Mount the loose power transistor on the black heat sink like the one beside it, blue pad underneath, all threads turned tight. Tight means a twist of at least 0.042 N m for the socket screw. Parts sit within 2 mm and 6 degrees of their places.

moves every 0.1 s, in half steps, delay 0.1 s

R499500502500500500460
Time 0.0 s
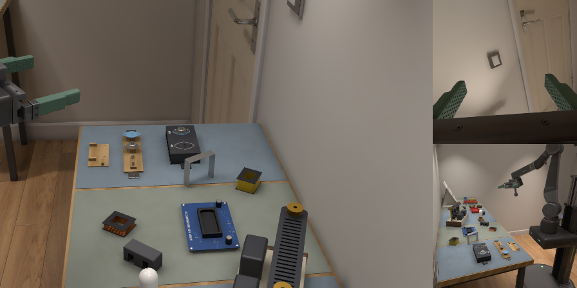C530 R439584440564507576425486564110e357515447

R501504513494494505460
R500512530485486514460
R497518548476476520500
R498524558469468522460
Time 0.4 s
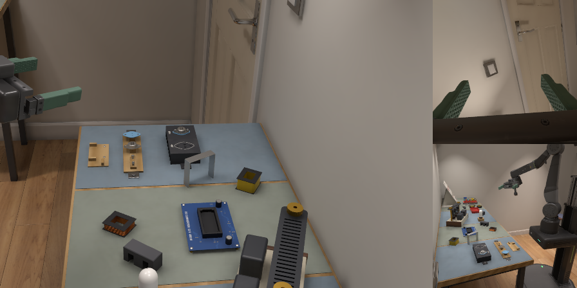C530 R439586444558517580421485560089e356515449

R498526560463466520464
R498526560460466518500
R496524559459464515500
R498526558459464512500
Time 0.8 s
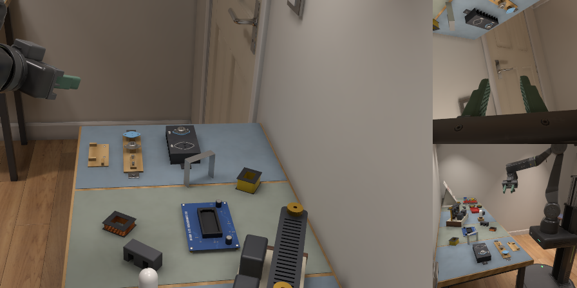C530 R438592457532547583410488541042e354514453

R498524553458464507500
R498522550458462504500
R498522550460462501500
R501522550461462496500
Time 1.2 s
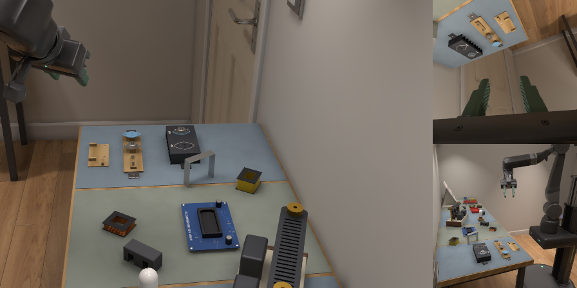C530 R438597468507572569402493517042e354514455

R502520548460462493500
R501518546461460492500
R501518546464460488500
R504518545466460485500
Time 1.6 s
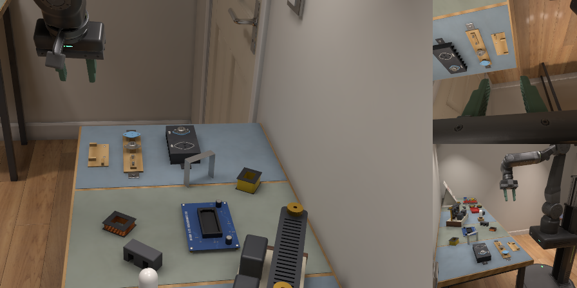C530 R438602479494589545401499489042e355514457

R507518545467458484500
R507516545470458483500
R507516545471458482500
R508516543474456478500
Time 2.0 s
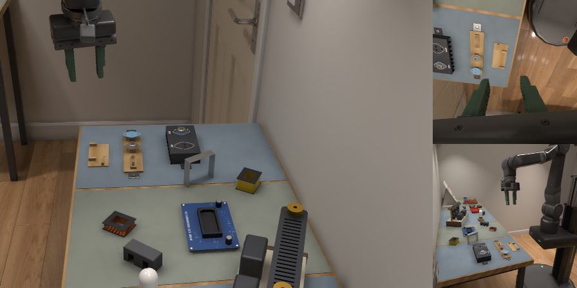C530 R440605489496598520410505458042e357515459

R508514543475456477500
R510512544478456476500
R511512545480454476500
R510512544480454476500
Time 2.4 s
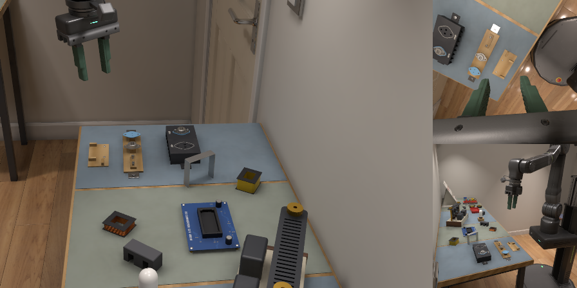C530 R442609499509600502430508429042e358515463

R511512545483454475500
R511512545484454474500
R511510545486452475500
R512510548488452476500
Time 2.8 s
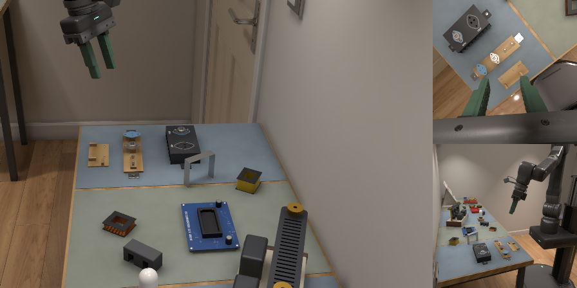C530 R445611509529596495461507408042e359515466

R512510548489452475500
R512510548492452474500
R510508547493452475500
R509508546494454478500
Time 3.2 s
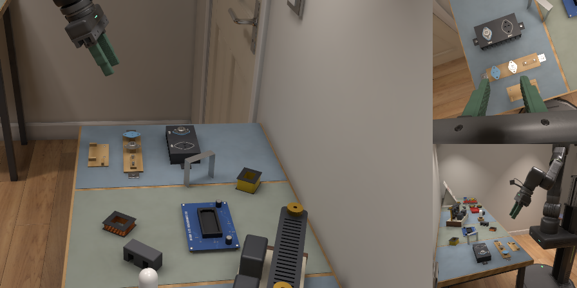C530 R447614520547588502498503400042e359515468

R504506532496468485500
hold
R500498500501498498500
hold
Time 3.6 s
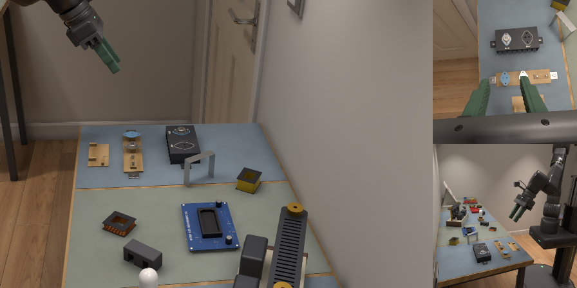C530 R448615526554584509517500402042e359515470

hold
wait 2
R501500496
hold
hold
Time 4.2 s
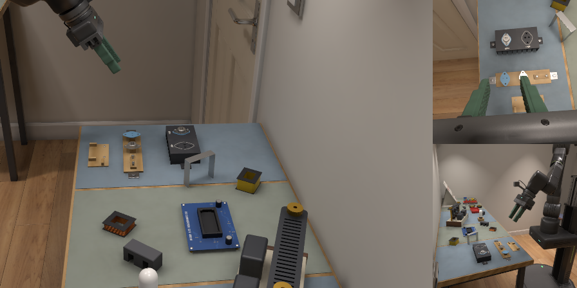C530 R448615525554584509517500401042e359515469

hold
R500502497
R500514497e500516500
R500532500e500534500
R500546500e502544501
R498552499e504544505
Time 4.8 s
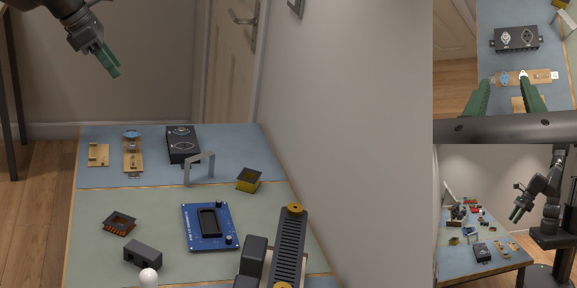C530 R448618525554584509517500401042e360519469

R500546497e503542502
R501542498e500540500
R500536500e498540499
R498536499e498540499
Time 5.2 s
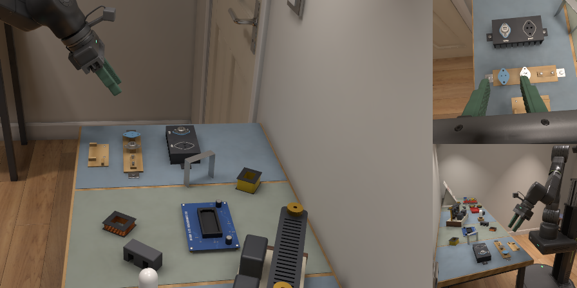C530 R448629525554584509517500401042e360528470

R498538499e498540499
R500538497e498540499
R501530498e496540495
R500514500e495526494
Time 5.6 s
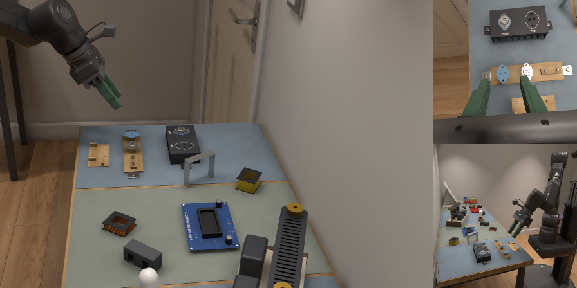C530 R448638525554584509517500401042e360537470

hold
hold
hold
hold
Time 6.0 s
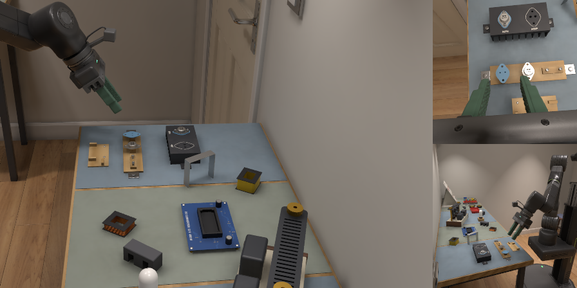C530 R448639525554584509517500401042e359540469

R506520502500500500495
R514540505
R519554509
R520556510
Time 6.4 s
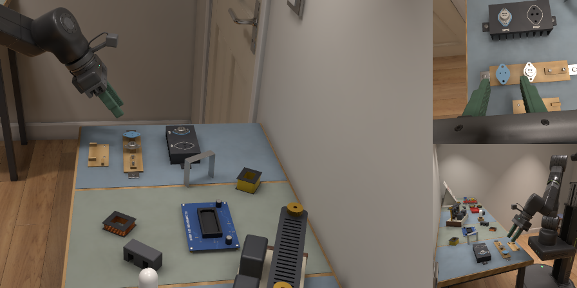C530 R450644526554584509517500402037e362541472

R520548507
R518536503
R513524502
R510518500
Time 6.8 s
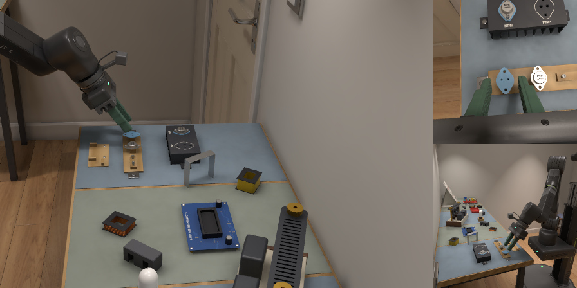C530 R454654528554584509517500401037e370544480

R508514499
R507512500
R507510500
R506508499
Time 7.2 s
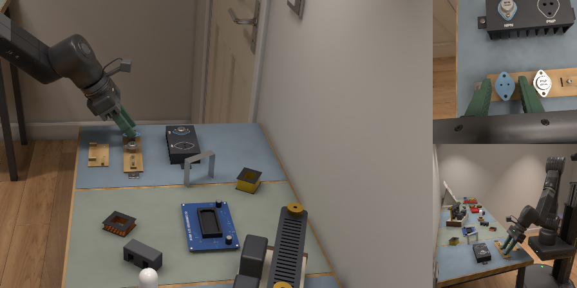C530 R456658528554584509517500401037e373545483

hold
hold
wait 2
R500500500500500500497
hold
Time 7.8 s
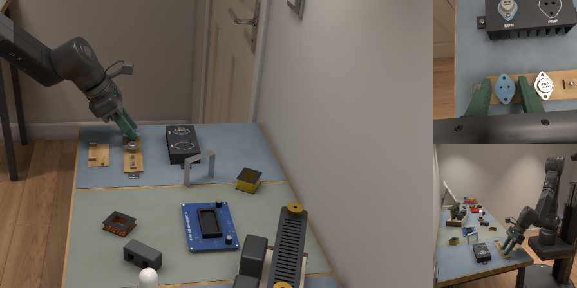C530 R457659528554584509517500401037e374546483

hold
hold
R500498497500500500497
hold
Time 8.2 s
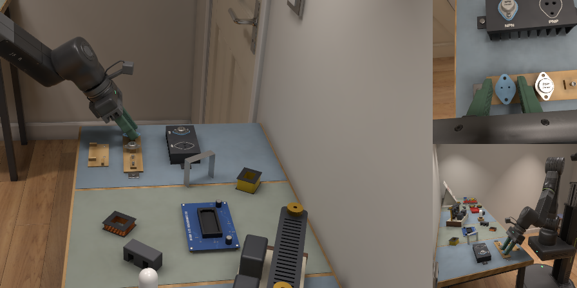C530 R457659529554584509517500401031e374546484

R498498499500500500497
hold
hold
hold
R500488497
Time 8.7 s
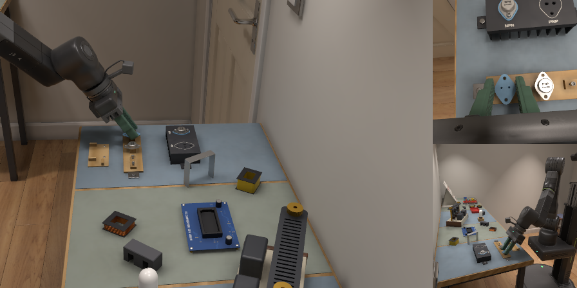C530 R457659529554584509517500401029e374546484

R502476497
R520466490
R541464481
R567470470
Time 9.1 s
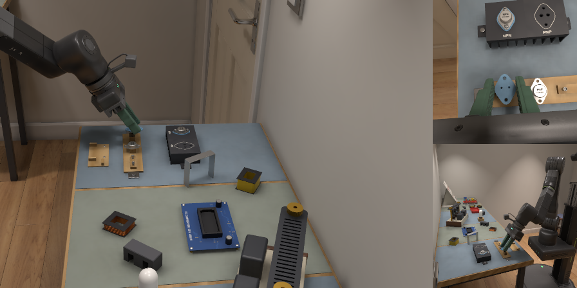C530 R460654527553584509517500402029e373545482

R585480461
R596488456
R596494456
R580500465
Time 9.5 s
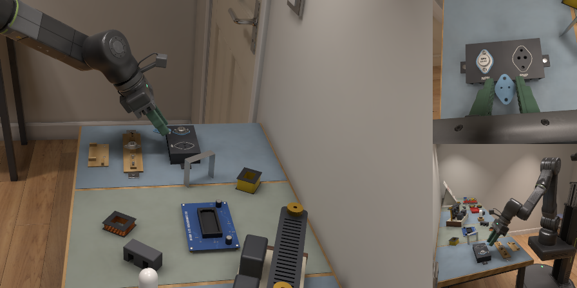C530 R479650519553584510517500402029e380546481

R560504472
R532502484
hold
hold
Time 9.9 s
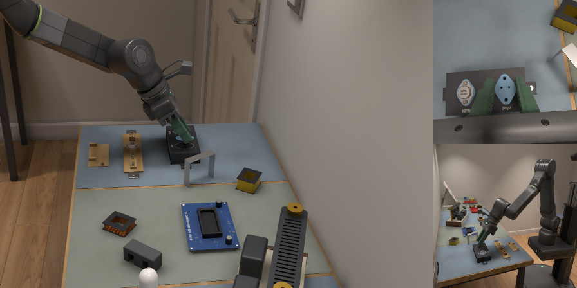C530 R490651514553584509517500402029e388550481

hold
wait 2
R497498500
hold
R496498499
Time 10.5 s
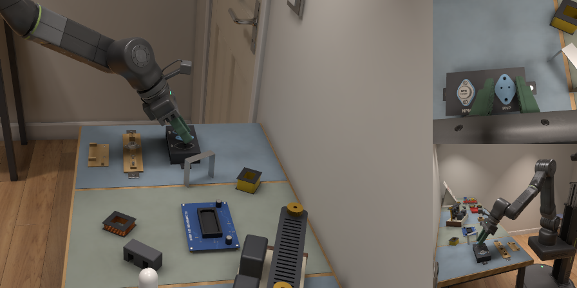C530 R490651515553584509517500402029e388550481

hold
R498498499
hold
R498504499
R498514499
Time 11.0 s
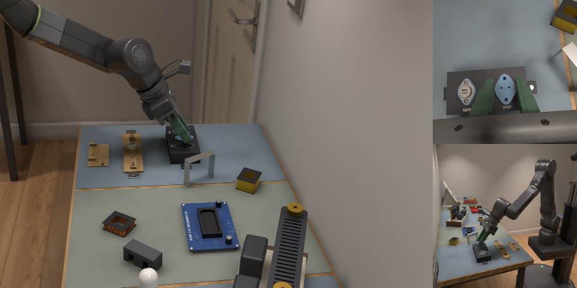C530 R490651515553584509517500402029e388550481

R500518500
R500514500
R498508499
R497504498
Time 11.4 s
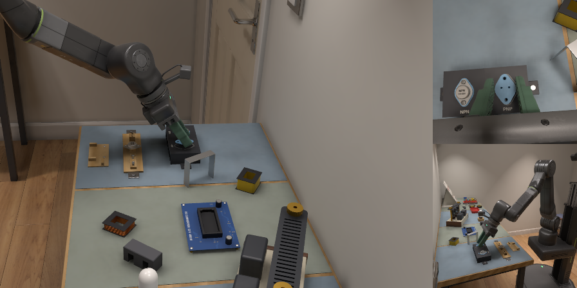C530 R490654515553584509517500402029e389551482

R498504499
R498504499
hold
R498500499
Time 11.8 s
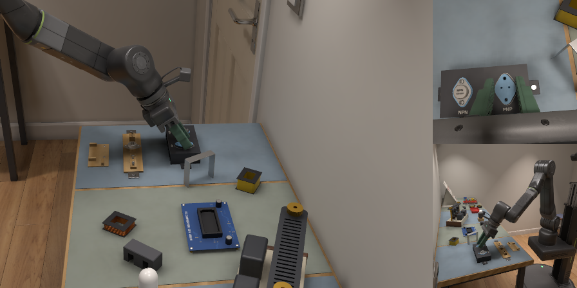C530 R490655515553584509517500401029e390551483

hold
R498500499
hold
R498500499500500500508
hold
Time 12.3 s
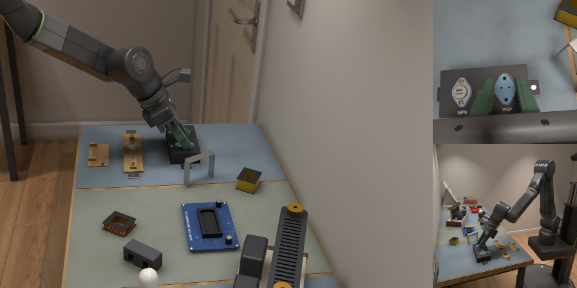C530 R490655515554584509517500401029e390551483

hold
hold
hold
hold
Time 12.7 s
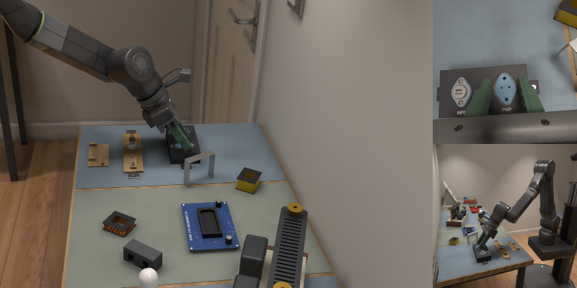C530 R490656515554584509517500401037e390551483

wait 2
R498494499
R496488499
R486480499
R468478499
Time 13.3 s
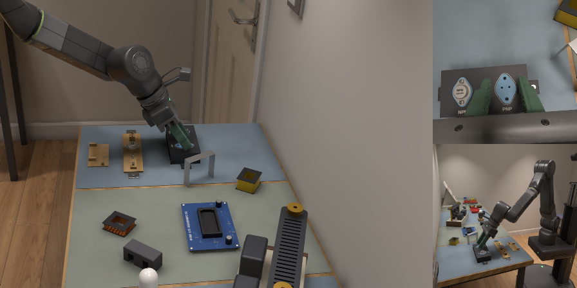C530 R490655515553584509517500401037e390551483

R438480500
R414484499
R404490499
R406498500
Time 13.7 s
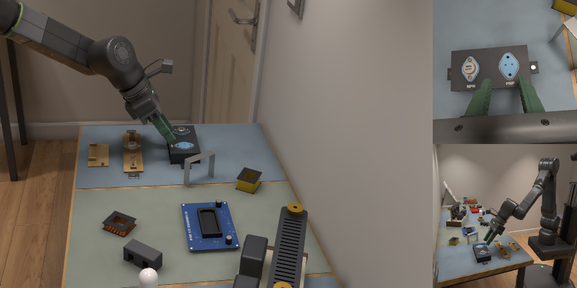C530 R478651515554584509517500401037e380546479

R420506501
R441510499502500501500
R468508499
hold
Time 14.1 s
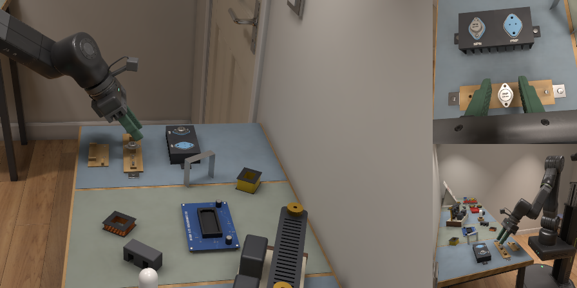C530 R460651515554584509517500401037e370543474

hold
hold
hold
R498500499
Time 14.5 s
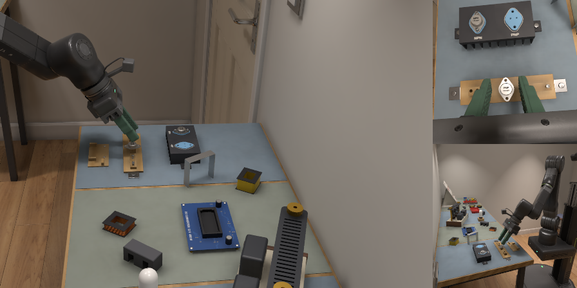C530 R459652515553584509517500401037e369543474

R498508499500500500497
R500520500
R501524498
R500520497
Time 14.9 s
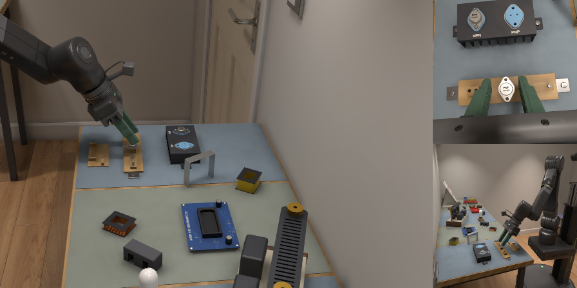C530 R459655515553584509517500401037e370543475

R498514499
R500510500500500500497
R500506500
R498502499500500500497
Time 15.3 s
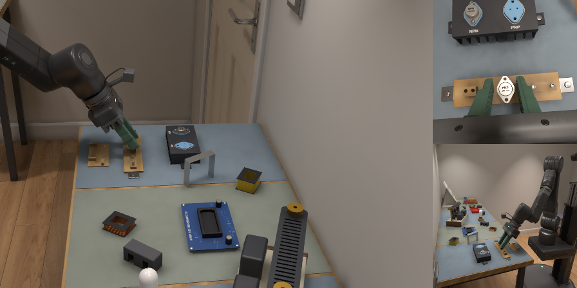C530 R459658515553584509517500401031e373544477

hold
hold
hold
R498498499500500500472
hold
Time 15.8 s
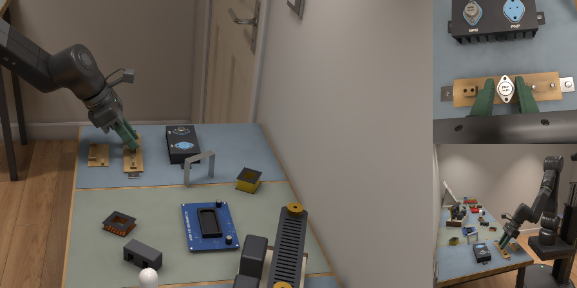C530 R459658515553584509517500401028e373544477

hold
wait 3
R500492500
R500484500
R498478499
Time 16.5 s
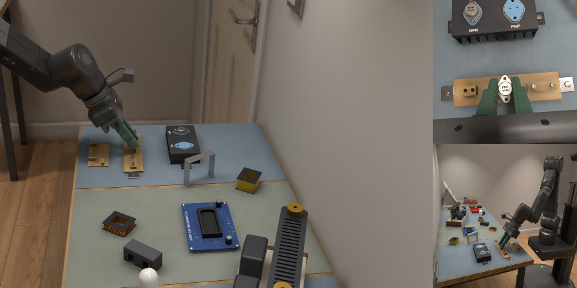C530 R459657515553584509517500401018e373544477

R501474498
R516470499
R534468498500498500500
R561472498
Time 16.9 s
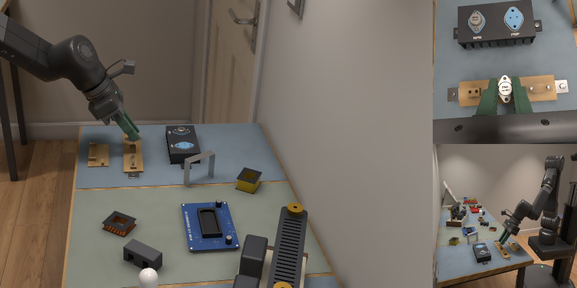C530 R461652515553584509517500401018e370543475

R584478497500498500500
R594488497
R591494497498498499500
R576500498
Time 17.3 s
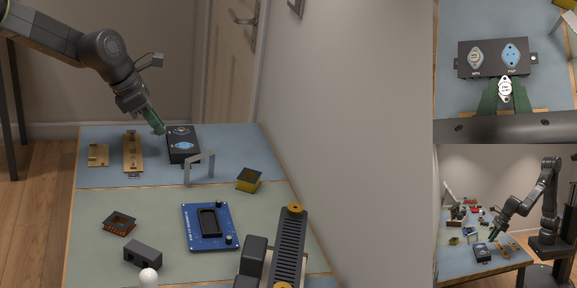C530 R477648515553584510519500402018e378545478

R556504498501498498500
R530504497
hold
hold
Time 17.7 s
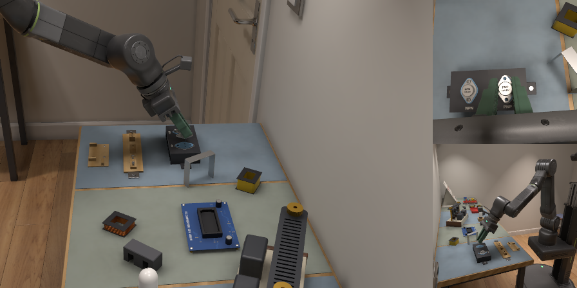C530 R490649515553584511520500402018e387549481

hold
R497508500500502500500
R497518500
R498516499
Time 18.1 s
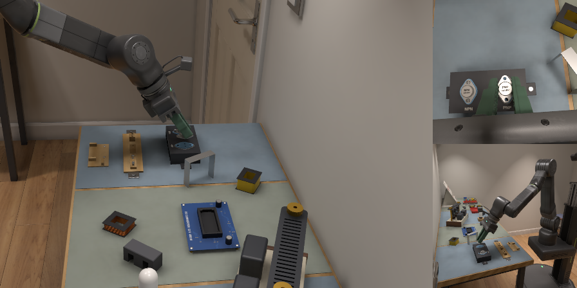C530 R490649515553584511520500402018e387549481

R497508498
R497504498
R498504499
hold
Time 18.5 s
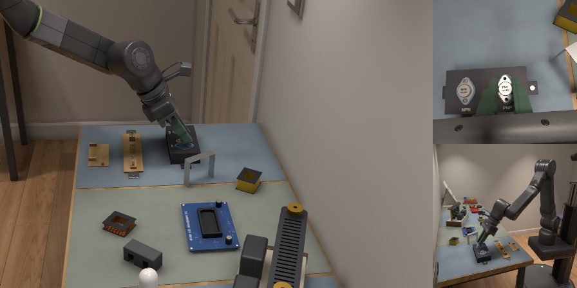C530 R490652515553584510519500402018e388550482

hold
hold
R498502499
R498508499
R498510499
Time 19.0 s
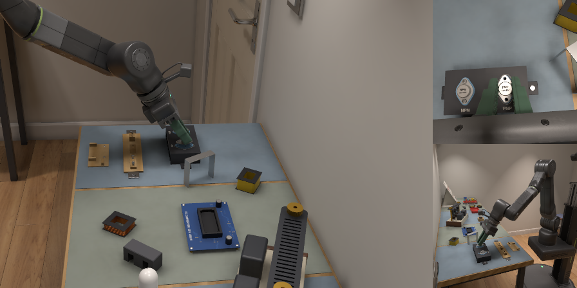C530 R490653515553584510519500402018e389550482

R498508499
hold
hold
hold
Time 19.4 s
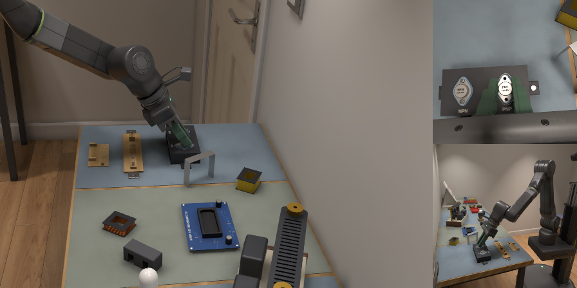C530 R490655515553584510519500402018e390551482

R498498499500500500510
R498498499500500500509
hold
hold
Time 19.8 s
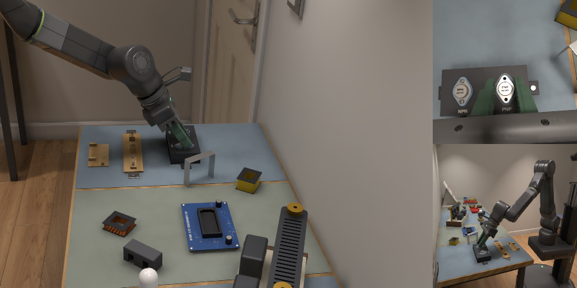C530 R490655515553584510519500402028e390551482

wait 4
R498490499
R496482499
R479480492499502509500
R461484486497502520500
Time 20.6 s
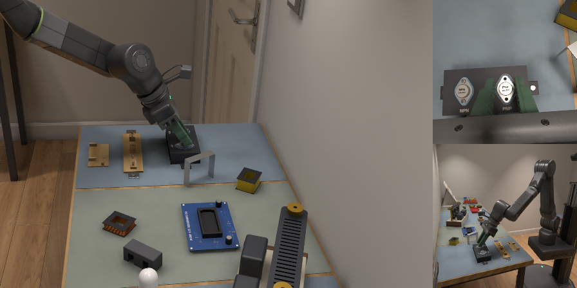C530 R490653515553584510519500402027e389550482

R444488482496500529500
R434494479494500532500
R430498477494500532500
R430502477494500532500
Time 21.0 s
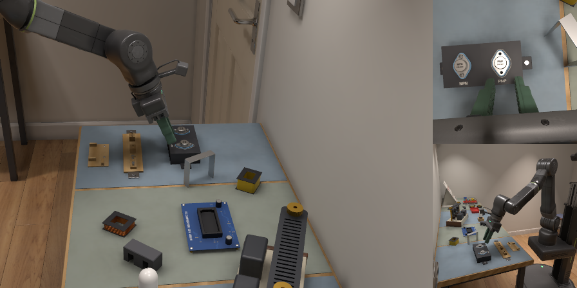C530 R479651511536593507518500402027e384548479

R430504477495502534500
R432508478495502534500
R438514480495502531500
R450518483494500525500
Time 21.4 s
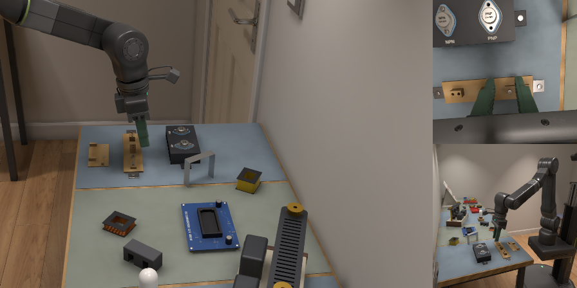C530 R464652506512599503518501402027e382546477

R471512489495500516500
hold
hold
hold
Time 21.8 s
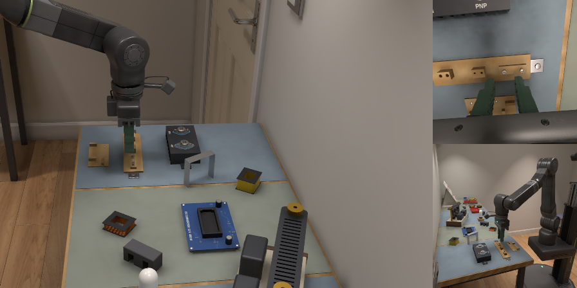C530 R457654504500600500517500401027e383547478

hold
R500514500500500500487
R500526500
R500524500
R498516499
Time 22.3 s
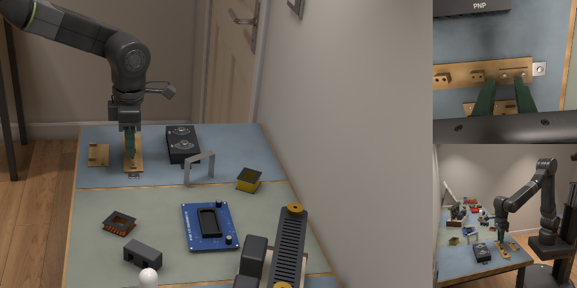C530 R458658504500600500517500401016e385548478

R498512499
R498508499
hold
hold
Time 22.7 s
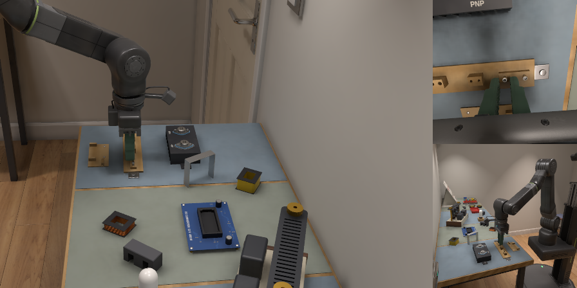C530 R457661504500600500517500401014e386548479

hold
R498498499500500500486
hold
hold
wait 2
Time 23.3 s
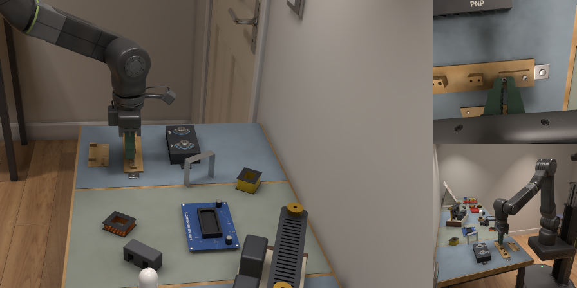C530 R457661504500600500517500401005e386548479

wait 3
R500488500
R501476498
R509464501
R521462508
R547466517
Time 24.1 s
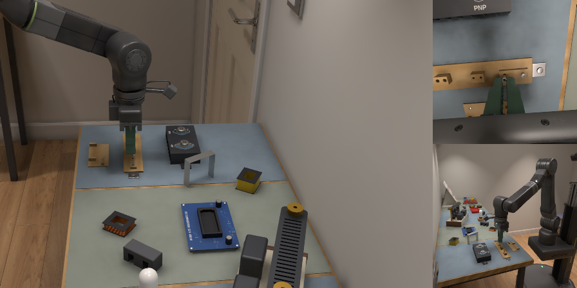C530 R458656505500600500517500401005e385548478

R570472523
R579482528
R577490527
R563500522
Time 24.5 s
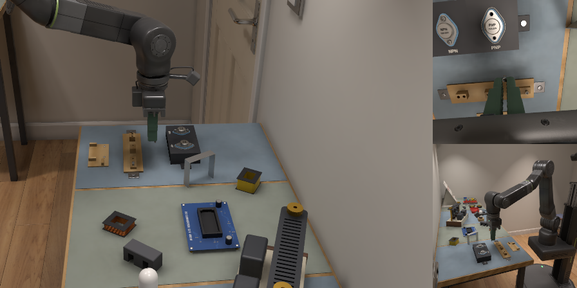C530 R472650510499600500517500401005e393552482

R545506516501500498500
R523504509
hold
hold
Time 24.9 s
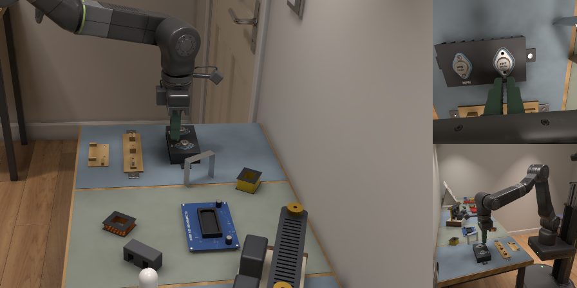C530 R483651514499600500517500401005e401557486

hold
R500506497
R498514496
R497514498
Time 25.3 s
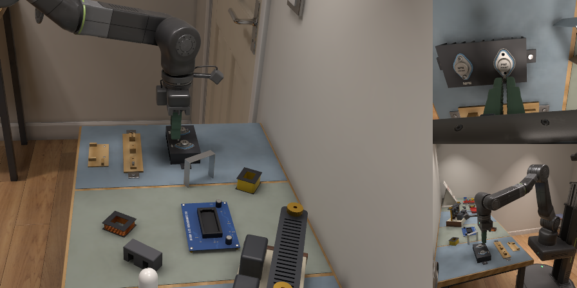C530 R483651514500600500517500401005e401558486

R498506499
R498504499
R498504499
hold
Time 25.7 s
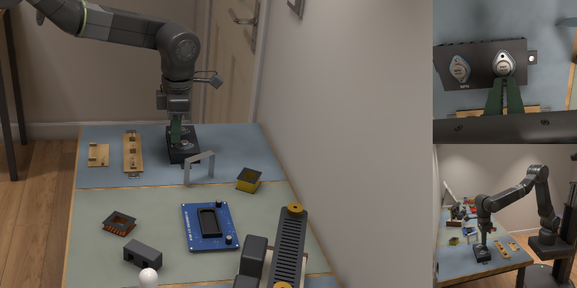C530 R483654514500600500517500401005e402558487

hold
hold
R498502499
R498508499
hold
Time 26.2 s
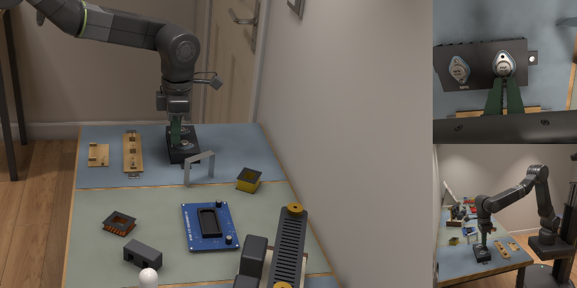C530 R483654514500600500517500401005e402558487

hold
hold
R498500499500500500510
R498500499500500500509
hold
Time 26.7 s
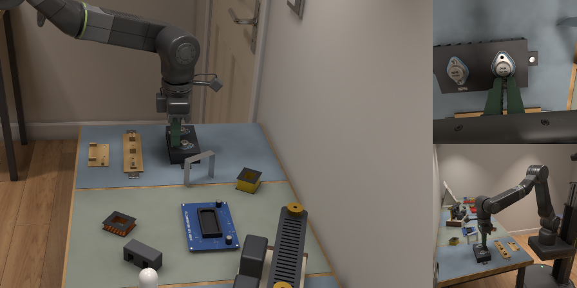C530 R483655513500600500517500401005e403558487

hold
hold
hold
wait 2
R498488499
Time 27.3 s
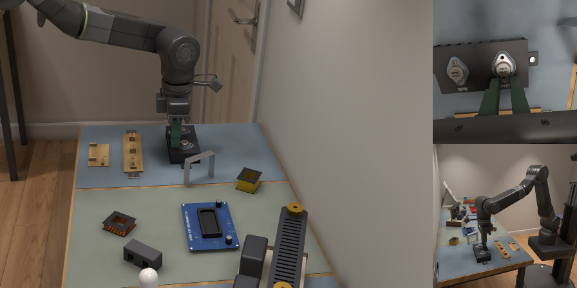C530 R483656513500600500517500401014e403559487

R497480498
R485480489
R471486479
R454490464
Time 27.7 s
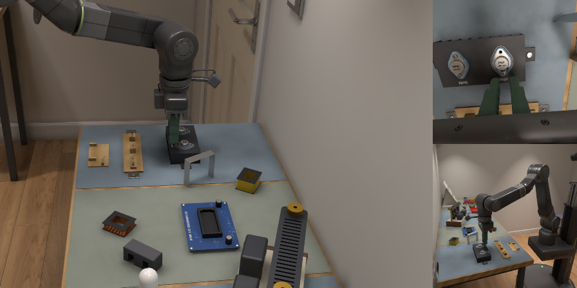C530 R481652512500600500517500401014e401557486

R441494455
R435500450
R435506453
R448512462
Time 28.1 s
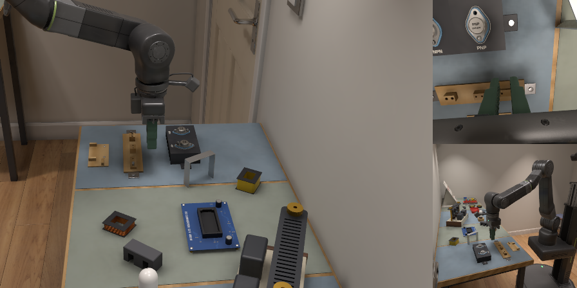C530 R468652503500600500517500401014e391551480

R464514474
R481510486
hold
hold
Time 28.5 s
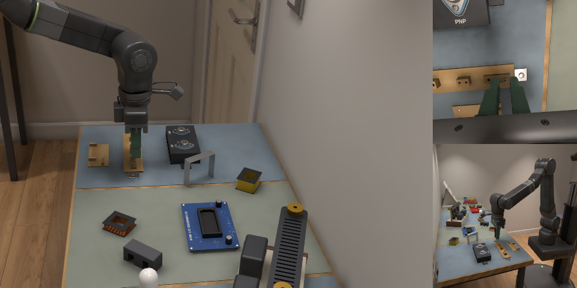C530 R462655498500600500517500401014e386548476

hold
R500512500
R501524498
R501524498
R500516500
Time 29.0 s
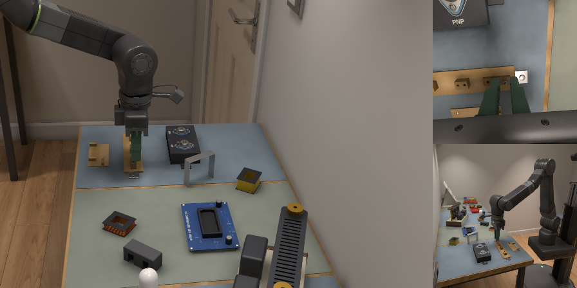C530 R462657498500600500517500401014e388548477

R498510499
R498508499
hold
hold
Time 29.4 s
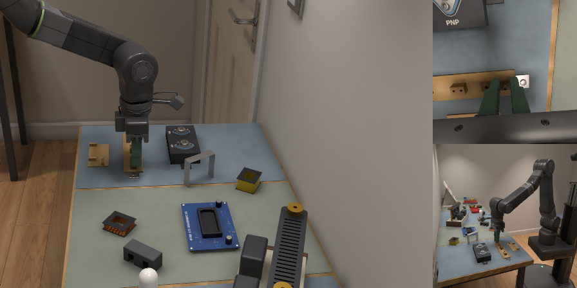C530 R462660498500600500517500401014e389549478

hold
R498498499501500498486
hold
hold
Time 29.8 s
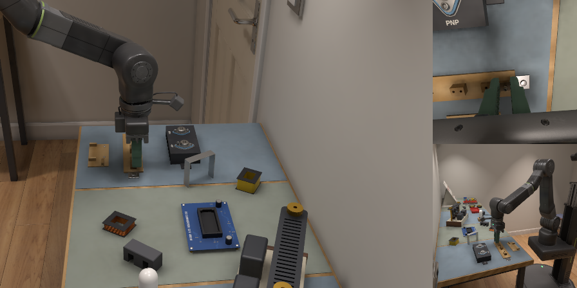C530 R462661498500600500517500401014e389549478

hold
hold
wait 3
R498488499
R500476500
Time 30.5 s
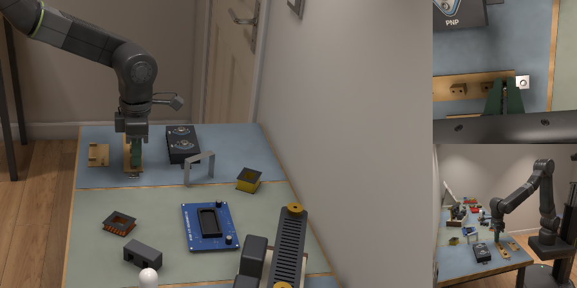C530 R462660498500600500517500401005e389549477

R508466506
R522462514
R544466525
R562474533
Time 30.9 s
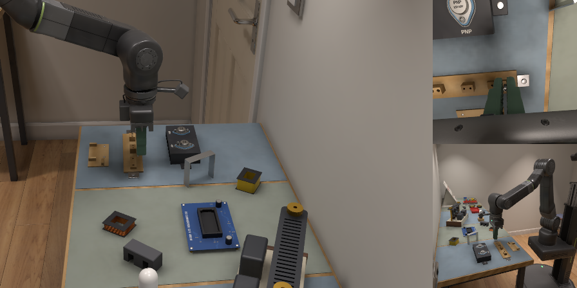C530 R466653500500600500517500401005e388549477

R573482539
R575488540500500500500
R574494541
R571498539
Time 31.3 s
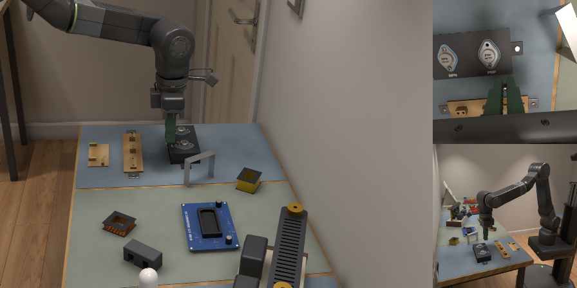C530 R482650509500600500517500401005e398555483

R556502531
R541504522
R520502510
R506500502
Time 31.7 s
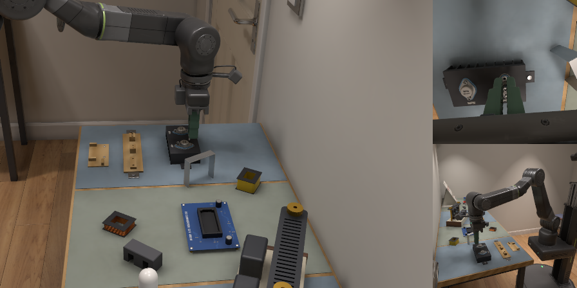C530 R493651515500600500517500401005e409563489

hold
hold
R497508498
R497514498
R498512499
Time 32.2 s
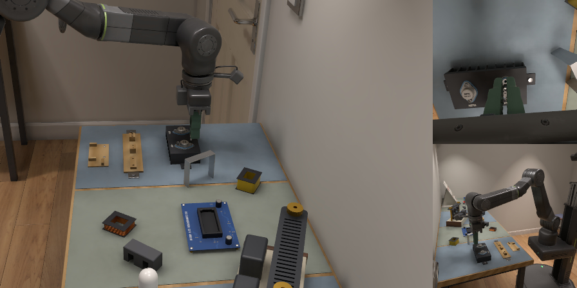C530 R494651515500600500517500401005e409564489

R498506499
R498504499
R498504499
hold
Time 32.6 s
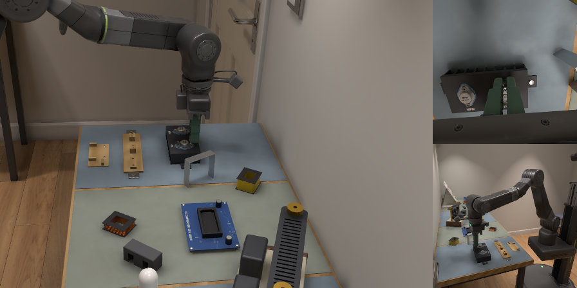C530 R494654516500600500517500401005e410564489

hold
hold
hold
R498502499
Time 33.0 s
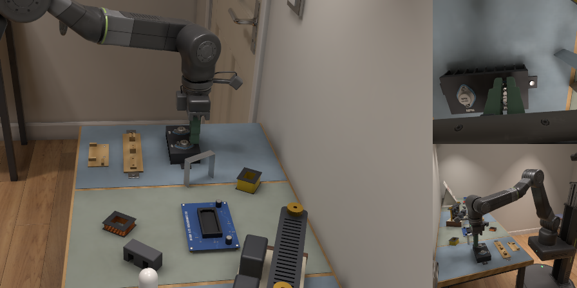C530 R494654516500600500517500401005e410564489

R498506499
R498506499
hold
hold
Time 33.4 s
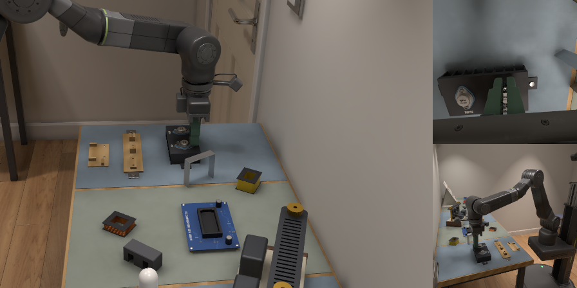C530 R494655515500600500517500401005e410565489

R500500500500500500510
R498500499500500500509
hold
hold
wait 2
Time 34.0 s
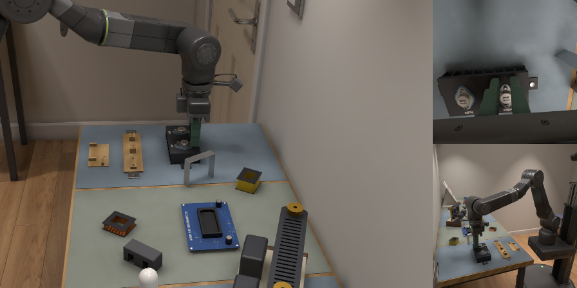C530 R494656515500600499517500401014e411565490

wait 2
R498490499501500498527
R498484499500504500500
R494484498502528501500
R490490497500554500500
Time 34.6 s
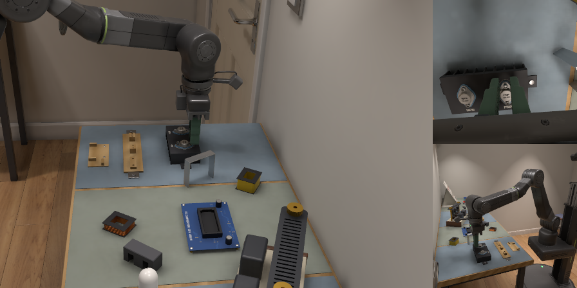C530 R493654515500600500513500401014e410564489

R486494495500566500500
R485496497500568500500
R485498497500568500500
R485498497500568500500
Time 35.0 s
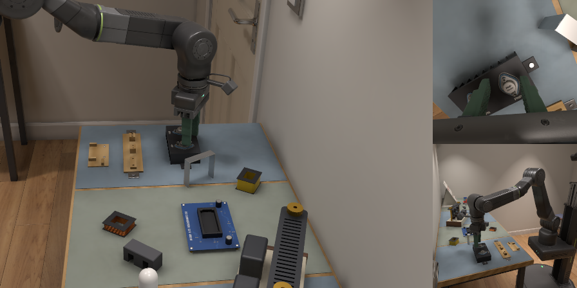C530 R491653515500600500465500406041e408563488

R485500497500568500500
R485500497500564500500
R490500497500540500500
hold
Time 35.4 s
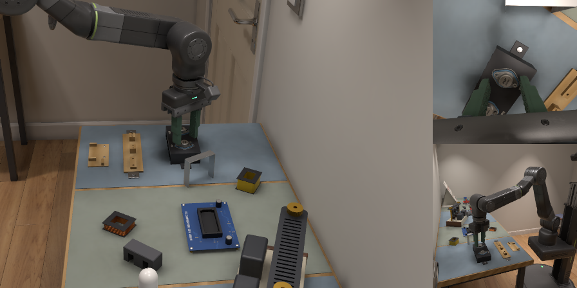C530 R488653515500600500426500433041e406561488

hold
hold
R500506497
R500512497
R500512497
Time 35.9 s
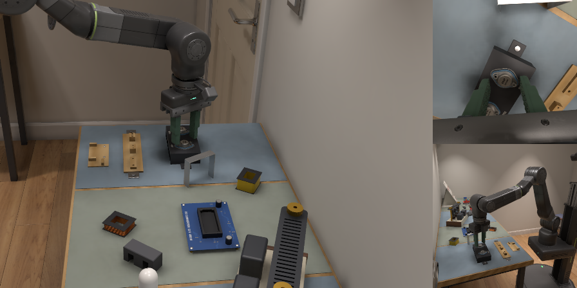C530 R488654514499600500424499435041e406561488

R498508499
R498504499
hold
hold
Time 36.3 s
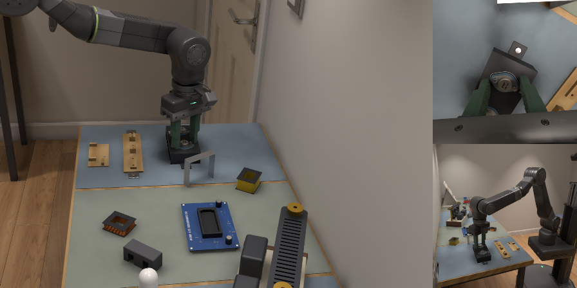C530 R488656514499600500424499435041e407562488

R498498499501502498460
hold
R498498499500502500500
R498498499500504500500
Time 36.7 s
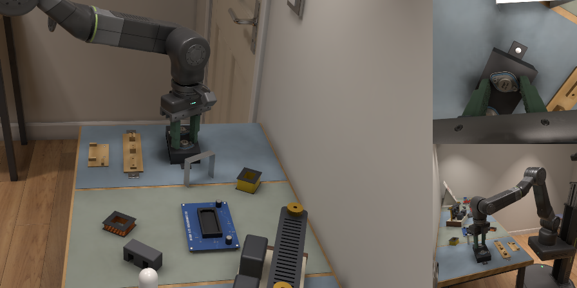C530 R488656514500600500424500435039e407561488

R498498499500512500500
R498498499500522500500
R498498499500528500500
R498498499500530500500
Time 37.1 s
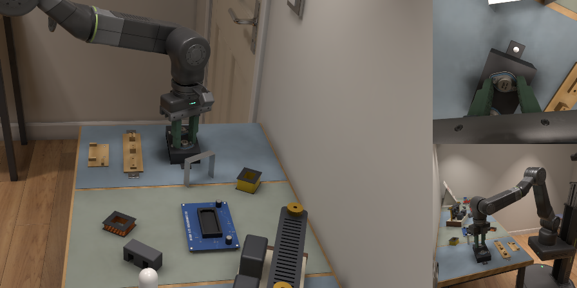C530 R488656514500600500419500442033e407561488

R498498499500532500500
R500498497500530500500
R498498499500530500500
R498498499500530500500
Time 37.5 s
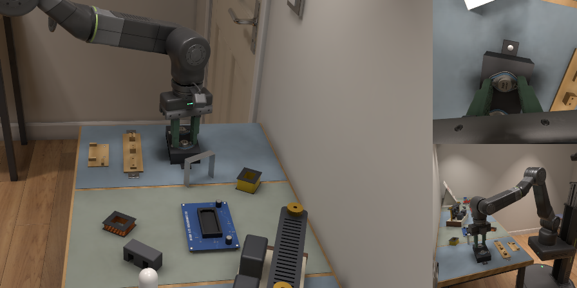C530 R488656514500600500409500459035e407562488

R498498499500530500500
R500498497500530500500
R500498497500528500500
R498498499500526500500
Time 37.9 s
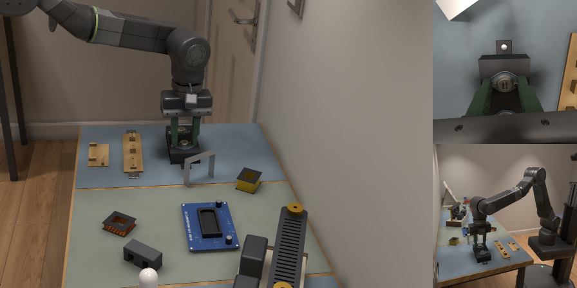C530 R488656514499600500402499480035e407562488

R498498499501526498500
R498498499501528498500
R500498497500528500500
R500498497500524500500
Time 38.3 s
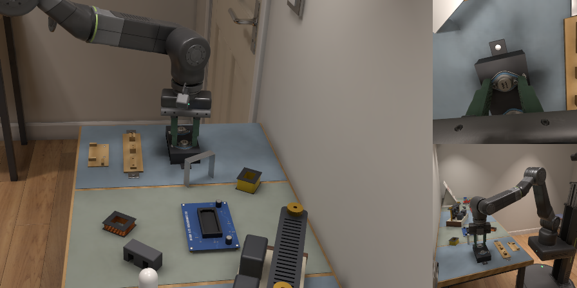C530 R488656515500600500400500499035e407561488

R498498499500524500500
R498498499500524500500
R498498499500526500500
R498498499500526500500
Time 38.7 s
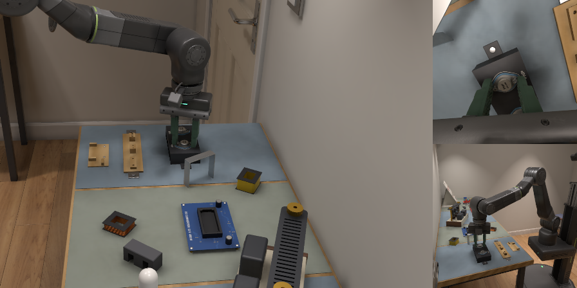C530 R488656515500600500402500518034e407562488

R498498496500524500500
R498498496500522500500
R498498499500512500500
hold
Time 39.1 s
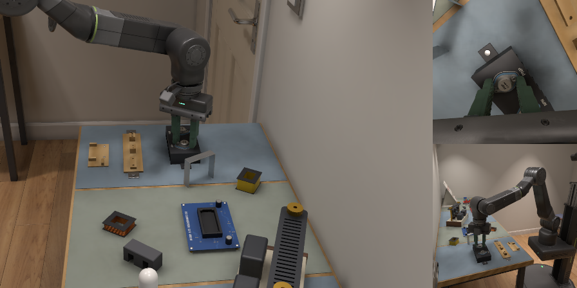C530 R488656514500600500407500536031e407561488

hold
hold
R498498499500498500510
hold
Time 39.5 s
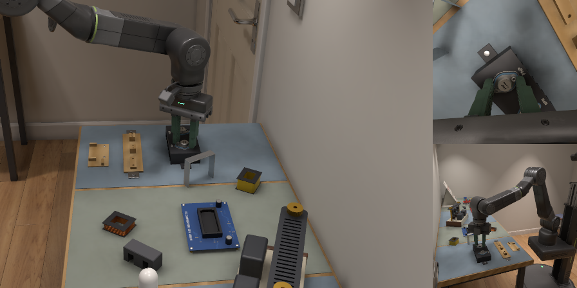C530 R488656514500600500407500538031e407561488

hold
R498498499500490500500
R498498499500456500500
R498498499500420500500
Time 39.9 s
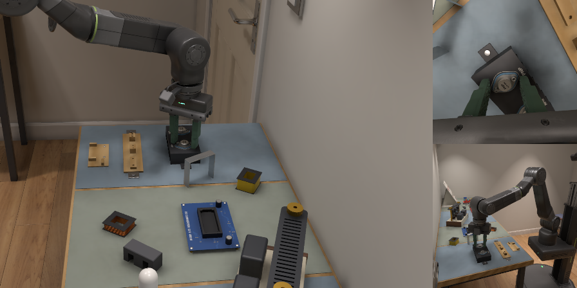C530 R488656514500600500405500532041e407561488

R498498499500406500500
R498498499500404500500
R500498497500404500500
R500498497500410500500
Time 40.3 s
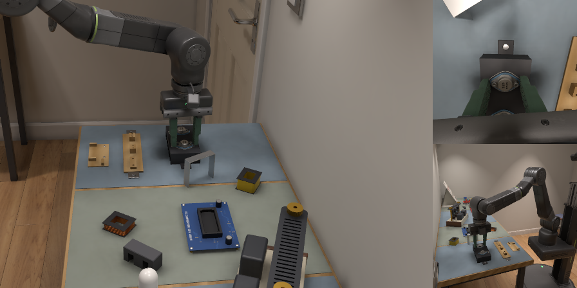C530 R488656515500600500407500463041e407562488

R498498499500444500500
hold
hold
hold
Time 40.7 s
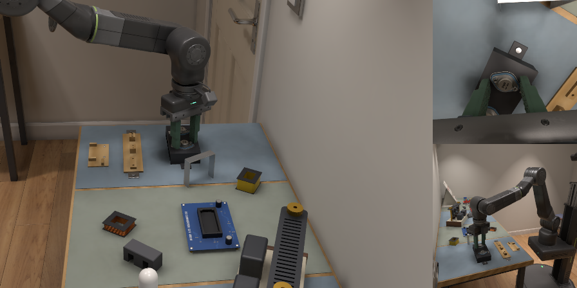C530 R488656515500600500424500435041e407562488

R497498498500500500460
R497500498500502500500
hold
R500498497500504500500
R500498497500512500500
R500498497501524498500
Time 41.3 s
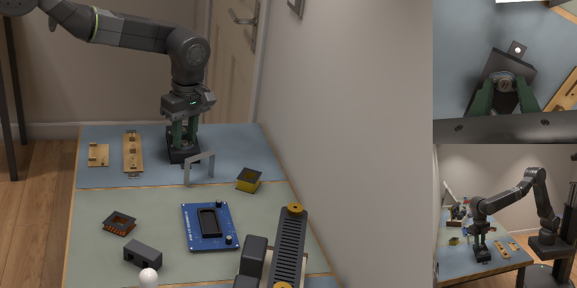C530 R488656514500600499424499435031e407562488

R500498497501528498500
R500498497500530500500
R500498497500532500500
R498498499500530500500
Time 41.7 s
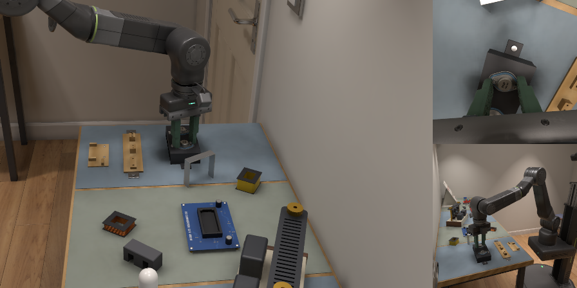C530 R488656514500600500414500449033e407562488

R498498499500530500500
R498498499500530500500
R500498497500530500500
R500498497500528500500
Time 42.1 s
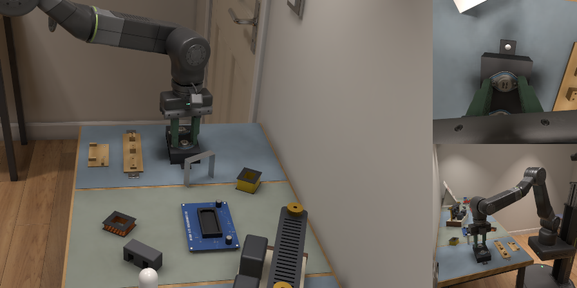C530 R488656515500600500406500467035e407562488

R498498499500528500500
R498498499500528500500
R498498499500528500500
R500498497500526500500
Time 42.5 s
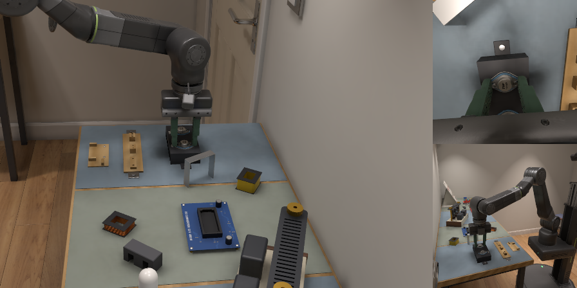C530 R488656514500600500401500486036e407562488

R498498496500526500500
R498498496500528500500
R498498499500526500500
R498498499500526500500
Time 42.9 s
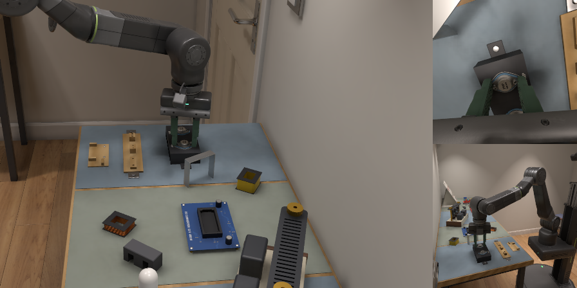C530 R488656514500600500400500506035e407561488

R498498499500524500500
R500498497500522500500
R500498497500524500500
R498498499500522500500
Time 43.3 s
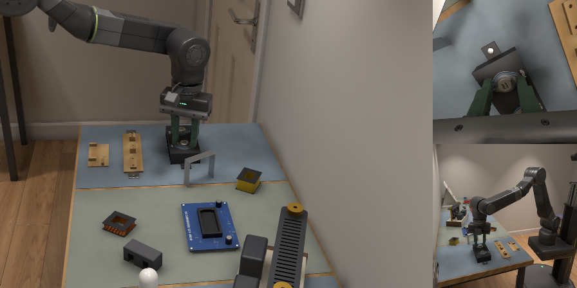C530 R488656514500600500403500526033e407561488

R498498499500512500500
hold
R498498499500498500500
hold
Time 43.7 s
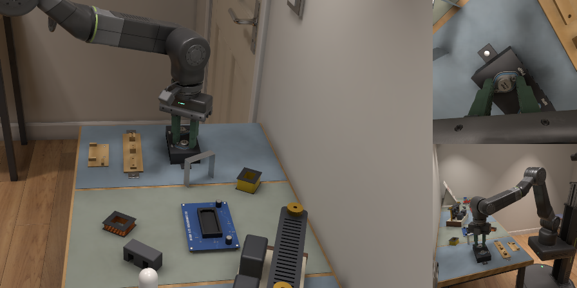C530 R488656514500600500407500538031e407561488

hold
R498498499500496500510
hold
hold
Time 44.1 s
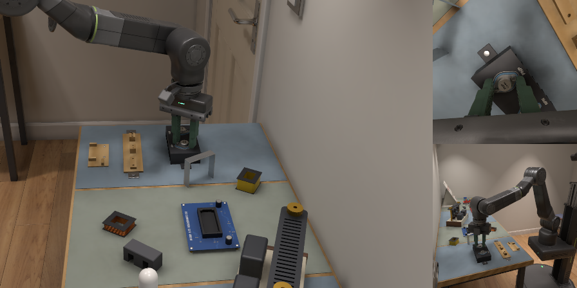C530 R488656514500600500408500538031e407561488

R500498497500490500500
R500498497500456500500
R498498499500420500500
R497498498500404500500
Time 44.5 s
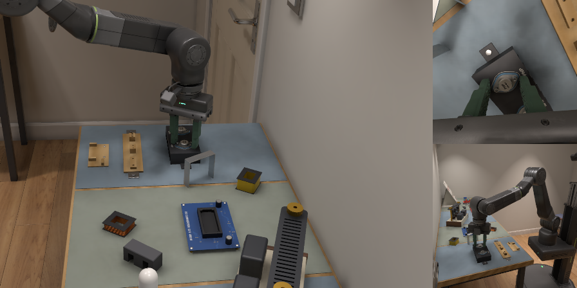C530 R488656514500600500403500526041e407562488

R497498498500402500500
R498498499500404500500
R498498499500410500500
R498500499500444500500
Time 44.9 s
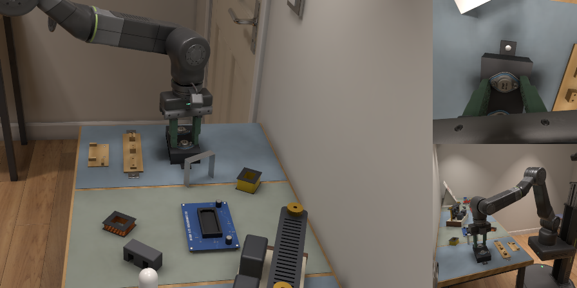C530 R488656514500600500410500455041e407561488

hold
R498498499
R498498499502500501500
hold
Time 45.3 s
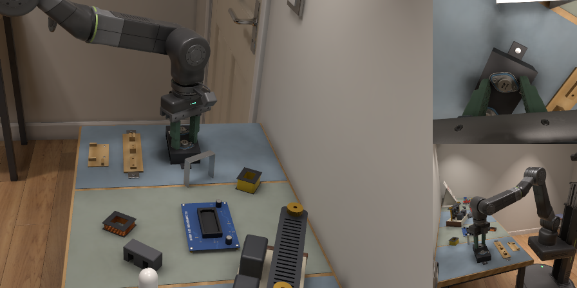C530 R488656514500600500424500435041e407562488

hold
R498496499500500500460
R498496499498502499500
hold
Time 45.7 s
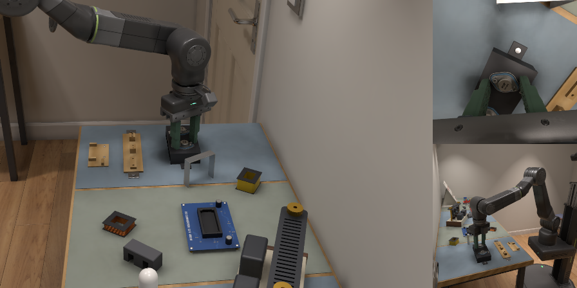C530 R488656514499600500424499435041e407562488

R498500499501504498500
R498500499503514500500
R500498497500524500500
R500498497500528500500
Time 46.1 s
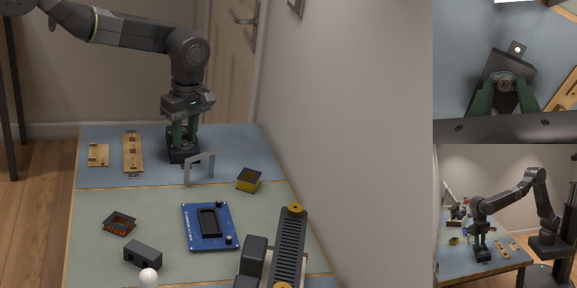C530 R488656514500600500422500438032e407561488

R498498499500530500500
R498498499500530500500
R498498499501530498500
R498498499501530498500
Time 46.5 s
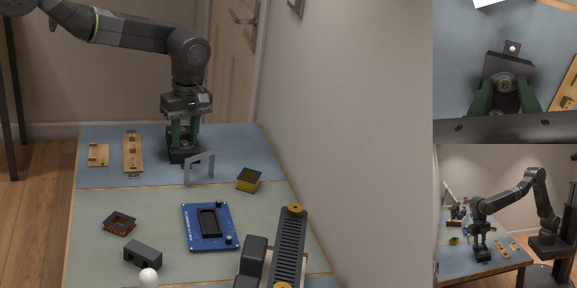C530 R488656514499600500412499453034e407562488

R500498497500528500500
R498498499500530500500
R498498499500530500500
R498498499500528500500
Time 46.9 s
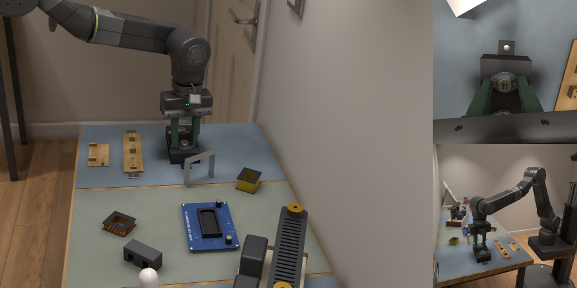C530 R488656514499600500404499472035e407562488

R498498499500528500500
R498498499500526500500
R498498499500526500500
R498498499500526500500
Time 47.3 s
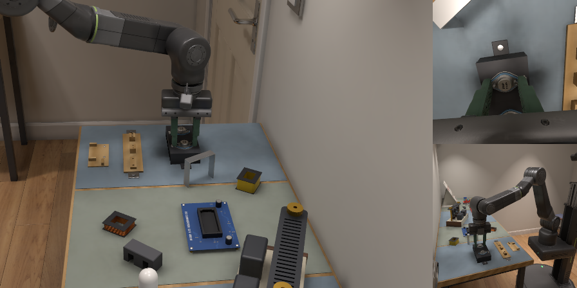C530 R488656514499600500400499491036e407562488

R498498499501526498500
R498498499501526498500
R500498497500524500500
R500498497498524499500
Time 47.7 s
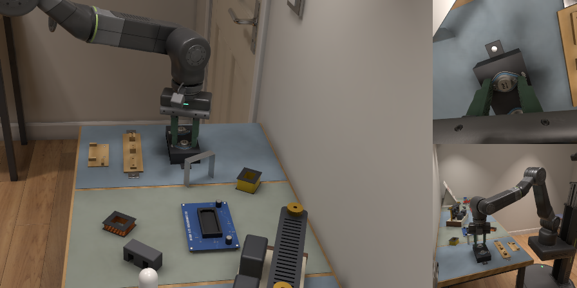C530 R488656514500600501401500511034e407561488

R498498499498526499500
R498498499500524500500
R498498499500522500500
R498498499500512500500
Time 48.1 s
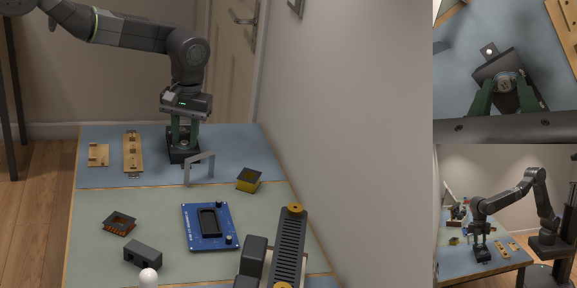C530 R488656514500600500405500531032e407562488

hold
hold
hold
R498498496500496500510
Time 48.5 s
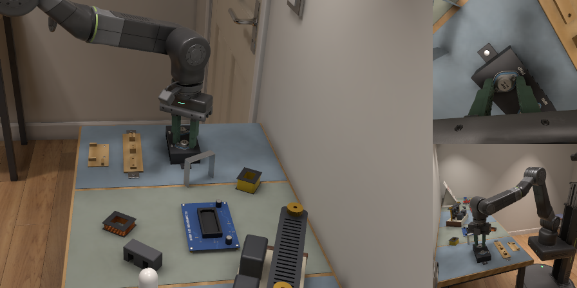C530 R488656515500600500407500538031e407562488

hold
R498498496500498500500
R498498496500492500500
R498498496500456500500
R498498499500420500500
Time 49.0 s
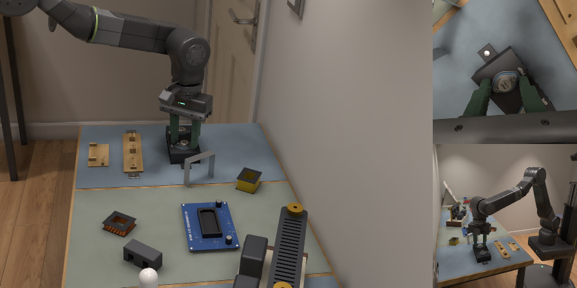C530 R488656514500600500407500536041e407561488

R498498499500404500500
R498498499500404500500
R498498499500404500500
R498498499500410500500
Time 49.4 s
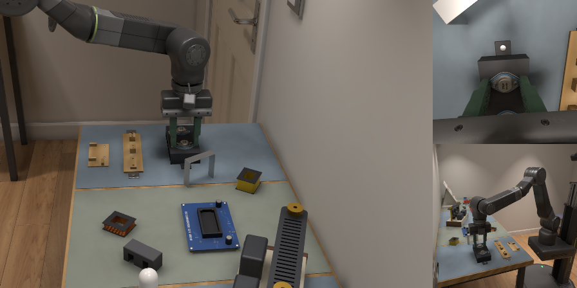C530 R488656514500600500404500472041e407561488

R498498499500444500500
hold
hold
hold
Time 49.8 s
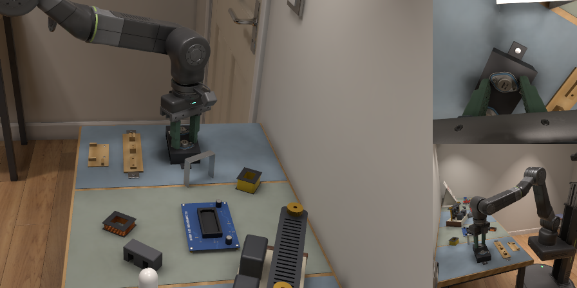C530 R488656514500600500424500435041e407561488

R498500499500500500460
R498500499500502500500
R498498499
R498498499502504501500
R498498499503514500500
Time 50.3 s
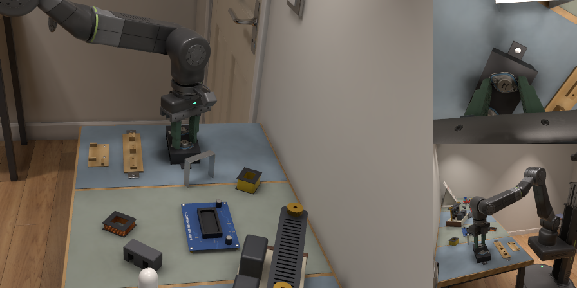C530 R488656514500600499424499435034e407562488

R498498499500524500500
R498498499500528500500
R498498499500530500500
R498498499500532500500
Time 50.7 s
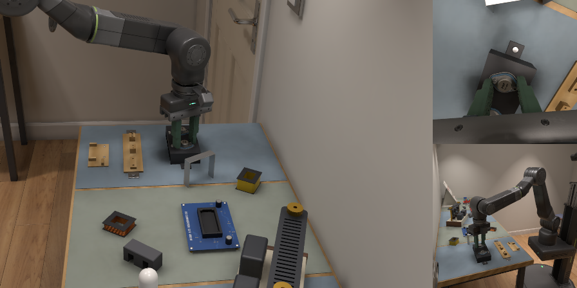C530 R488656514499600500417500444033e407562488

R498498499500530500500
R498498499500530500500
R498498499500530500500
R498498499500530500500
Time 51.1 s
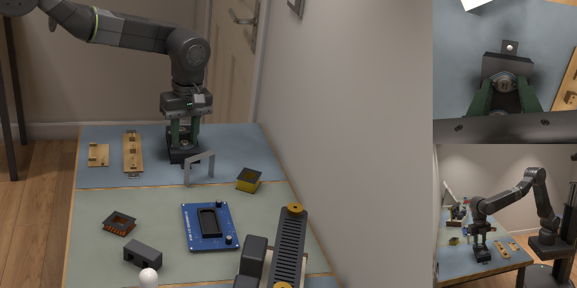C530 R488656514500600500408500462035e407562488

R498498499500530500500
R500498497500526500500
R500498497500526500500
R500498497500528500500
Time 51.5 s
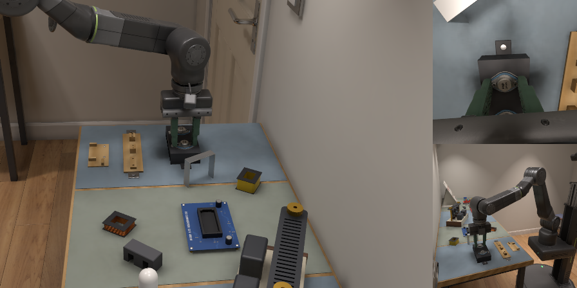C530 R488656514500600500402500481036e407562488

R498498499500528500500
R498498499500528500500
R498498499500526500500
R498498499500524500500
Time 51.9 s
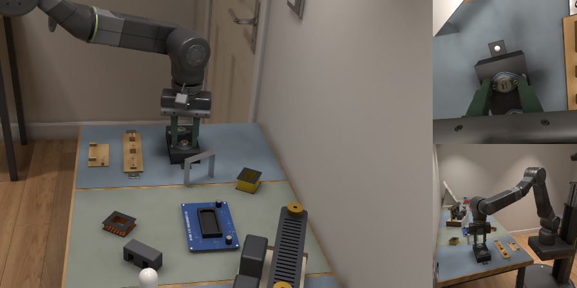C530 R488656514500600500400500502035e407562488

R498498499500526500500
R498498499500526500500
R500498497500524500500
R498498496500522500500
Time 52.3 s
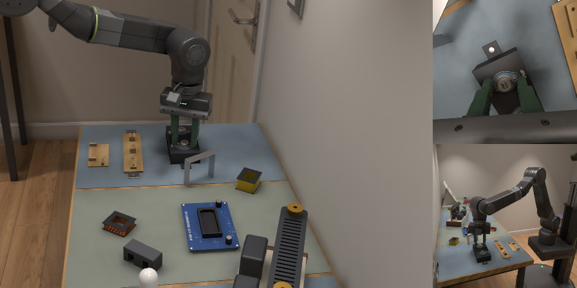C530 R488656515500600500402500522033e407562488

R498498496500522500500
R500498497500512500500
hold
R498498499500498500500
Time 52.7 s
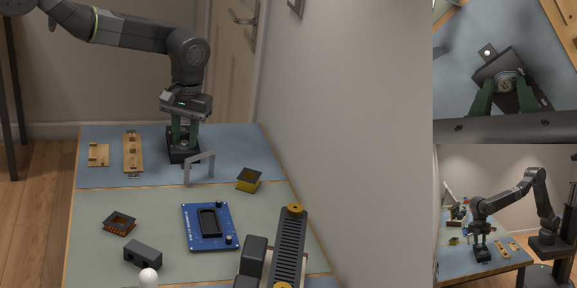C530 R488656514500600500407500537031e407561488

hold
hold
R498498499500498500510
hold
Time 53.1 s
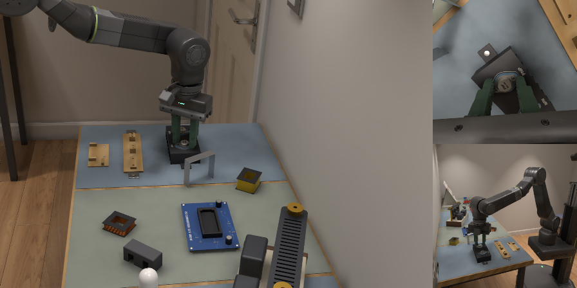C530 R488656514500600500407500537031e407561488

R500498497500498500500
R500498497500492500500
R498498499500458500500
R498498499500420500500
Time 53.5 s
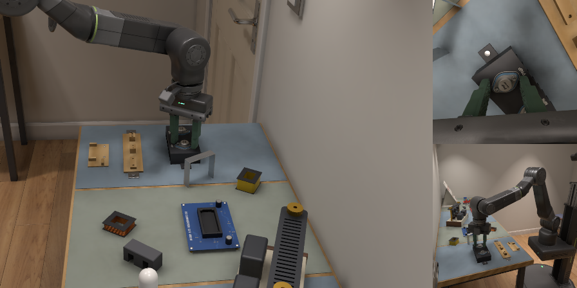C530 R488656514500600500407500536041e407562488

R498498499500404500500
R498498499500404500500
R498498499500404500500
R497498498500410500500
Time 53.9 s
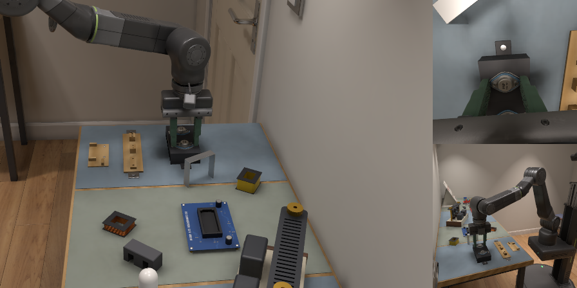C530 R488656514500600500404500472041e407562488

R497498498500444500500
R498498499
hold
hold
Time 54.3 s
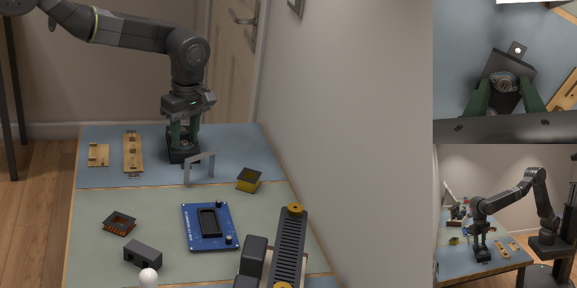C530 R488656514500600500424500435041e407561488

R498500499500502500460
hold
hold
R498498499501504498500
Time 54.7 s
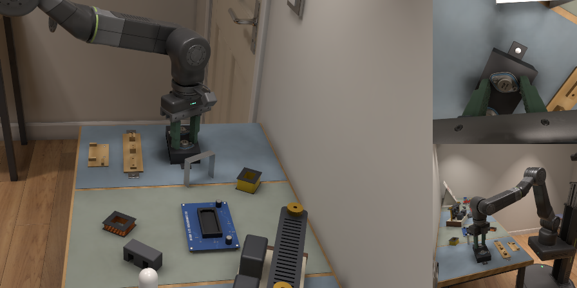C530 R488656514500600500424499435040e407562488

R498498499500514500500
R498500499502524501500
R498500499502528501500
R500500497500530500500
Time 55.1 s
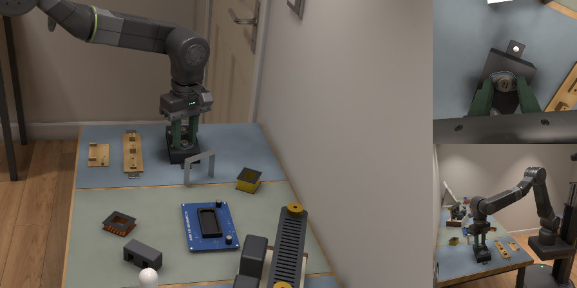C530 R488656514500600501418500443033e406561488

R500500497500530500500
R498500499500530500500
R498500499500530500500
R498500499500530500500
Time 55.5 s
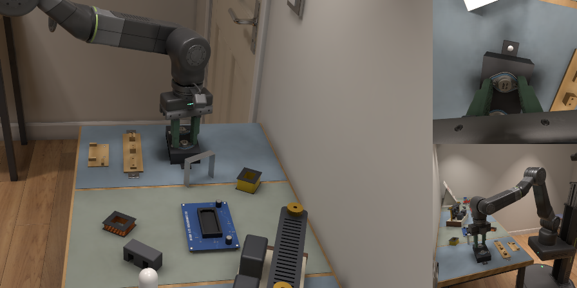C530 R488656514500600500409500459035e407562488

R498500499500530500500
R498500499500530500500
R498500499500528500500
R498498499500526500500
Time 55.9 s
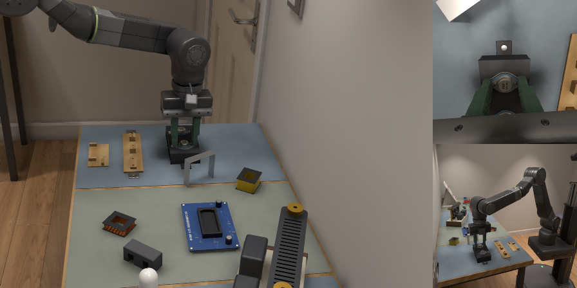C530 R488656514499600500402499479035e407562488

R498498499500528500500
R498498499500528500500
R498498499501528498500
R498498499501528498500
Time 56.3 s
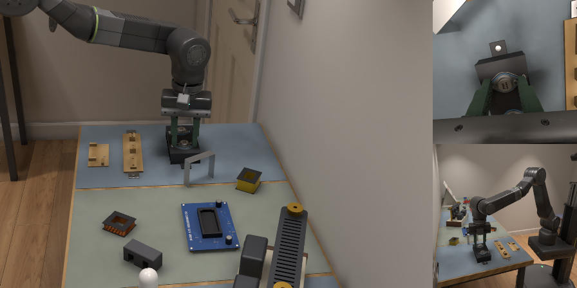C530 R488656514499600500400499499035e407562488

R500498500500526500500
R498498499500526500500
R498498499500526500500
R500498497500526500500
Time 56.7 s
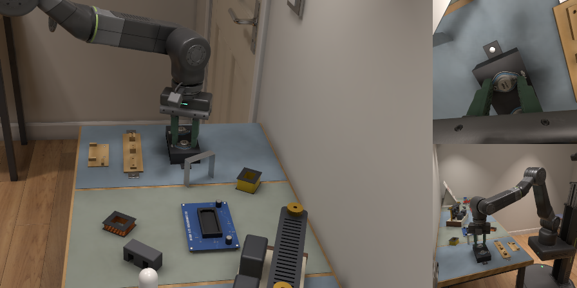C530 R488656514500600500402500519034e407562488

R498498499500524500500
R498498499500522500500
R498498499498514499500
hold
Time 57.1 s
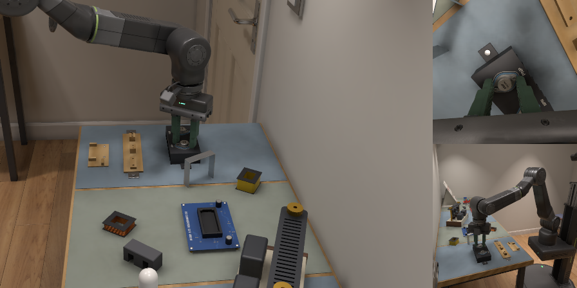C530 R488656514499600500407499536031e407562488

hold
hold
R500498497501498498510
hold
R500498497500498500500
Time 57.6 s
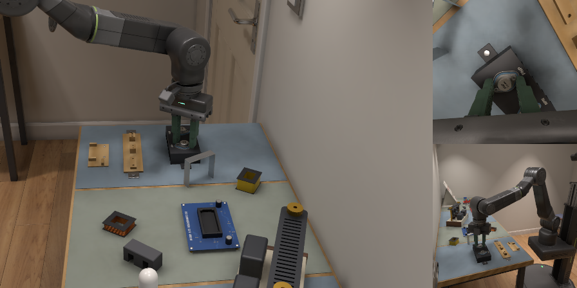C530 R488656515500600500407500538031e407562488

R500498497500492500500
R498498499500458500500
R498498499500422500500
R498498499500406500500
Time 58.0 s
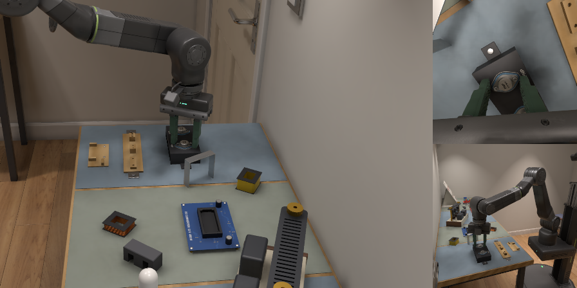C530 R488656514500600500402500517041e407562488

R497500498501404498500
R497500498501404498500
R498498499500410500500
R498498499500444500500
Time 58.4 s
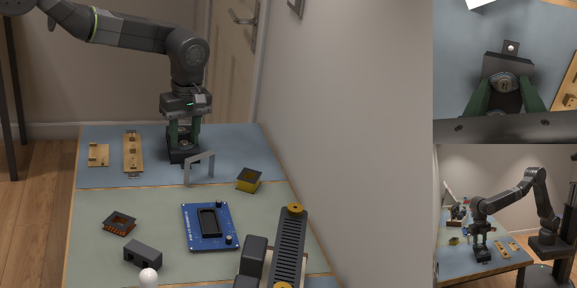C530 R488656514500600500414500448041e406561488

R498498499500480500500
hold
hold
R498488499500500500472
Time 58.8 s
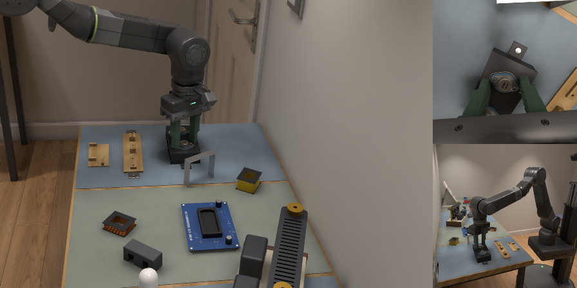C530 R488656514500600500424500435041e407561488

R498478499500496500500
R495478496500474500500
R492486497500448500500
R490492497500436500500
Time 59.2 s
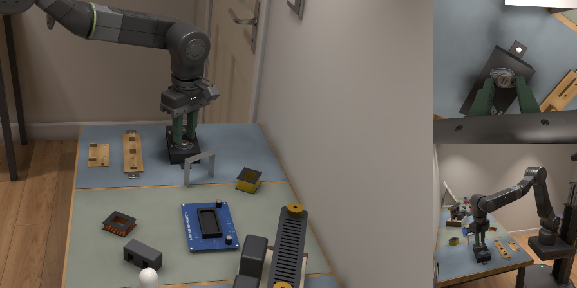C530 R488653514500600500434500425020e406561488

R488496496500434500500
R486498495500434500500
R486498495500434500500
R488498496500434500500
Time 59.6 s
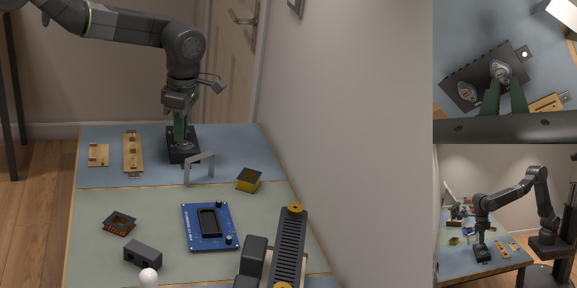C530 R485652514500600500478500402013e404559487

R488498496500434500500
R488502496500434500500
R488504496500438500500
R494508498500462500500
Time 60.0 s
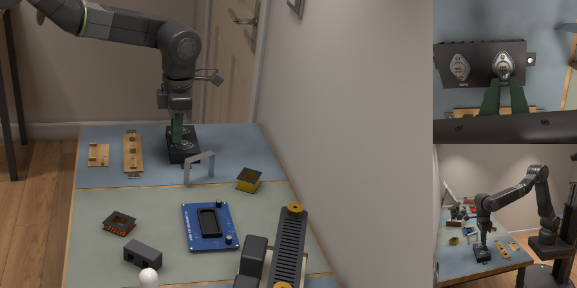C530 R483653513500600500528500404013e402558486

R497512498
R498514499
R498510499
hold
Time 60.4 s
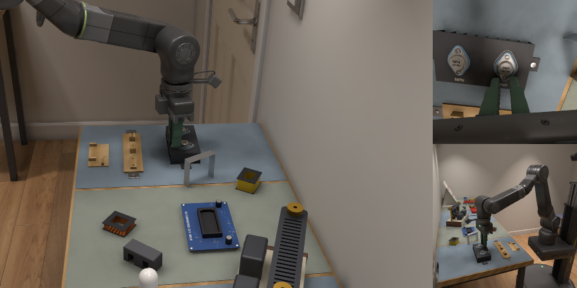C530 R483655513500600500538500408013e402558487

hold
hold
R498498499502500501495
hold
R498498499500500500495
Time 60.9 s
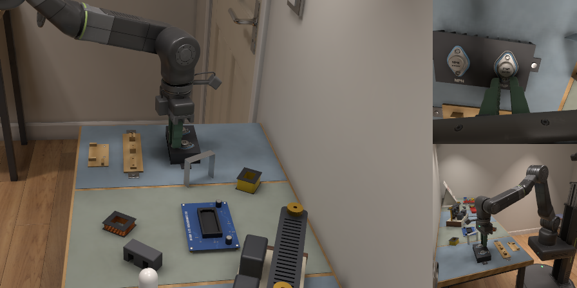C530 R483656513499600500538500407013e403558487

hold
R498498499501500498497
hold
R498498499500500500500
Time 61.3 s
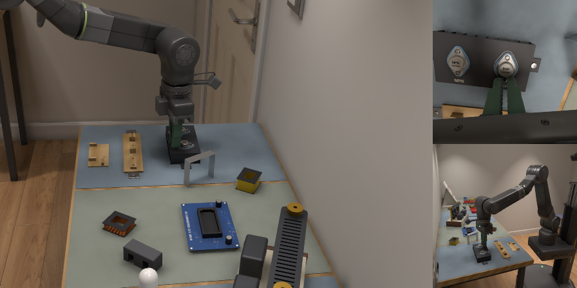C530 R483656513500600500538500408006e403558487

hold
hold
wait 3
R498498499500514500500
R497498500500530500500
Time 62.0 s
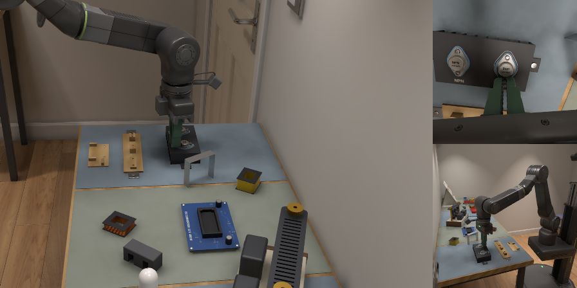C530 R483656513500600500538500407005e403558487

R497498500500536500500
R497500500500538500500
R497500500500538500500
R497500500500536500500
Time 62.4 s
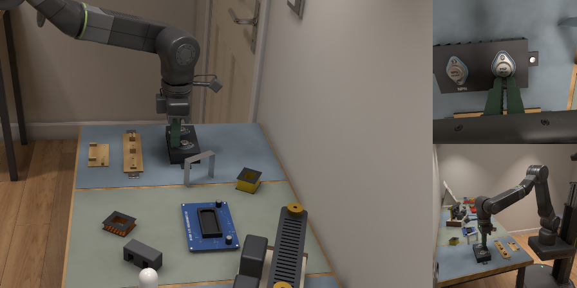C530 R482656513500600500514500401005e403558487

R497500500500536500500
R499500502500538500500
R499500502500538500500
R499500502500534500500
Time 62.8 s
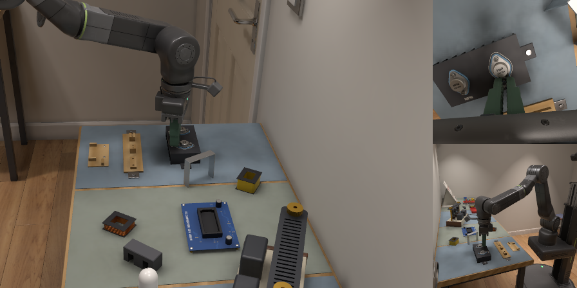C530 R482656514500600500486500401005e403559487

R497500500500520500500
hold
R498500499503502500500
hold
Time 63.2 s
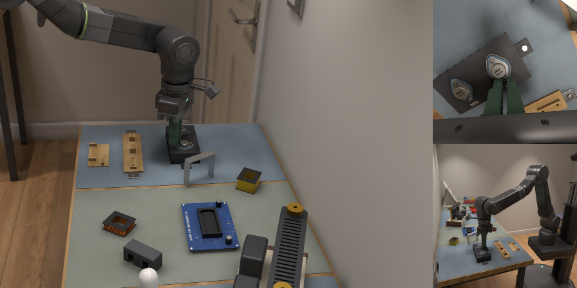C530 R482656514500600499471499404005e403559487

R498500499500500500500
hold
R498500499500500500510
R498500499500500500508
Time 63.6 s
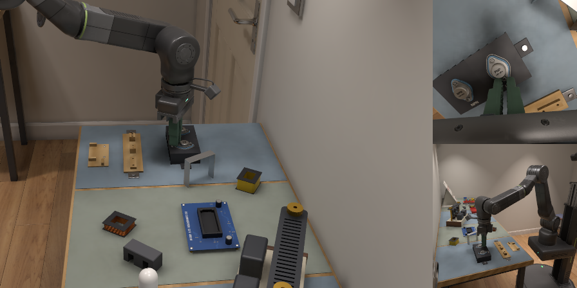C530 R482656514500600500470500405005e403559487

hold
hold
hold
hold
hold
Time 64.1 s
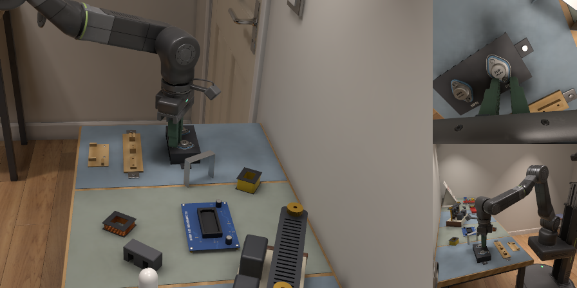C530 R482656514500600500470500405013e403559487

hold
R498486499
R500476500500496500500
R513478499500476500500
R526488502500456500500
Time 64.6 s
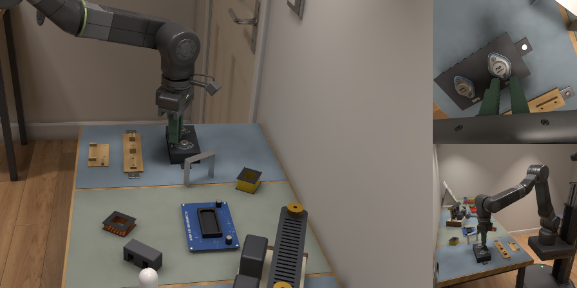C530 R483653514500600500474500404013e402558487

R533496502500446500500
R535498503500442500500
R533500502500444500500
R529504501501452498500
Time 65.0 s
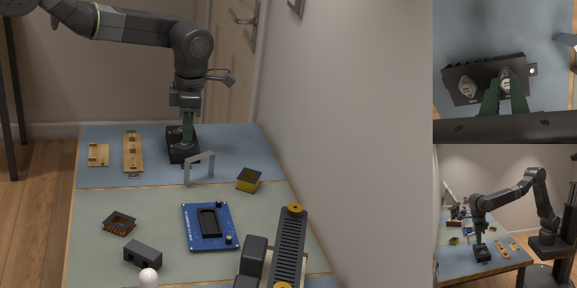C530 R490652515499600500514500401013e407562488

R516510499501472498500
R504512498
R498512499
R498510499
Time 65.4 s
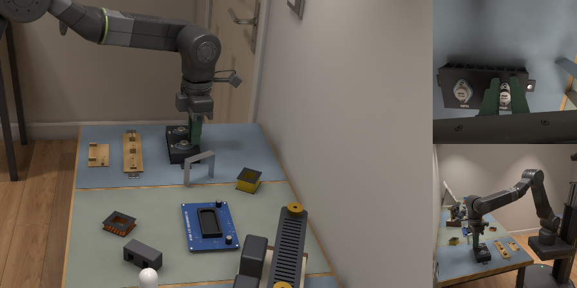C530 R494655515500600500531500405013e410564489

hold
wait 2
R498498499500500500494
hold
hold
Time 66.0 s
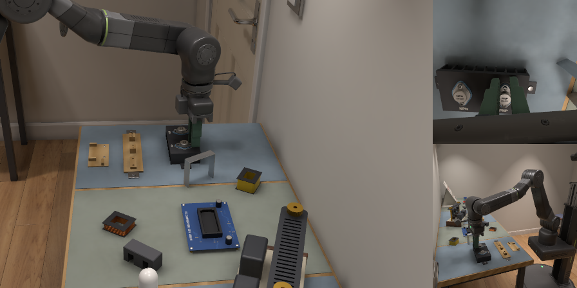C530 R494656516500600500531500405013e411565489

hold
R497498498500500500497
hold
hold
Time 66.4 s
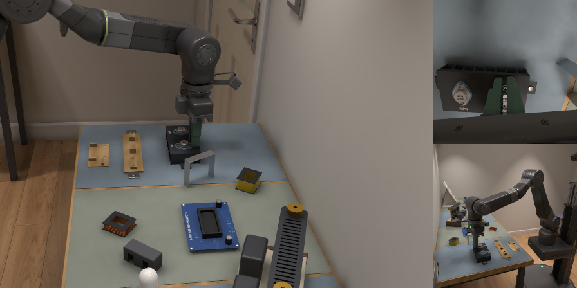C530 R494656516500600500531500405005e411565490

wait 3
R497498498500514500500
R498498496500528500500
R498500496500532500500
R498500496502534501500
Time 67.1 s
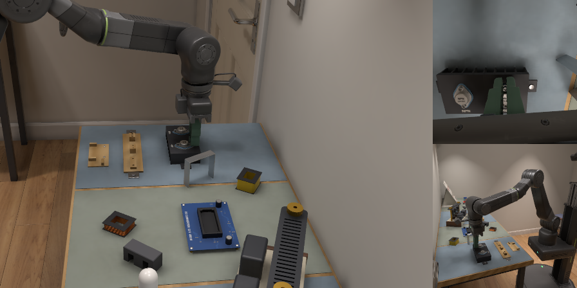C530 R494656515500600500522500402005e410565489

R498500496502534501500
R498500496500532500500
R497500498500532500500
R497500498500534500500
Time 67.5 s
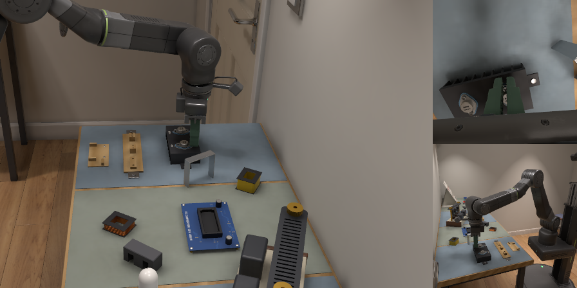C530 R494656515500600500497500400005e411565489

R497500498500534500500
R497500498500530500500
R497500498500520500500
hold
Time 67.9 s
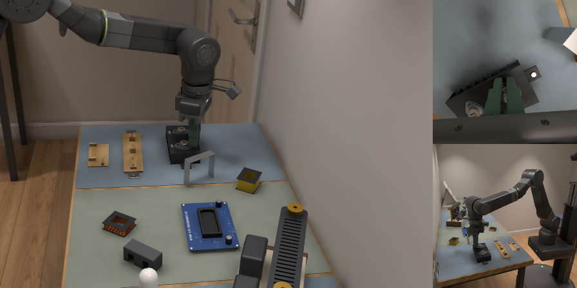C530 R494656514500600500474500404005e410564489

hold
R498500499500500500510
R498500499500500500508
hold
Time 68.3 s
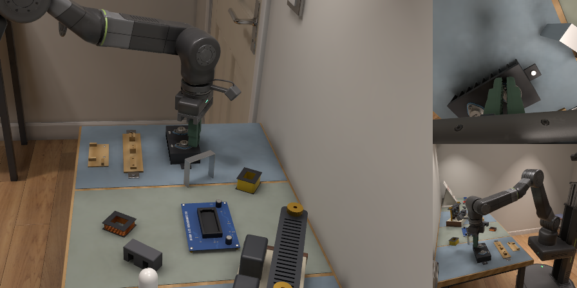C530 R494656514500600500470500405005e410564489

hold
hold
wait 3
R497498500500464500500
R498498503500430500500
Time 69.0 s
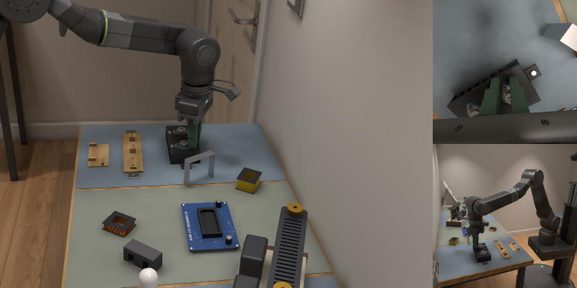C530 R494656514500600500470500405013e410565489

R499498504500418500500
R499498504500416500500
R496498505500416500500
R495498504500424500500
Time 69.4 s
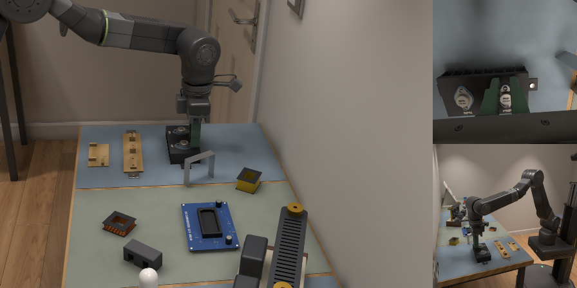C530 R494656516500600500527500404013e411565489

R497498500500452500500
R498498499
hold
hold
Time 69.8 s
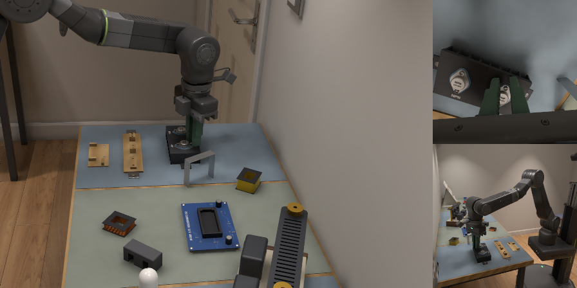C530 R493656516500600500560500420013e410565490

R498498499500500500495
hold
R498498499500500500495
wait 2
R498498499502500501497
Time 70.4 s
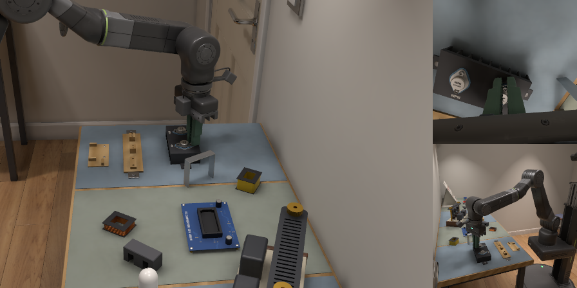C530 R493656516500600500560500420006e410565490

hold
hold
hold
hold
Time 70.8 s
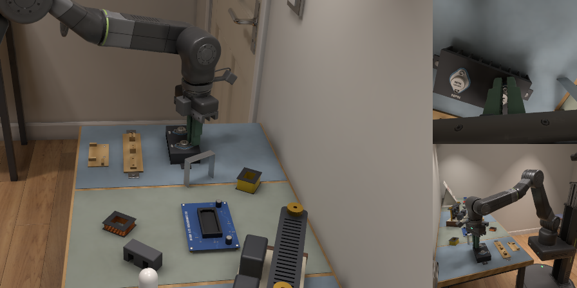C530 R493656516499600500560501420006e411565490

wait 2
R497498498501514498500
R498498496501528498500
R498498496500532500500
R498498496499532502500
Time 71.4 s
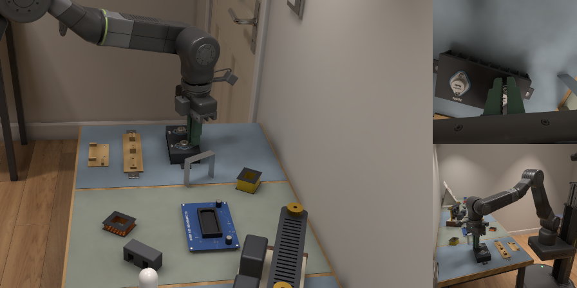C530 R493656516500600501552500414006e410565489

R498498496500532500500
R498498496500532500500
R498498496500532500500
R500498497500532500500
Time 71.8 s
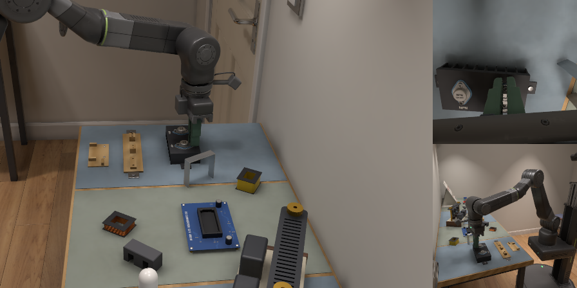C530 R493656516500600500530500405006e410565489

R500498497500532500500
R500498497500530500500
R498498499500518500500
R498498499
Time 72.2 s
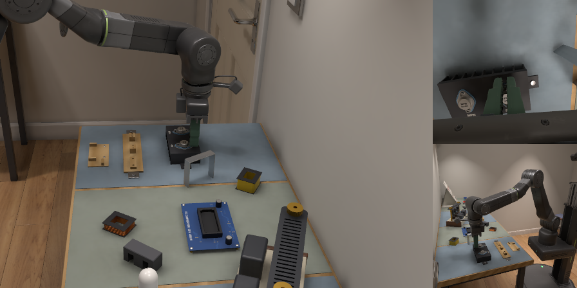C530 R494656515500600500507500400005e411565489

hold
hold
R498498499500500500510
R498498499500500500508
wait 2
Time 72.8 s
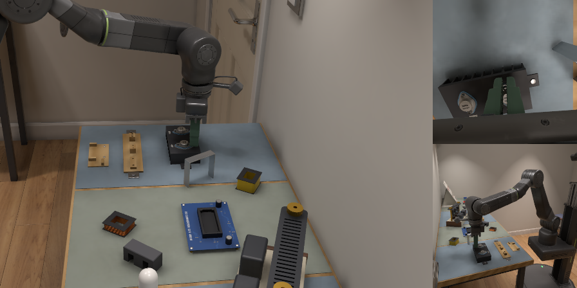C530 R494656515499600500504500400005e411565489

hold
R498500499
hold
hold
R497484498501500498517
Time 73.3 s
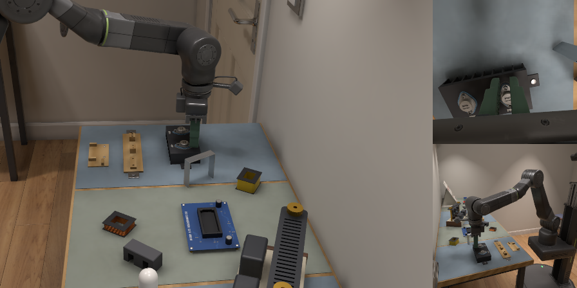C530 R494656515499600500504500400013e411565489

R498468499
R500452497501498488500
R501440498502494477500
R494428498504492471500
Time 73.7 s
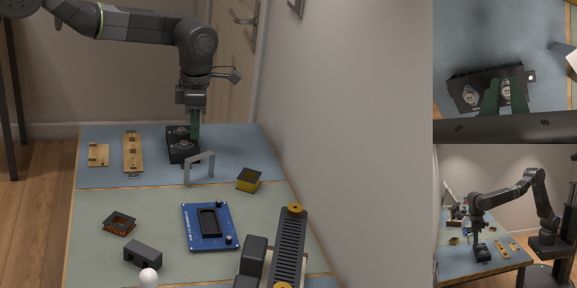C530 R494649515506600501505500400023e408562488

R488424496504494468500
R478424493502494467500
R465430494502492467500
R453442493505492466500
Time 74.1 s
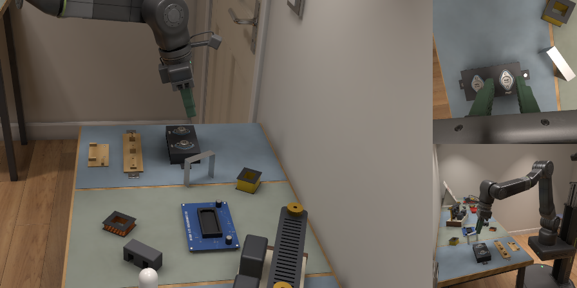C530 R490633515529596504511501401030e392552482

R445454490505494466500
R445474490502494470500
R453494493502494477500
R472502494502496487500
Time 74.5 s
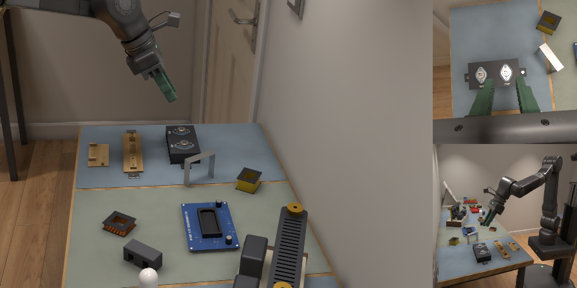C530 R479625513550586508516500401030e373543473

R490500497501500496500
hold
hold
hold
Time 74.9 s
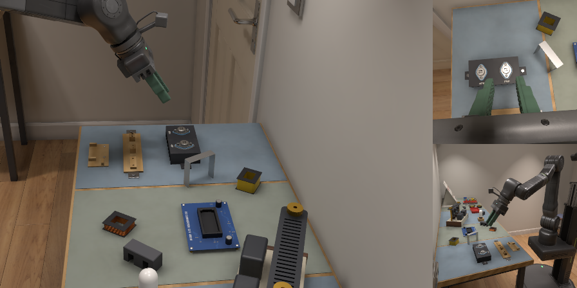C530 R477625513554584509517500401030e368542470

hold
hold
hold
hold
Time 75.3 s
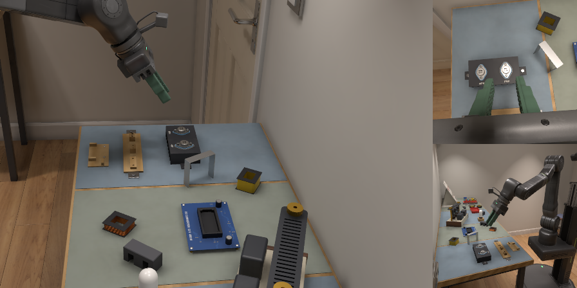C530 R477625512554584509517500401030e368542470

hold
hold
hold
hold
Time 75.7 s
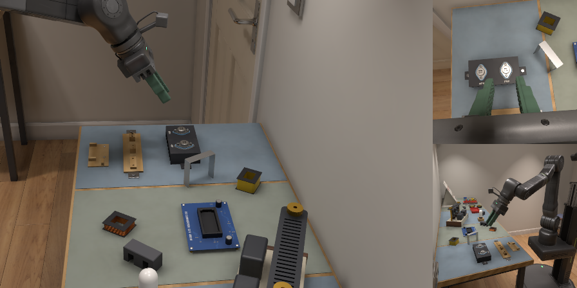C530 R477625512554584509517500401030e368542470

done
